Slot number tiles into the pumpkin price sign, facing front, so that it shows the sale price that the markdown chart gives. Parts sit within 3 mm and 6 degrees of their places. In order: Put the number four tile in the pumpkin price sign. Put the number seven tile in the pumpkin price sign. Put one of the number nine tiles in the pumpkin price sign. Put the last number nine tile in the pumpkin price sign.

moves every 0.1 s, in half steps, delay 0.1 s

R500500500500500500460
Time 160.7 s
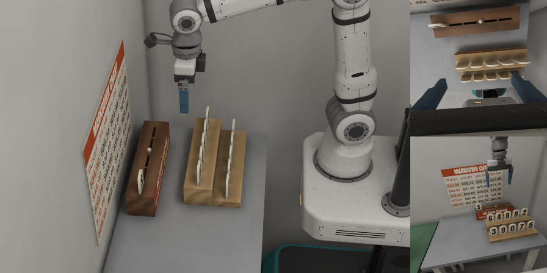C541 R487762589500600500511500599110e578687597

R502504500500496500460
R504508499500488500460
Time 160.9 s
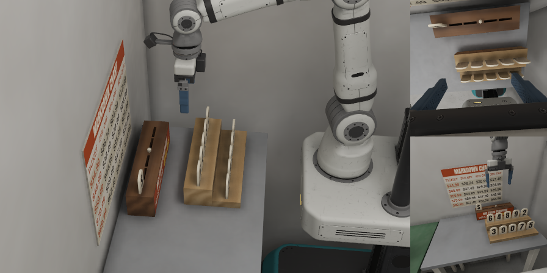C541 R487762589500600500510500599107e578687597

R505516497500480500460
R507522496500472500460
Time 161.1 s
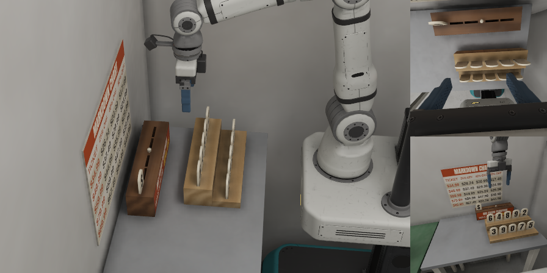C541 R487763589500600500505500600089e579687597

R507526496500466500460
R508528498500464500460
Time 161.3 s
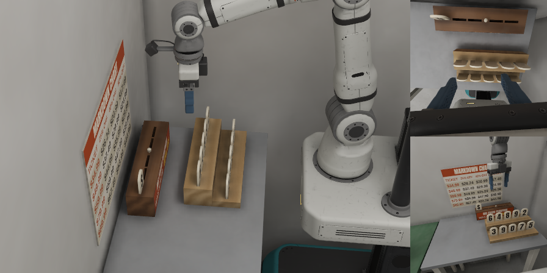C541 R488765589500600500494500600071e579687597

R508528498500464500460
R508528498500464500500
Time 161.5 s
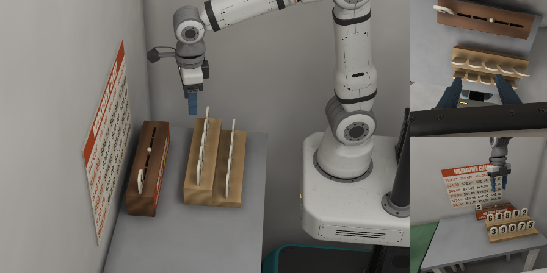C541 R489769589500600500481500598053e579687597

R509528496500462500500
R509530496500462500500
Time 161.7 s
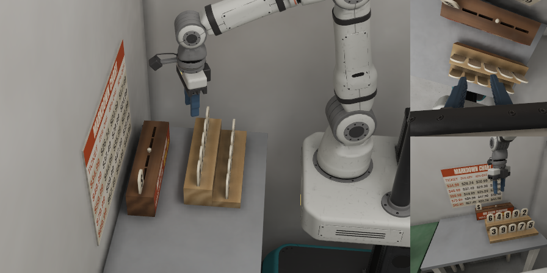C541 R490772588500600500468500595035e579687597

R507528496500464500500
R508528498500464500500
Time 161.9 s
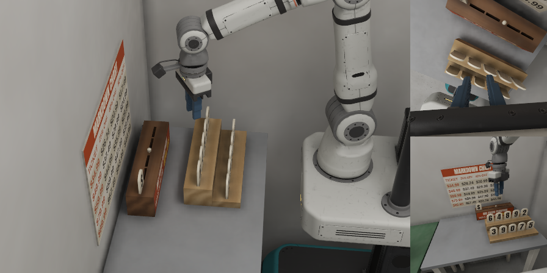C541 R491775588500600500455500589026e579687597

R508528498500464500500
R507530496500464500500
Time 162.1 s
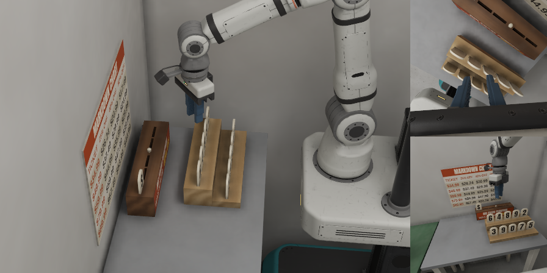C541 R491778588500600500443500582026e578687597

R507528496500464500500
R507528496500464500500
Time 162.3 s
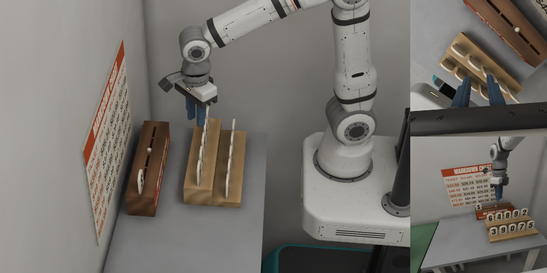C541 R492781587500600500433500574026e578687596

R506528499500464500500
R506530499500464500500
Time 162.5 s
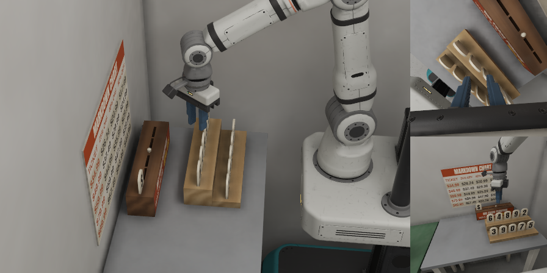C541 R493784587500600500424500565026e578687596

R505530497500464500500
R507530496500464500500
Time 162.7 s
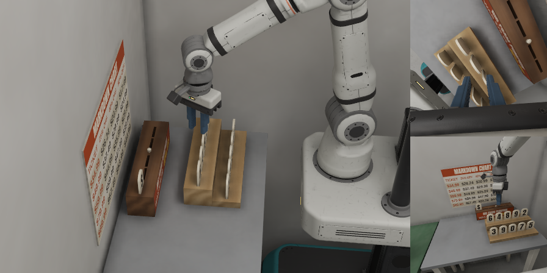C541 R493787587500600500416500554026e577687596

R506528499500462500500
R504528499500462500500
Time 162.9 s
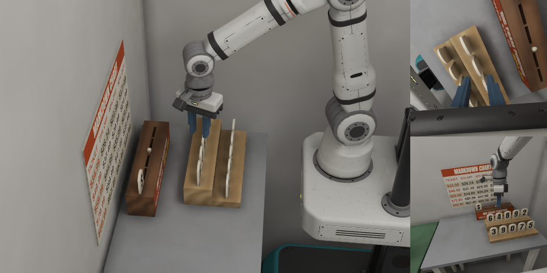C541 R494790586500600500409500542026e576687596

R504528499500464500500
R502528500500468500500
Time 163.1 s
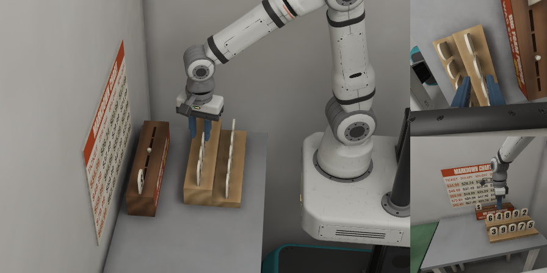C541 R495793586500600500404500529026e575688596

R502524500500472500500
R502518500500480500500
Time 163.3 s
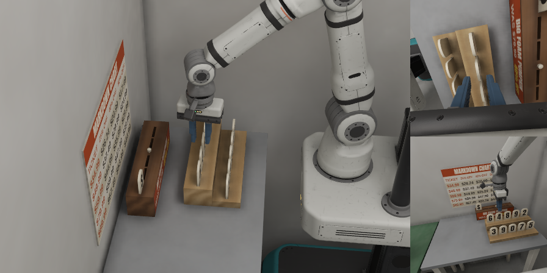C541 R495796586500600500402500518026e573688596

R502508500500488500500
R500502500
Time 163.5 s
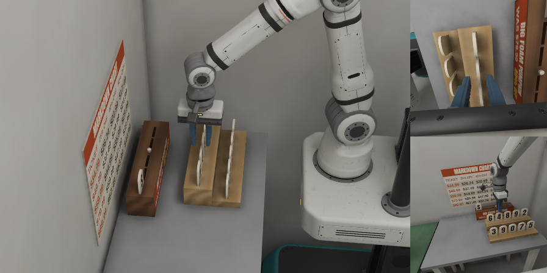C541 R495798586500600500401500511026e572688595

hold
hold
R500502500
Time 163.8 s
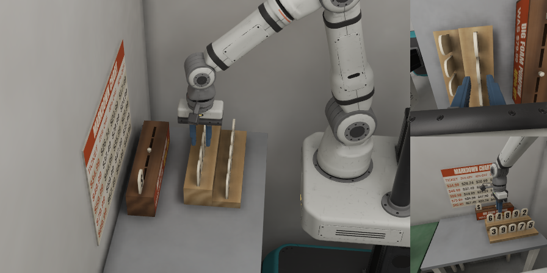C541 R495798586500600500401500510026e572688595

R500514500
R500530498
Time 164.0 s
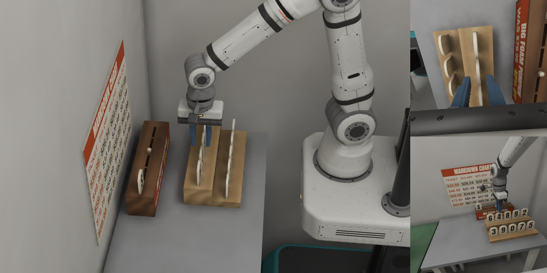C541 R495799586500600500401500510026e572688595

R500544498
R500548498500500500474
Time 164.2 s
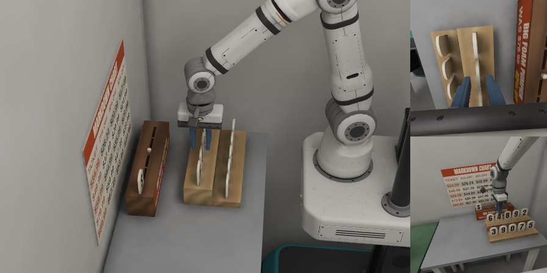C541 R495802586500600500401500510026e570689595

R500540500
R502528500
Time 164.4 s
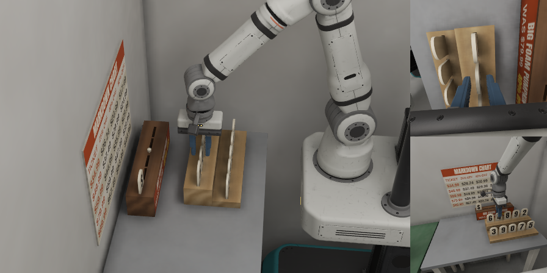C541 R495808586500600500401500510025e567689595

R502514500
R500504500
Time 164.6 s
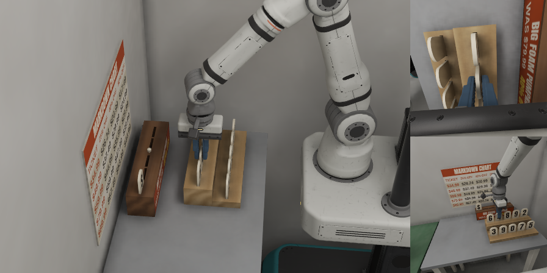C541 R495810586500600500401500510007e565690594

hold
hold
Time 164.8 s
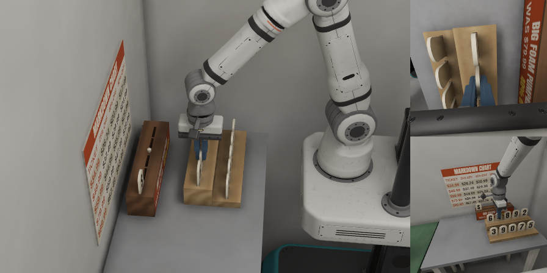C541 R495810586500600500401500510005e564690594

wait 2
R500480500
R500454500
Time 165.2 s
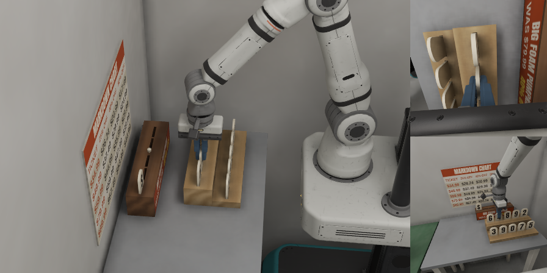C541 R495810586500600500401500510005e564690594

R500428500
R500420500
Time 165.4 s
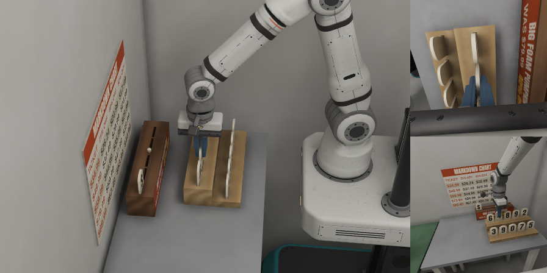C541 R495806586500600500401500510005e567689595

R498430500
R493448497
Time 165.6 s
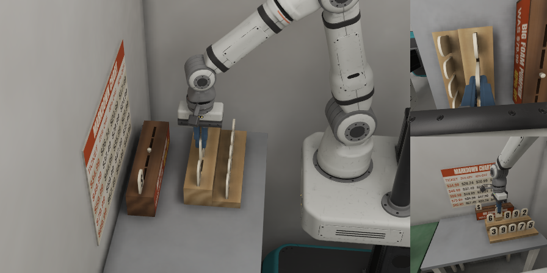C541 R495797586500600500401500510005e572688595

R474470491
R450488484
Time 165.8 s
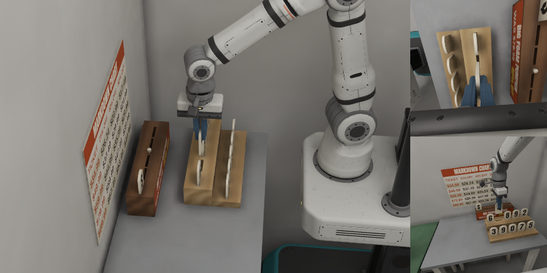C541 R494791586500600500401500510005e575688596

R424504477
R407512472
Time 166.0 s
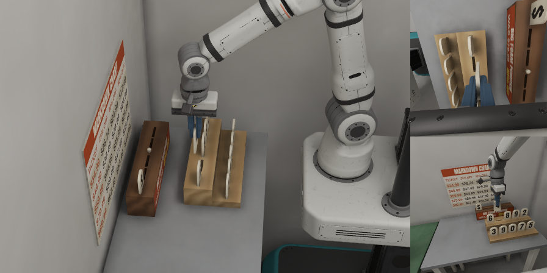C541 R490790584500600500401500510005e571688595

R400518469
R400524469
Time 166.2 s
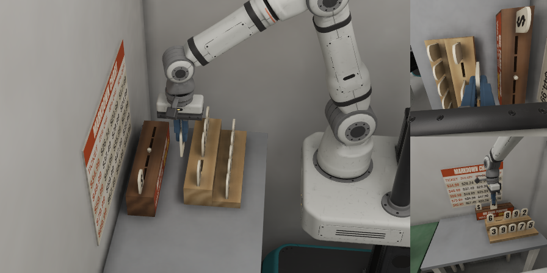C541 R480791581501600500401501510005e562691593

R411528471
R423532475498498502500
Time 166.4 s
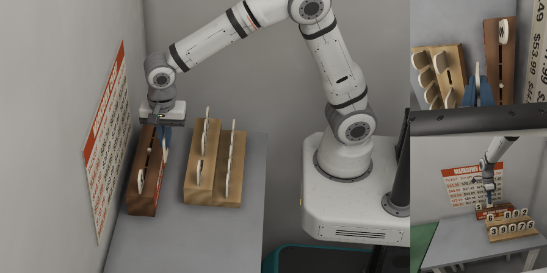C541 R469793578501600500401501510005e552695591

R448530484
R472526491
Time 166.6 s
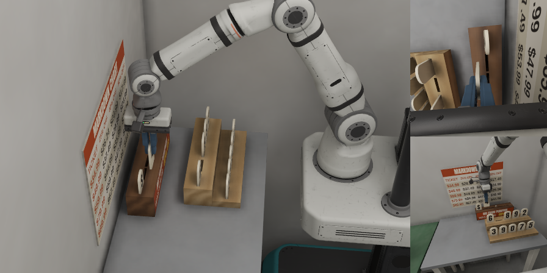C541 R461797576501600500400501510005e544699589

R491516498
hold
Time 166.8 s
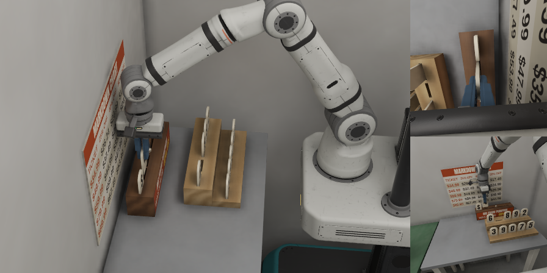C541 R458800575500600500400500509005e541701589

hold
R500498500
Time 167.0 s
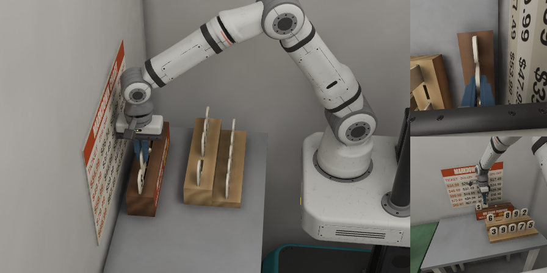C541 R457800575500600500400500509005e540702589

hold
R500504502
R502508502
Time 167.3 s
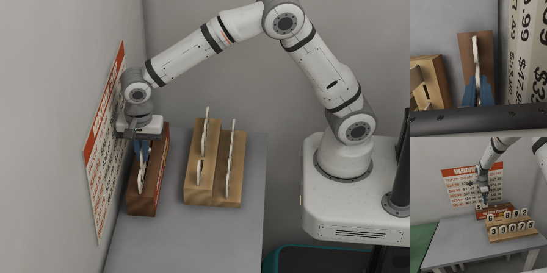C541 R457800575500600500400500509005e540702589

R502512502
R500514500
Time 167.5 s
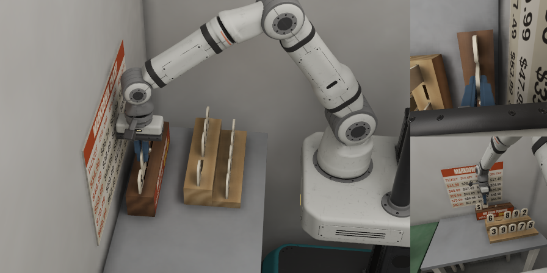C541 R458801575500600500400500509005e540702589

R500514500
R500516500
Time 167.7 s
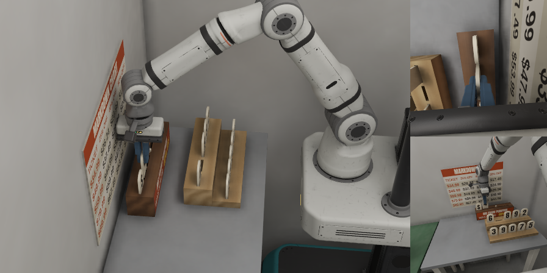C541 R458803575500600500400500509005e540702589

R502518500
R500522500
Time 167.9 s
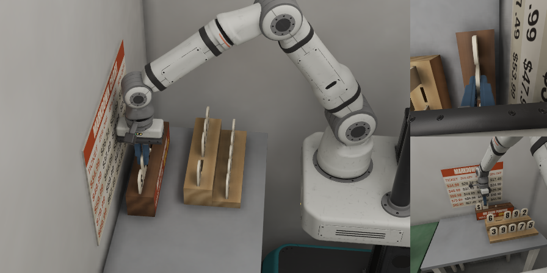C541 R458804575500600500400500509005e539702589

R500518500
R500512502
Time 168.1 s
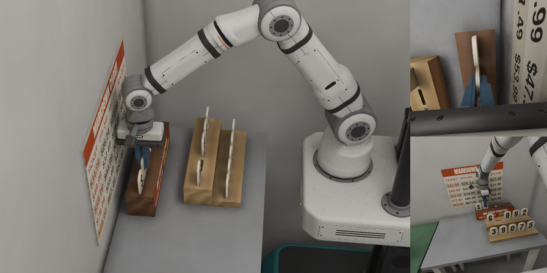C541 R458807575500600500400500509005e538703588

R500506500
R500502500
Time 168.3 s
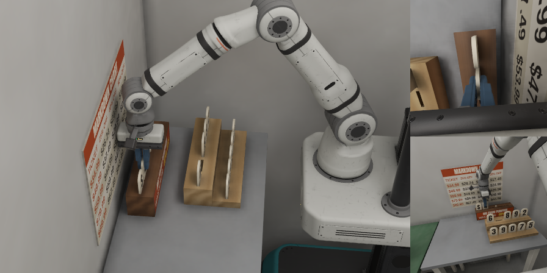C541 R458808575500600500400500509005e537703588

hold
hold
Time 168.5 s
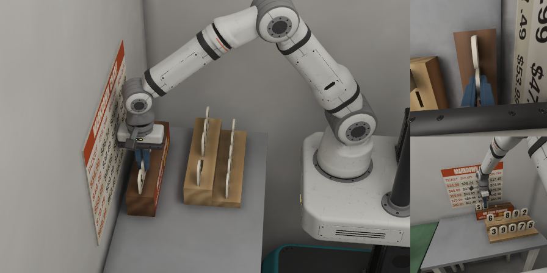C541 R458808575500600500400500509005e537703588

R500500500500500500521
hold
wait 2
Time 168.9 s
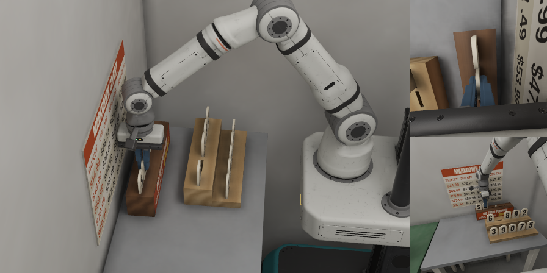C541 R458808575500600500400500509008e537703588

hold
hold
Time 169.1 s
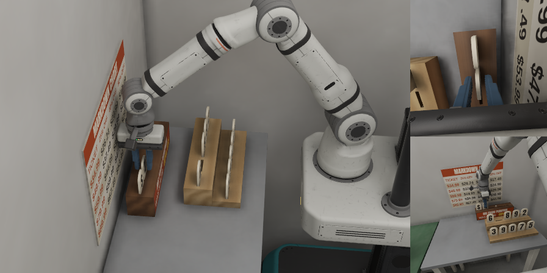C541 R458808575500600500400500509026e537704588

R500488500
R500468500
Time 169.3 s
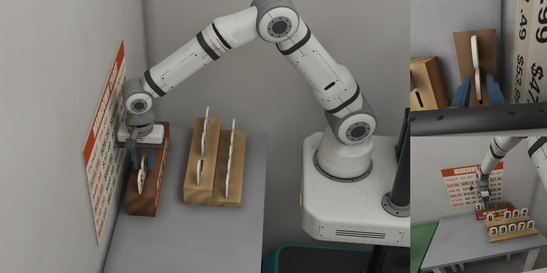C541 R458808575500600500400500509026e537704588

R502450500
R502442500
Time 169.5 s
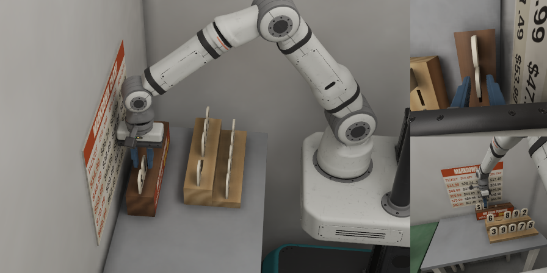C541 R457806575500600500400500509026e538703588

R509446504
R521460514
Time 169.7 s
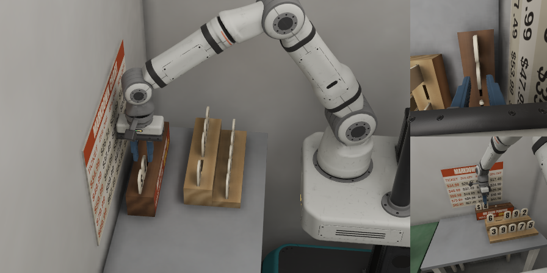C541 R458800575500600500400500509026e541701589

R544476528
R566486542
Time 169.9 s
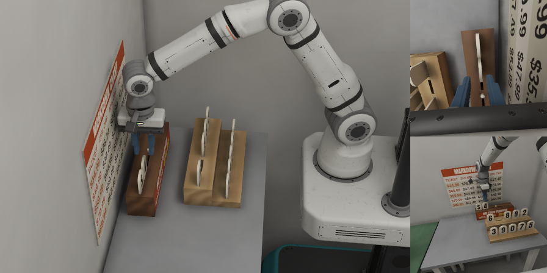C541 R460795576500600500400500509026e544699590

R580492553500502500500
R587500558
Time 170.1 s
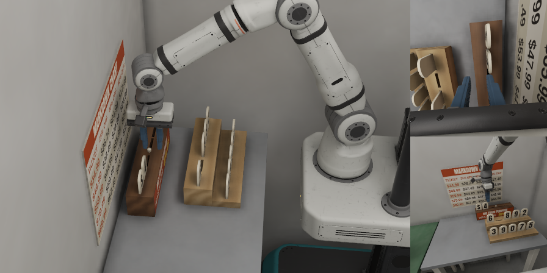C541 R466794580500600500400500509026e550696592

R589506558
R591510555
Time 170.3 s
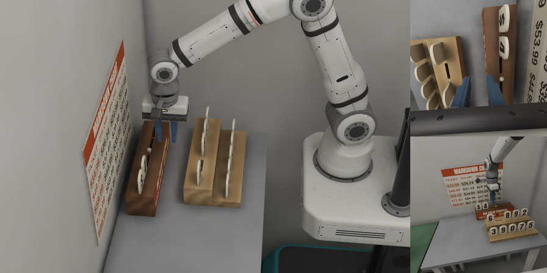C541 R475793586499600500401499510026e558692594

R589514556
R587518556
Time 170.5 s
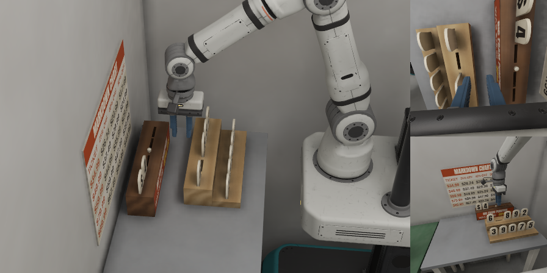C541 R485794592499600500401499510026e566690597

R587524556
R587528556
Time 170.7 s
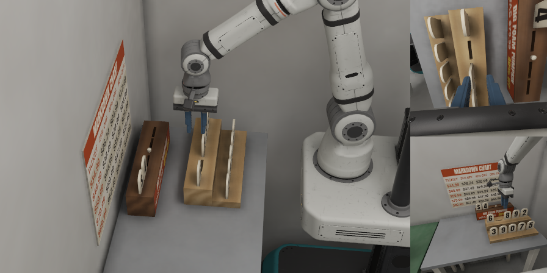C541 R494796598499600500401499510026e573688598

R582534553
R575540548
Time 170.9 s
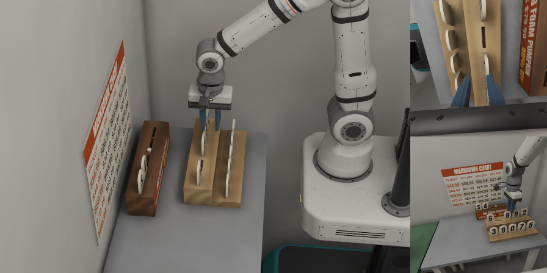C541 R503799604499600499401499510026e579687599

R558542537
R537540521
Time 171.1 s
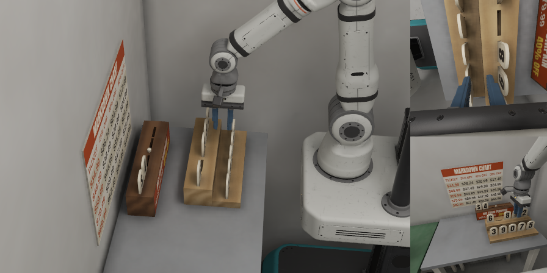C541 R511804609499600499401499510026e583686599

R516528509
R505514503
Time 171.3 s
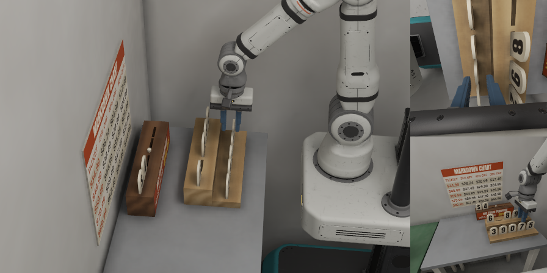C541 R516808611500600500401500510026e584686600

hold
hold
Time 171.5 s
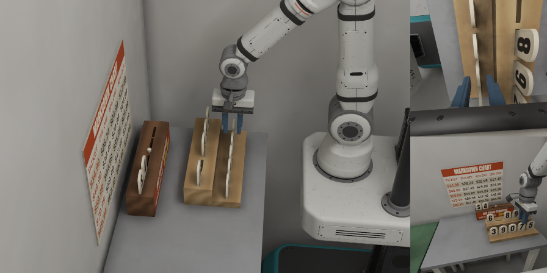C541 R516810612500600500400500510026e583686600

hold
R500512500
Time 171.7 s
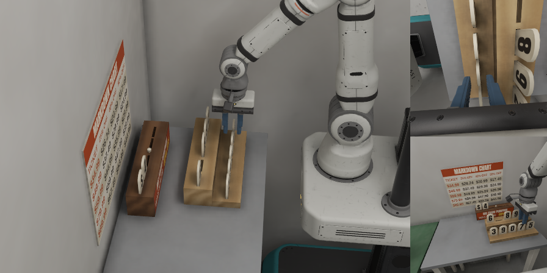C541 R516810612500600500401500510026e583686600

R500528502
R500538502
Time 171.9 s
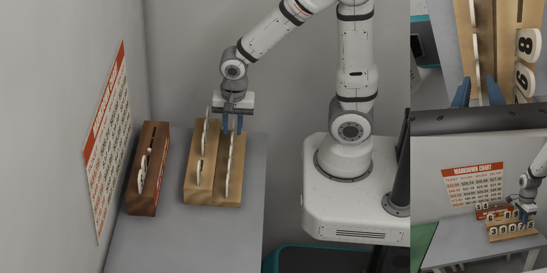C541 R517812612500600500400500510026e582687600

R500540500500502500474
R500534500
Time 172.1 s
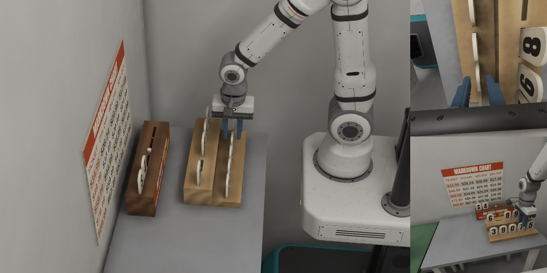C541 R516816612500600500401500510026e578687601

R500524500500500500500
R500512500
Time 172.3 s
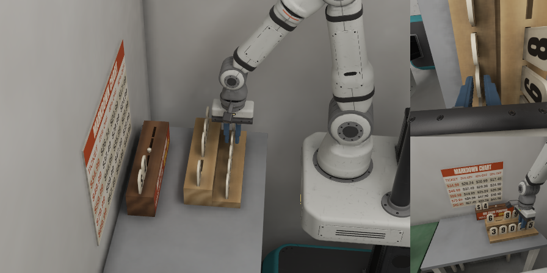C541 R516819612500600500401500511013e574688602

hold
hold
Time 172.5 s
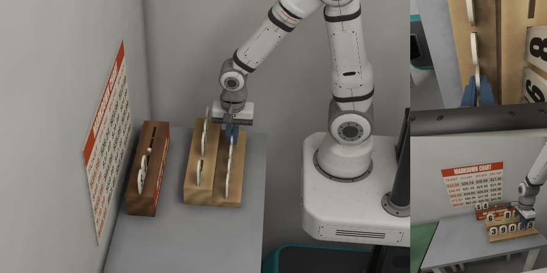C541 R516820612500600500401500511006e573688602

hold
hold
R500480500
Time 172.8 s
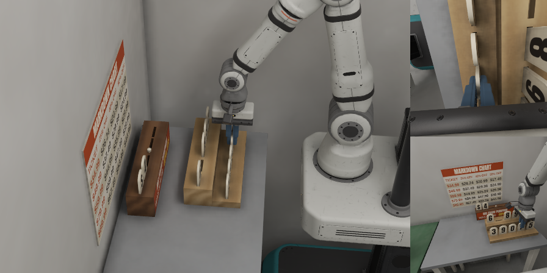C541 R516820612500600500401500511005e573688602

R500456500
R500426500
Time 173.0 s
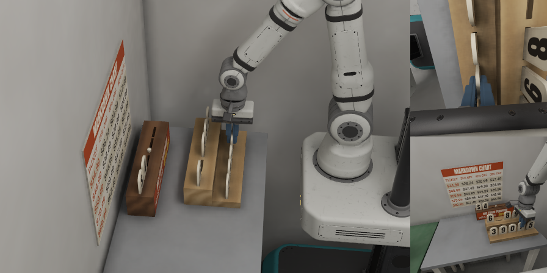C541 R516817612500600500401500510005e574688602

R500410498
R493408497
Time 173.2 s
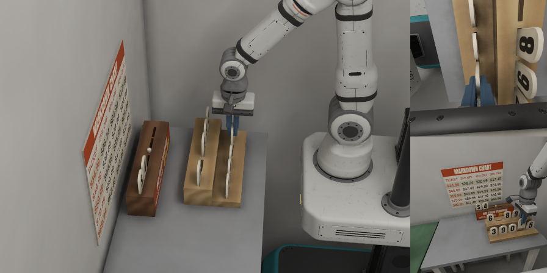C541 R516809612500600500401500511005e581687600

R484418493
R460430484
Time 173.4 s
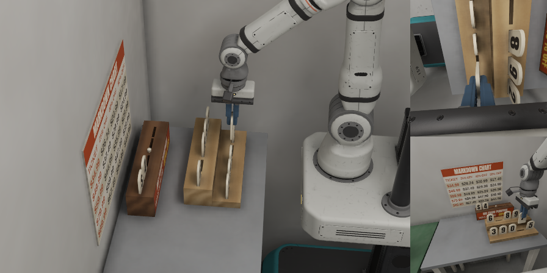C541 R516799611500600500401500511005e589686599

R435438472
R415452464
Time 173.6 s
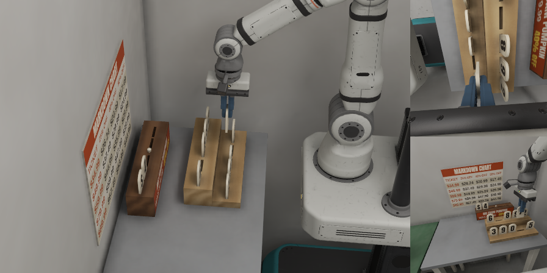C541 R511792609500600500401500511005e591686599

R406466460
R404480458
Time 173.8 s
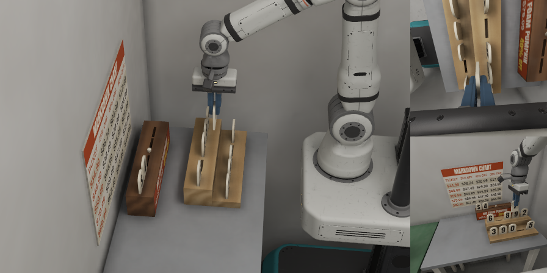C541 R501787606500600500401500510005e586686599

R402488457
R402498457
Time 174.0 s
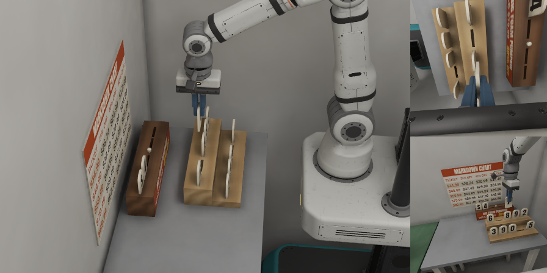C541 R491786601501600500401501510005e578687599

R400506457500498502500
R402516458
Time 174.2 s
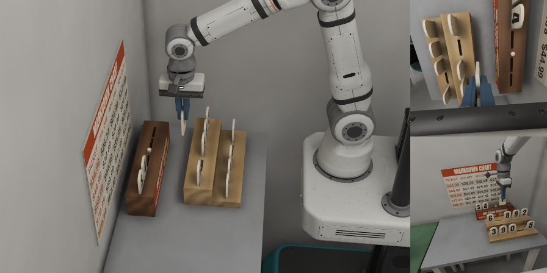C541 R481785597501600500401501510005e568689598

R406528460
R420544465
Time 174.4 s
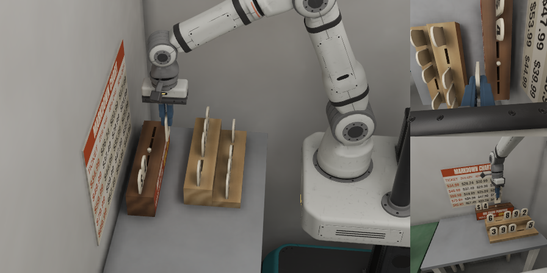C541 R470787592500600501400500510005e559692596

R437554472
R462552483
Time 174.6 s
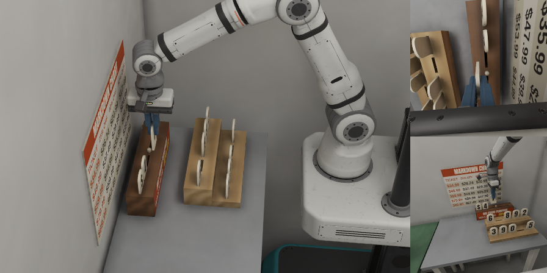C541 R462792589501600501400500510005e549696595

R484544493
R496526499
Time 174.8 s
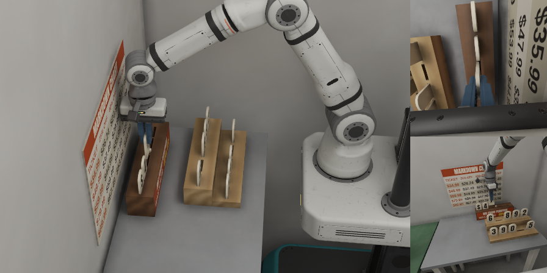C541 R459798587500600500400500510005e544699594

hold
hold
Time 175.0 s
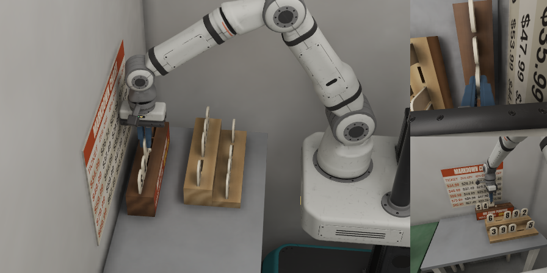C541 R459800587500600500400500510005e542700594

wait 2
R502504502
R502510502
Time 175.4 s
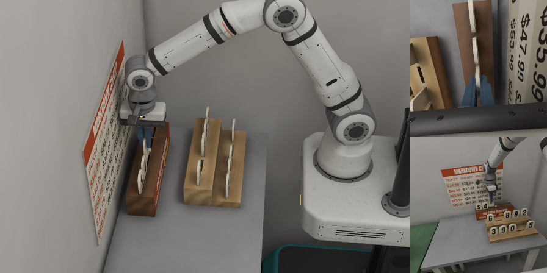C541 R459800587500600500400500510005e542700594

R500512502
R500514502
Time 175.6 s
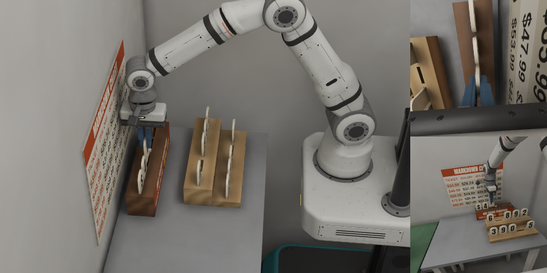C541 R459801587500600500400500510005e542700594

R500516500
R502516500
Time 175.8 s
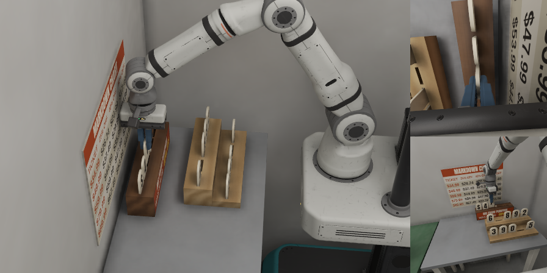C541 R459802588500600500400500510005e541701594

R502518500
R500520500
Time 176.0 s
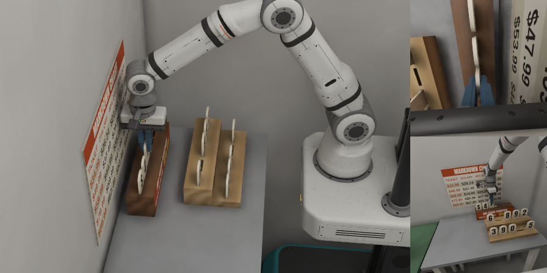C541 R459804587500600500400500510005e541701594

R500518500
R500514500
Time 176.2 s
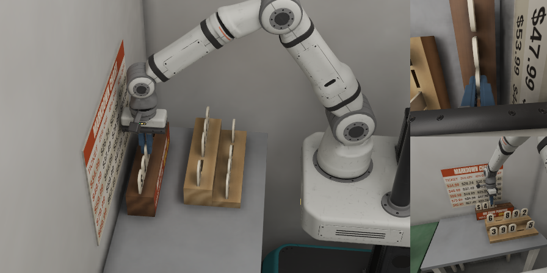C541 R459806587500600500400500510005e540701594

hold
hold
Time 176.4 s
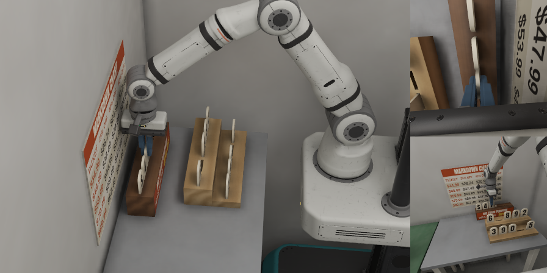C541 R459808587500600500400500510005e539702593

hold
R500500500500500500521
hold
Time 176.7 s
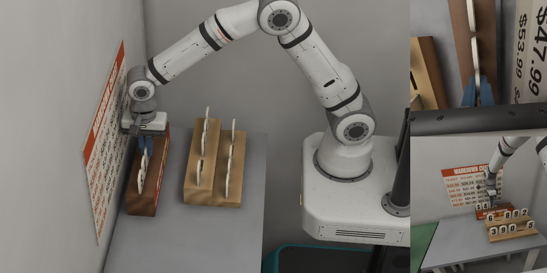C541 R459808587500600500400500510005e539702593

hold
hold
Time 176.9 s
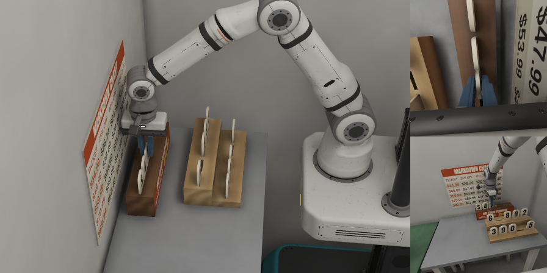C541 R459808587500600500400500510015e539702593

hold
hold
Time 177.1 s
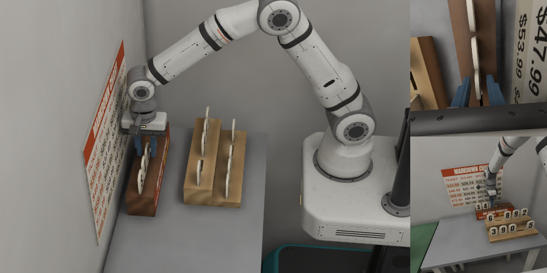C541 R459808587500600500400500510026e539702593

R500488500
R500466500
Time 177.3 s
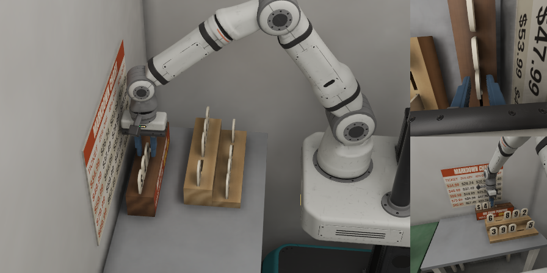C541 R459808587500600500400500510026e539702593

R502448500
R502440500
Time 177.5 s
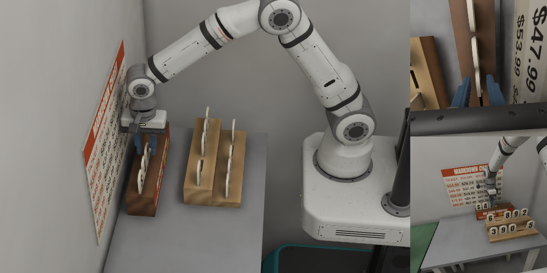C541 R459805587500600500400500510026e540701594

R512452500
R533474500
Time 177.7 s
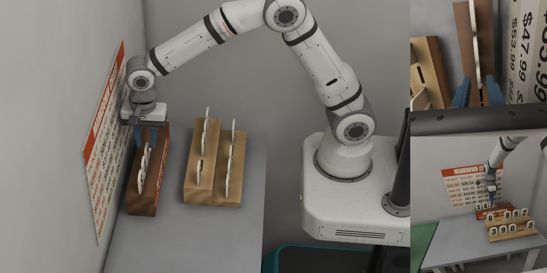C541 R459799587500600500400500510026e543700594

R563494498
R589506494
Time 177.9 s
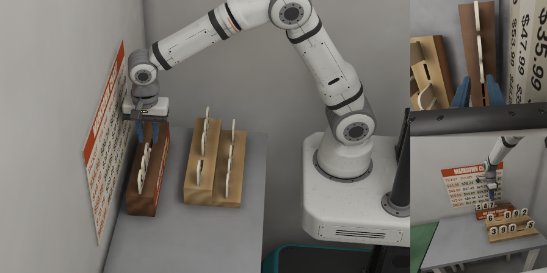C541 R462796587500600500400500510026e546698594

R605514493
R611520494
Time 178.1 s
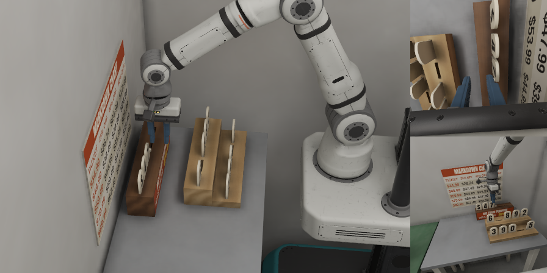C541 R471796587500600500400500510026e553694594

R611524494
R609528494
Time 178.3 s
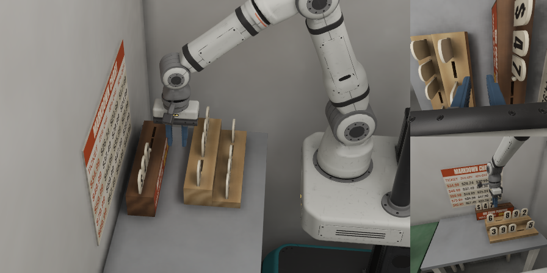C541 R482799586499600500400499510026e562691594

R607530495500502498500
R603532496
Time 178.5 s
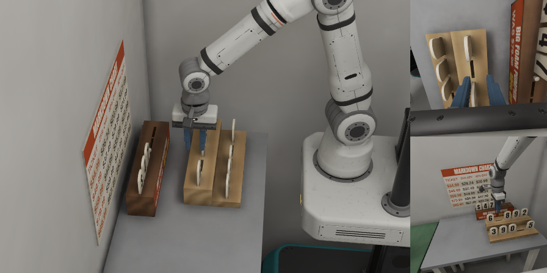C541 R494802585499600500400499510026e569689595

R587532495
R560530496
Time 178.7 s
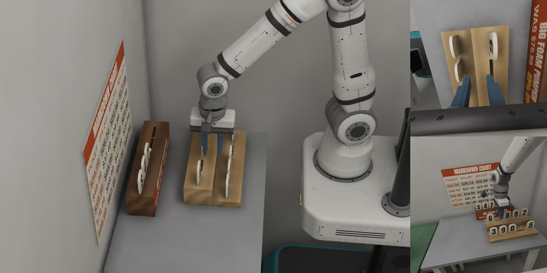C541 R505805585500600500401500511026e576687595

R533522500
R512512500
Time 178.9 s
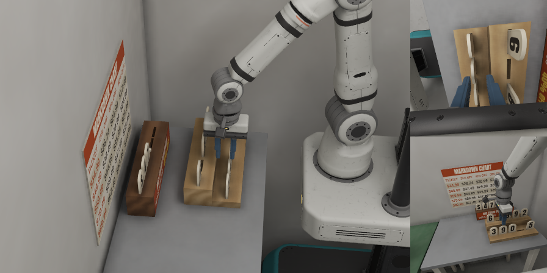C541 R512808584500600500401500511026e580687596

hold
R500500500
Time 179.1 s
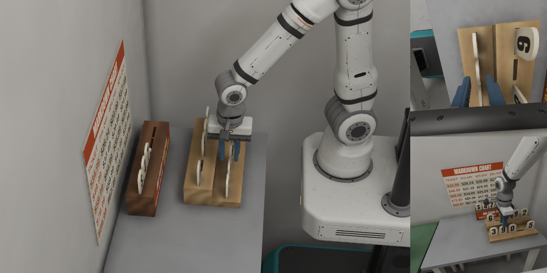C541 R513810584500600500401500511026e580687596

hold
R500506500
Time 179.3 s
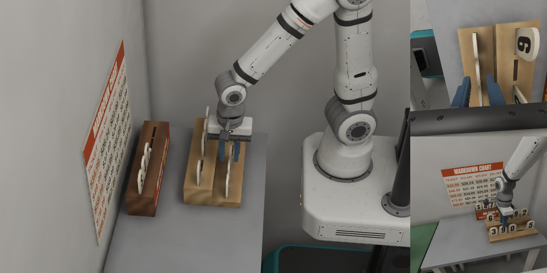C541 R513810584500600500401500511026e580687596

R500520500
R500532500
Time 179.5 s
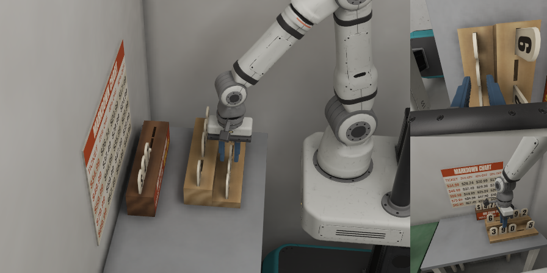C541 R513811584500600500401500511026e579687596

R500540500
R500538500500500500474
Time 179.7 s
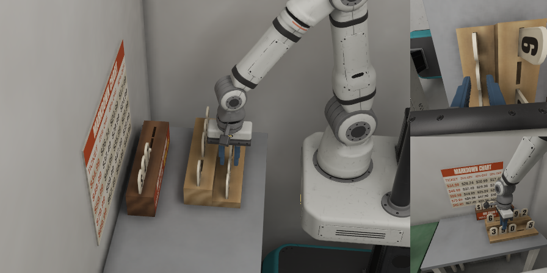C541 R513815584500600500401500511026e577687595

R500530500
R500518500
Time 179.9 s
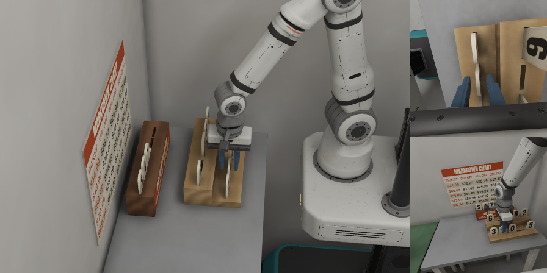C541 R513819584500600500401500511026e573688594

hold
hold
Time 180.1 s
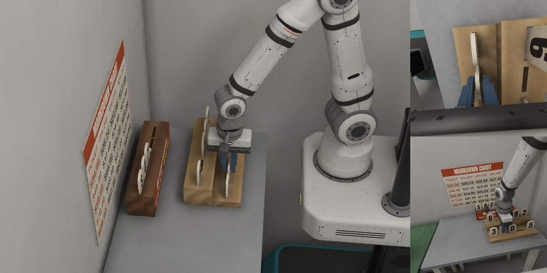C541 R513820584500600500401500511008e570689594

R500500500
hold
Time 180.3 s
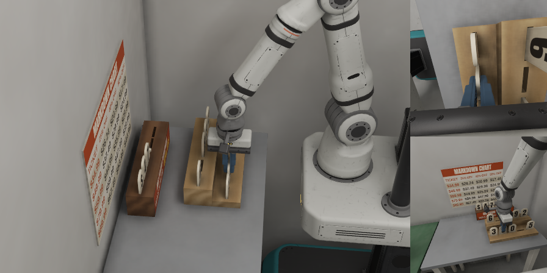C541 R513820584500600500401500511005e570689594

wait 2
R500476500
R500450500
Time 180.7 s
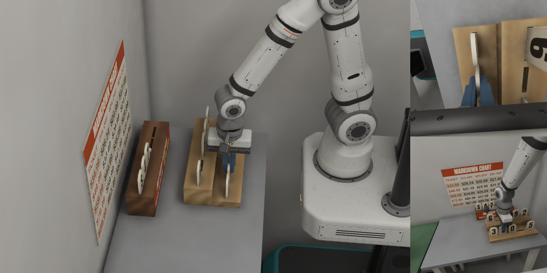C541 R513820584500600500401500511005e570689594

R502420500
R500404500
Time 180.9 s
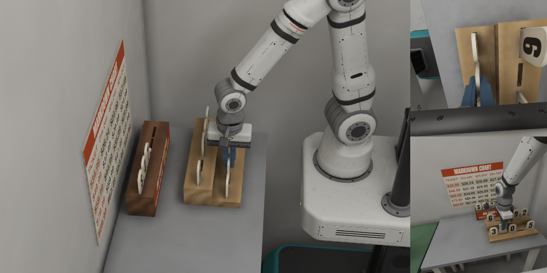C541 R514813584500600500401500511005e575688595

R491400504
R479408508
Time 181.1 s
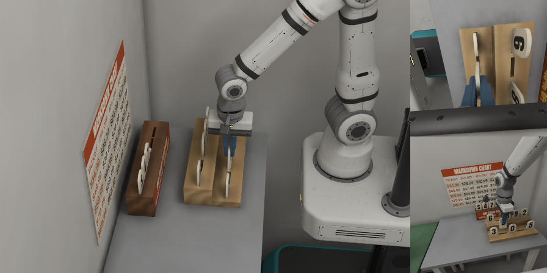C541 R513803584500600500401500510005e583686596

R455426517
R430444526500500500500
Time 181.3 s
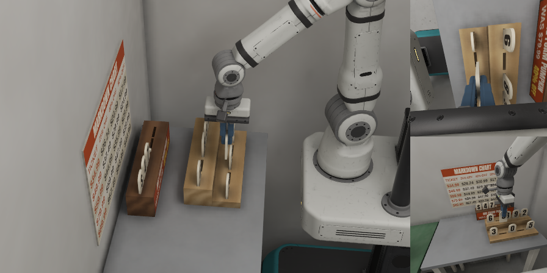C541 R511793585500600500401500510005e589686597

R409470535
R400490539
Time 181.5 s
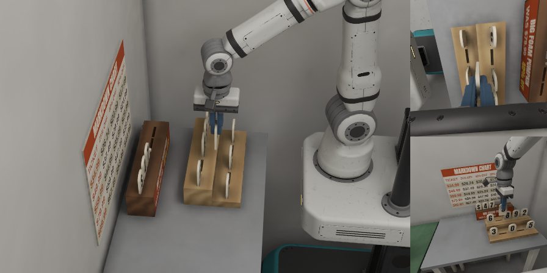C541 R502788588500600500401500510005e586686597

R396506539
R394516540
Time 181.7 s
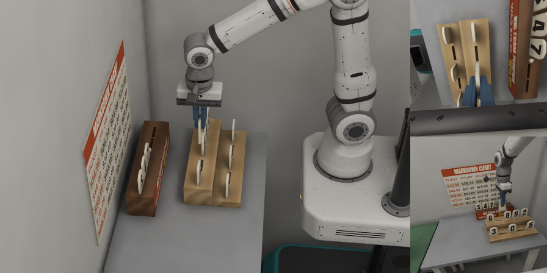C541 R492788593500600500401501510005e577687597

R396524539500498502500
R400532539
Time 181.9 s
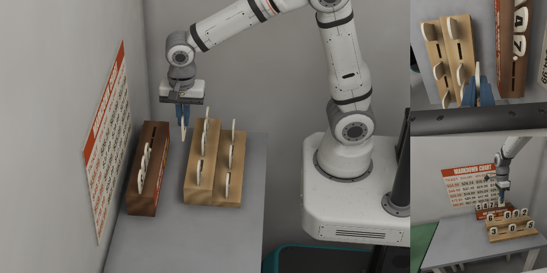C541 R481790597501600500401501510005e567689597

R407538535
R420540528
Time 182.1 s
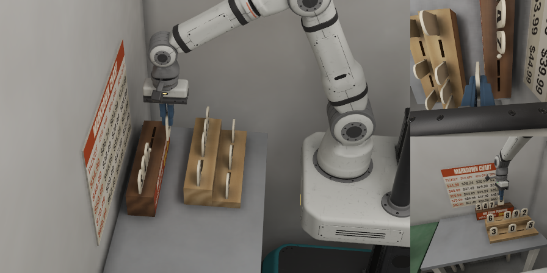C541 R471793601500600500400500509005e557693599

R445536519
R471530510
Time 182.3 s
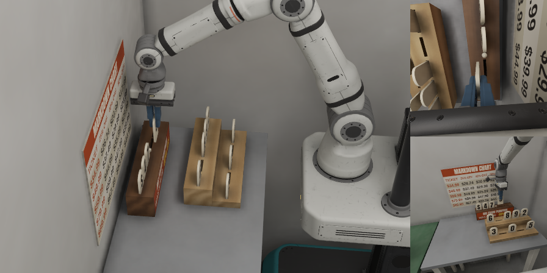C541 R463797604500600500400500509005e548697600

R491516504
R498506500
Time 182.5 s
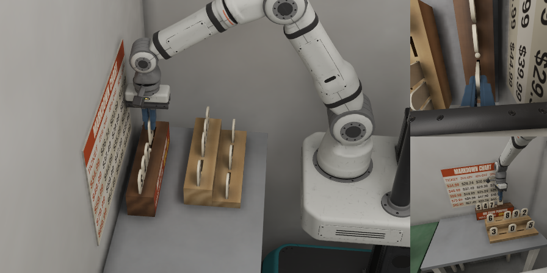C541 R460800605500600500400500509005e544699600

hold
hold
R500504500
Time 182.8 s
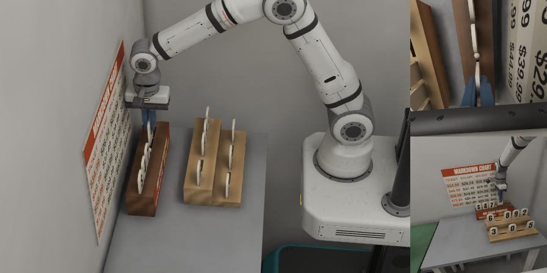C541 R460800605500600500400500509005e543699600

R502508502
R502512502
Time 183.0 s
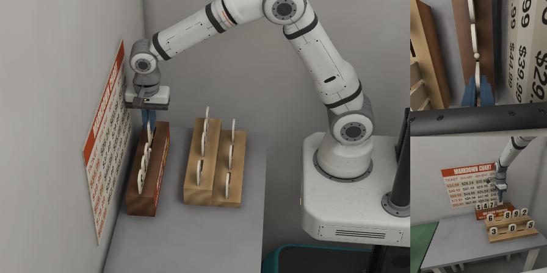C541 R460801605500600500400500509005e543699600

R500514502
R500516500
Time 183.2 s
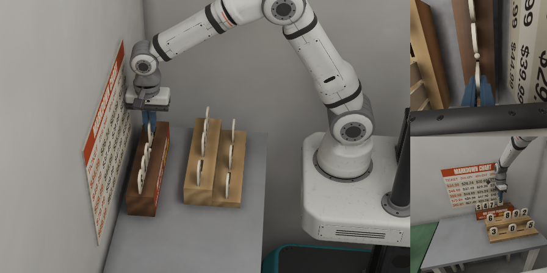C541 R461802605500600500400500509005e543700600

R500516500
R502518500
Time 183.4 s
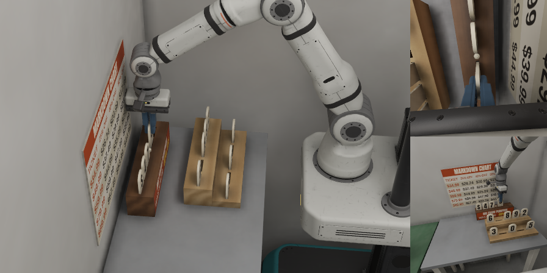C541 R460804605500600500400500510005e542700601

R500520500
R500518500
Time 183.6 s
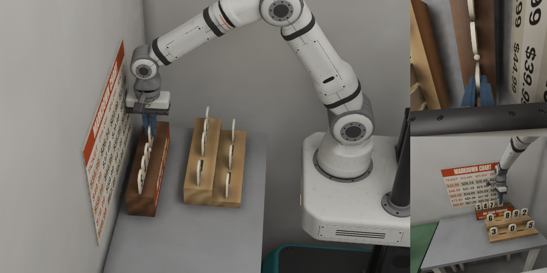C541 R461806605500600500400500509005e541700601

R500514500
hold
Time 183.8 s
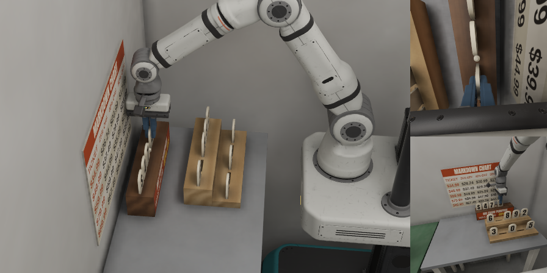C541 R460808605500600500400500509005e540701601

hold
R500500500500500500521
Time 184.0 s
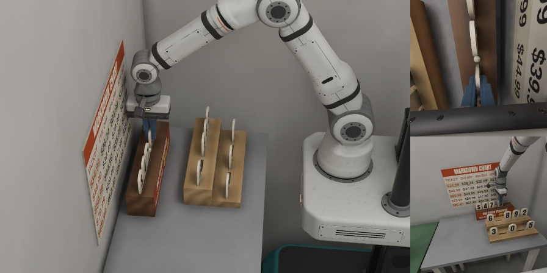C541 R461808605500600500400500509005e540701601

hold
hold
hold
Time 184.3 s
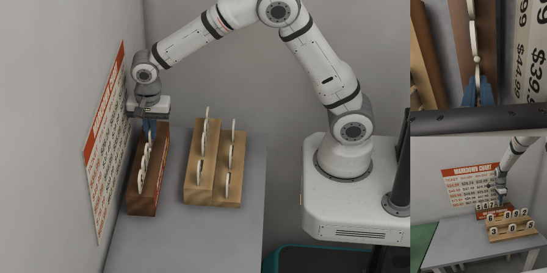C541 R461808605500600500400500510009e540701601

R500500500
hold
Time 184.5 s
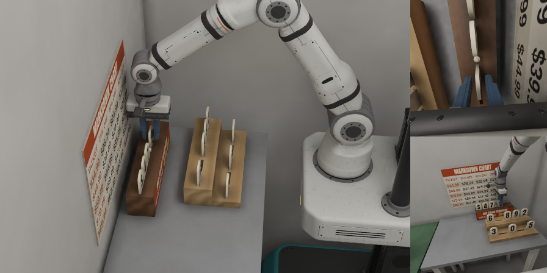C541 R461809605500600500400500509026e540701601

R500496500
R500478500
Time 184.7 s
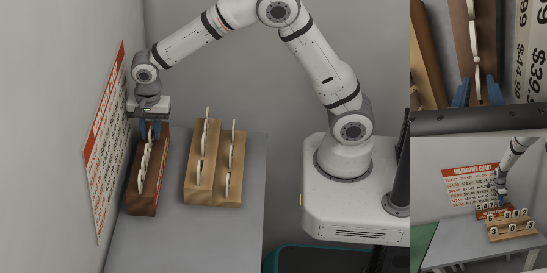C541 R460809605500600500400500510026e540701601

R500460500
R502446500
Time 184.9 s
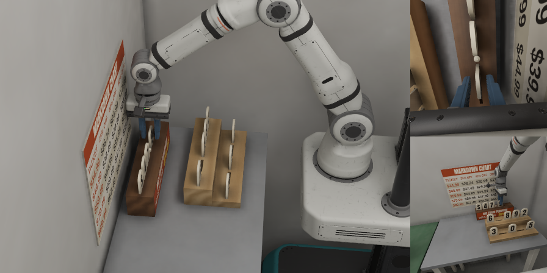C541 R460807605500600500400500510026e541701601

R504444501
R515456503
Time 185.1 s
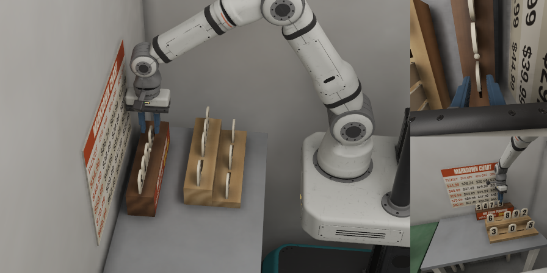C541 R461802605500600500400500509026e543699600

R532472508
R558484515
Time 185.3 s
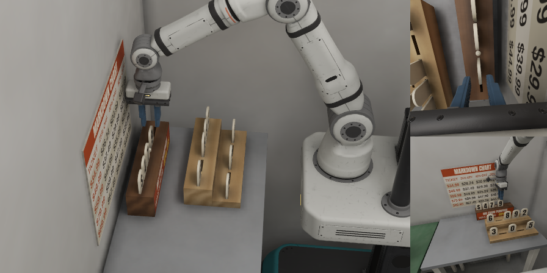C541 R462796605500600500400500509026e546698600

R582492520
R597500523
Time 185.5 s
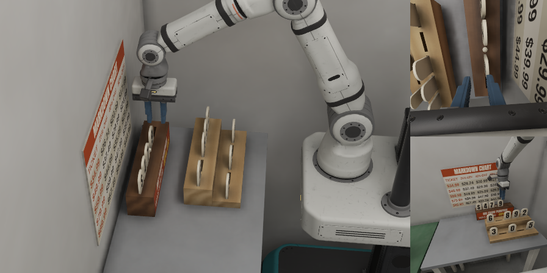C541 R467795606500600500400500509026e551695601

R601506525
R597512523500502498500
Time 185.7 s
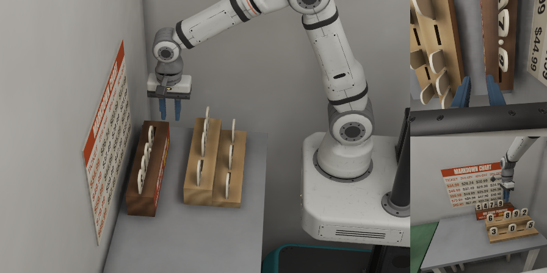C541 R477795609499600500400499510026e559692601

R588516521
R566520515
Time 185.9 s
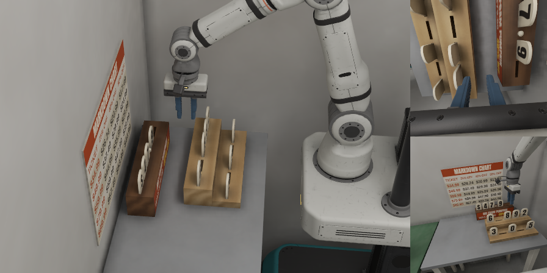C541 R488796611499600500401499510026e567689601

R543522510
R519514504
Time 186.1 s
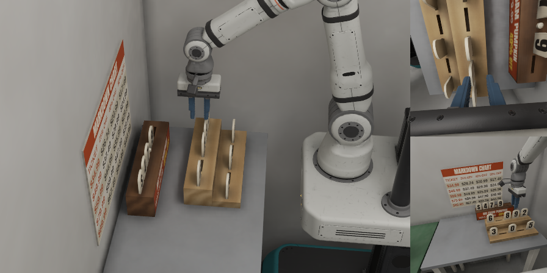C541 R495798613500600500401500510026e572688601

hold
hold
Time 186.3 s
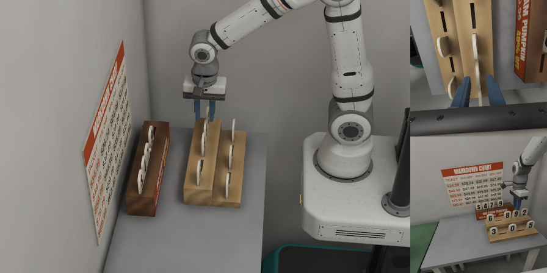C541 R498800614500600500401500510026e573688601

hold
R500514502
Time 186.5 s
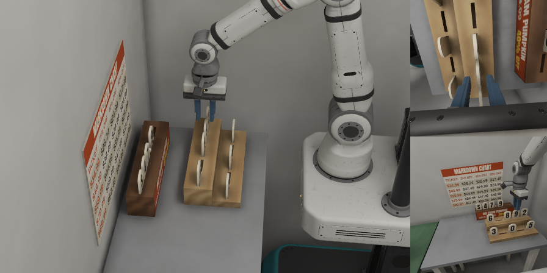C541 R498800614500600500401500510026e573688601

R501528504
R500538502
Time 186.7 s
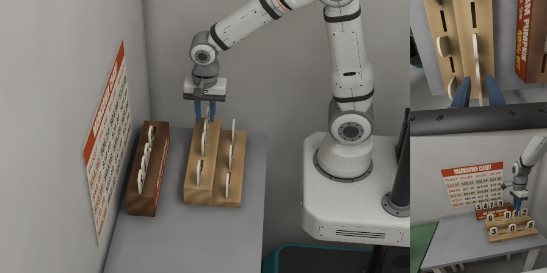C541 R498802614500600500401500510026e573688601

R500540500500500500474
R502534500
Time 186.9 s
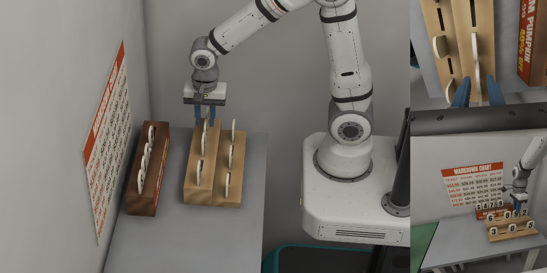C541 R498806614500600500401500510026e570689602

R500524500
R500512500
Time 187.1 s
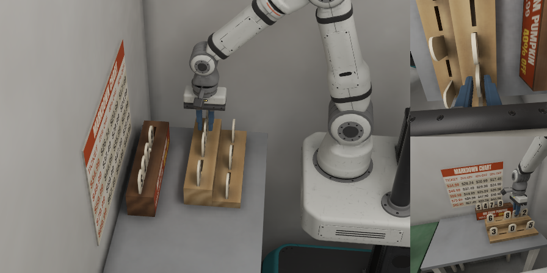C541 R498809614500600500401500510014e567689602

hold
hold
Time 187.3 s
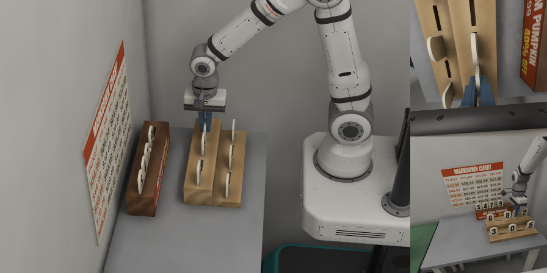C541 R498810614500600500401500510006e566690603

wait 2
R500480500
R496456501
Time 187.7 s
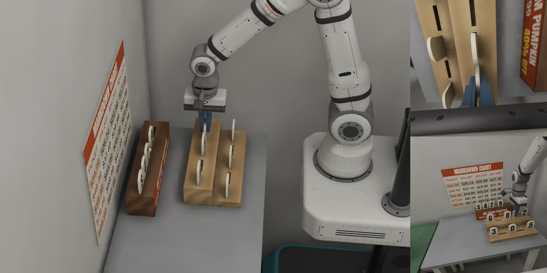C541 R498810614500600500401500510005e566690603

R484436501
R466434503
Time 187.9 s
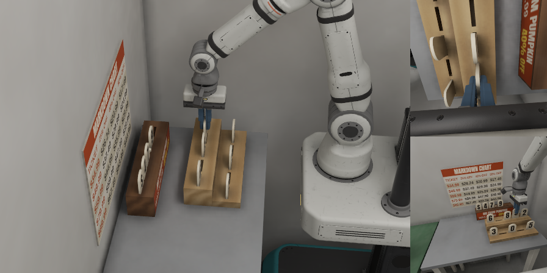C541 R498806614500600500401500510005e569689602

R438446504
R416462507
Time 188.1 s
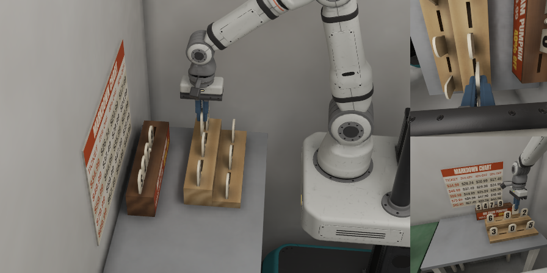C541 R494799614500600500401500510005e571688602

R398482508
R394500509500498502500
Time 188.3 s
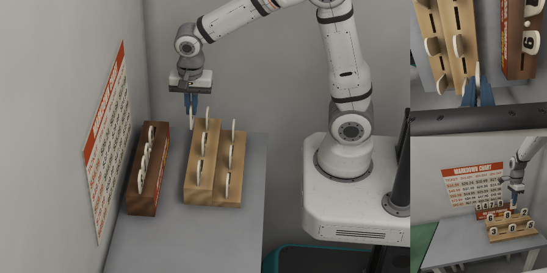C541 R486794615501600500401501510005e566690602

R402516508
R416524507
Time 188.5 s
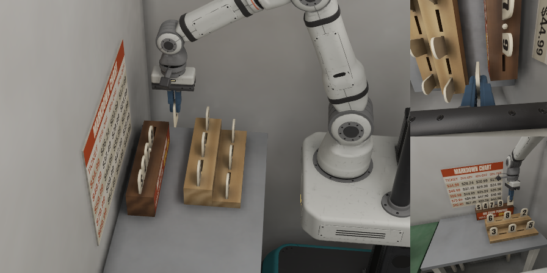C541 R475794616501600500400501510005e556693604

R444528503
R470528502
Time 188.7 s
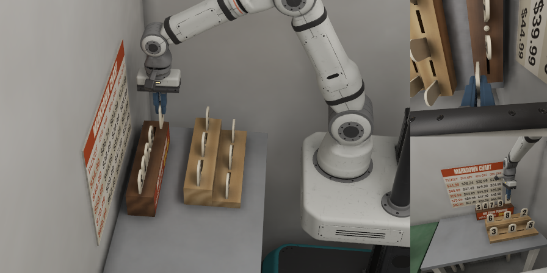C541 R465796617500600500400500509005e548697605

R490516500
hold
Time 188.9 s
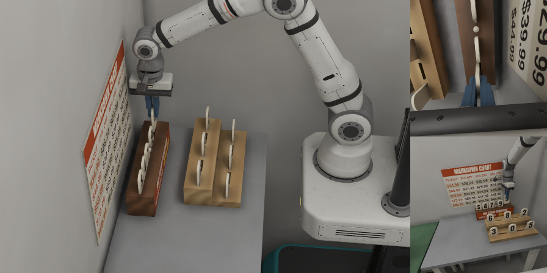C541 R462799617500600500400500509005e544699605

R502500500
hold
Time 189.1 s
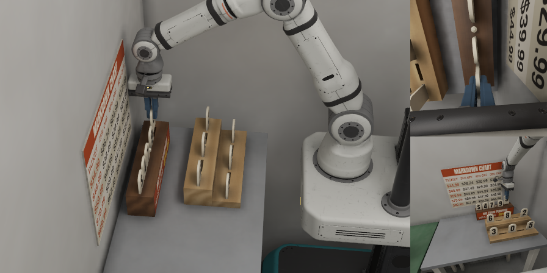C541 R461800617500600500400500509005e544699605

hold
R500504502
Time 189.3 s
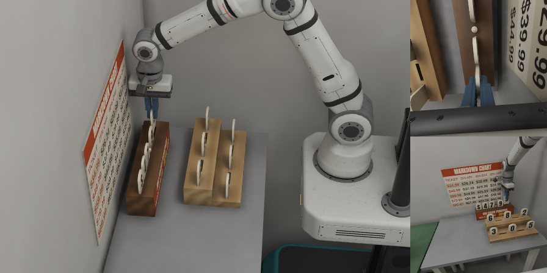C541 R462800617500600500400500509005e544699605

R502510502
R502514502
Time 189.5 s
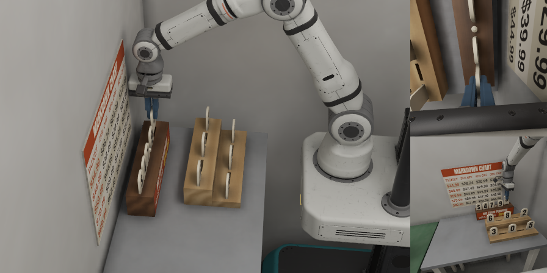C541 R462801617500600500400500509005e544699605

R500514500
R500514500
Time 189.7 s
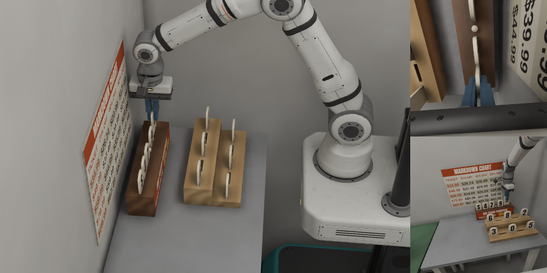C541 R462802617500600500400500509005e543699605

R500516500
R502518500
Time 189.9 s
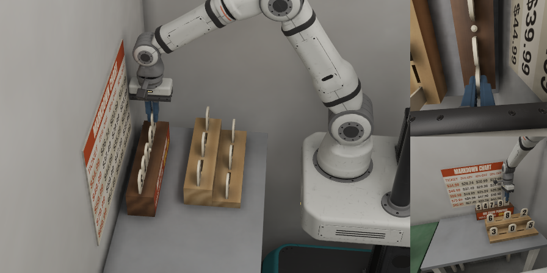C541 R462804617500600500400500509005e543700605

R500518500
R500516500
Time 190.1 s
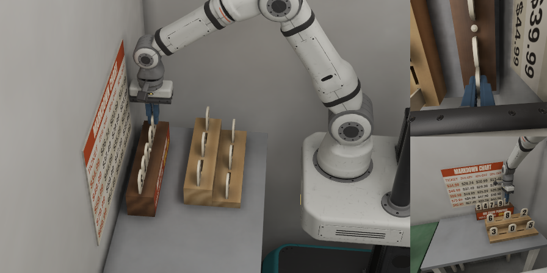C541 R462806617500600500400500509005e542700605

R500514500
R500508500
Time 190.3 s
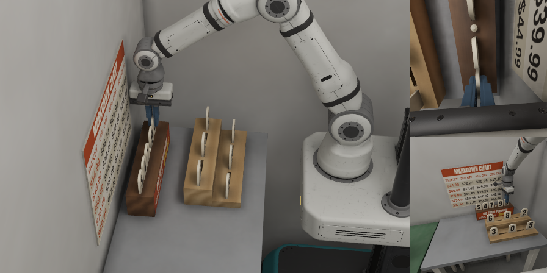C541 R462808617500600500400500509005e541701606

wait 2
R500502500500500500521
hold
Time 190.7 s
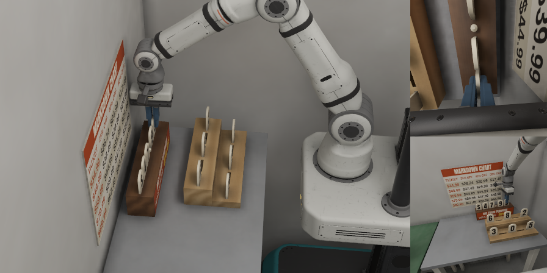C541 R462808617500600500400500509005e541701606

hold
R500500500
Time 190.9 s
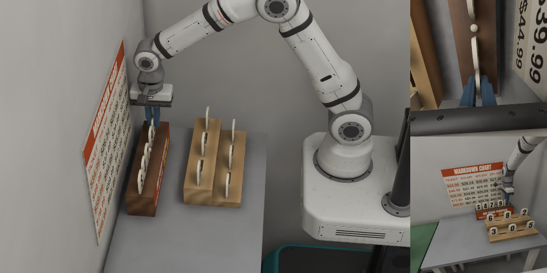C541 R462808617500600500400500509013e541701606

hold
hold
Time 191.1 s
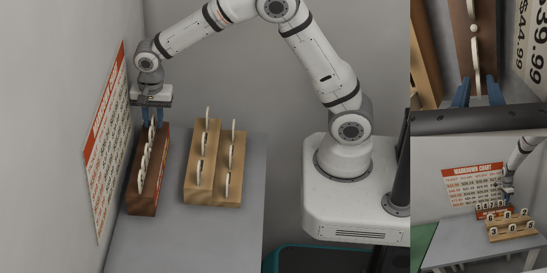C541 R462808617500600500400500509026e540701606

R500488500
R500466500
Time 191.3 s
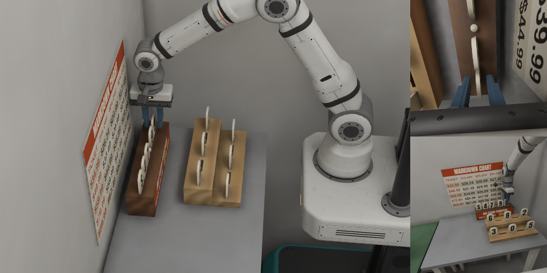C541 R462808617500600500400500509026e541701606

R502440500500500500540
R504424499500500500540
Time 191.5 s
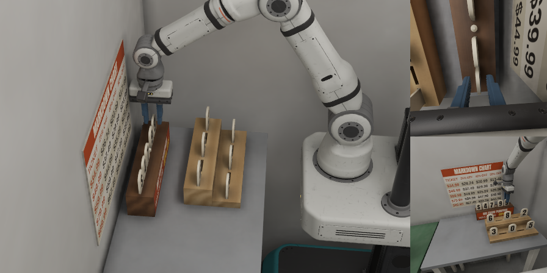C541 R462804617500600500400500509026e542700605

R520420498500500500540
R546424495500500500533
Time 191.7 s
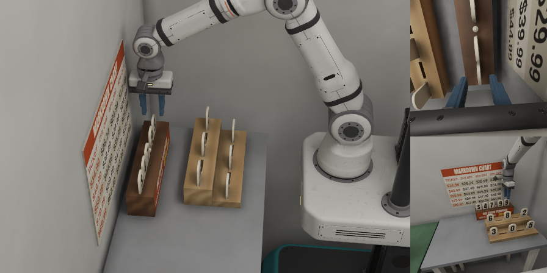C541 R462795617499600500400499509041e545698605

R574436491
R594448489
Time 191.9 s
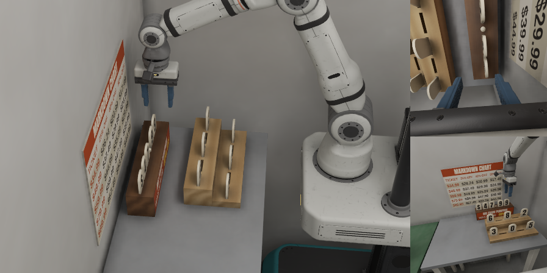C541 R468788617499600500400499509059e552695604

R602464490
R602476490
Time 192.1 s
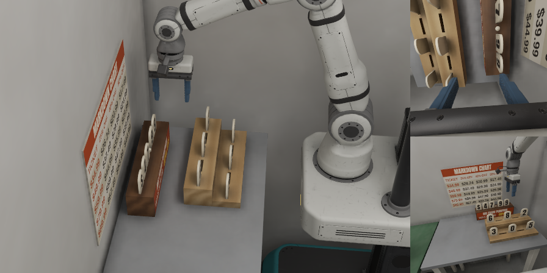C541 R478783615499600500400499509070e562691603

R586492491
R562506494
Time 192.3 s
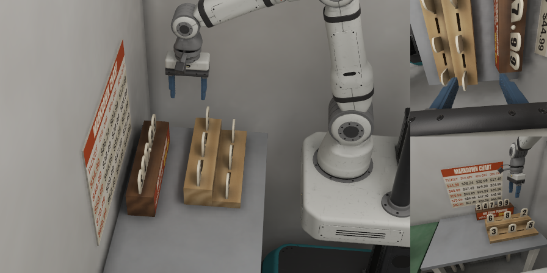C541 R489781614499600500400499509070e573688601

R534512497
R514508499
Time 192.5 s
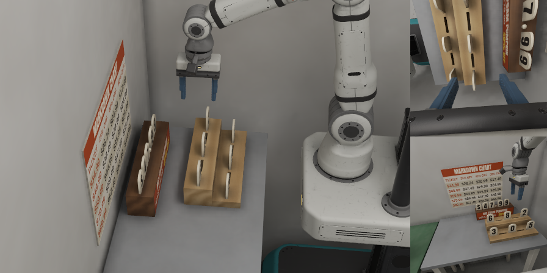C541 R494782613499600500400499509070e579687600

hold
hold
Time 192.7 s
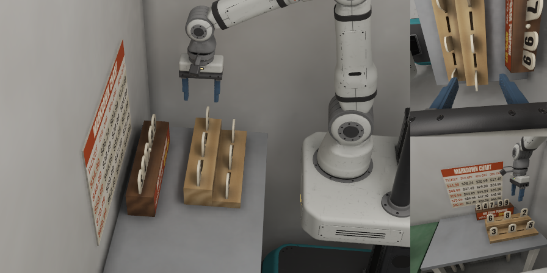C541 R495782613499600500400499509070e580687600

hold
hold
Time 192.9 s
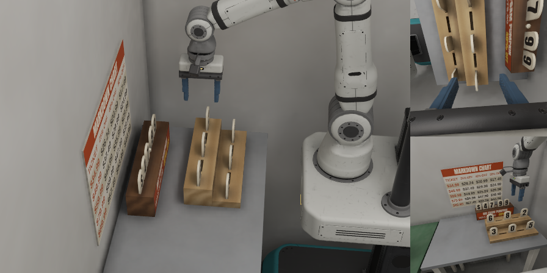C541 R495782613500600500400500509070e580687600

hold
hold
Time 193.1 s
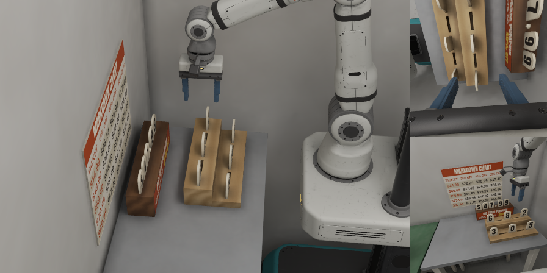C541 R495782613500600500400500509070e580687600

hold
hold
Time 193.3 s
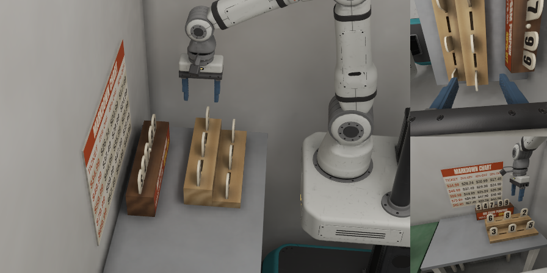C541 R495782613500600500400500509070e580687600

done
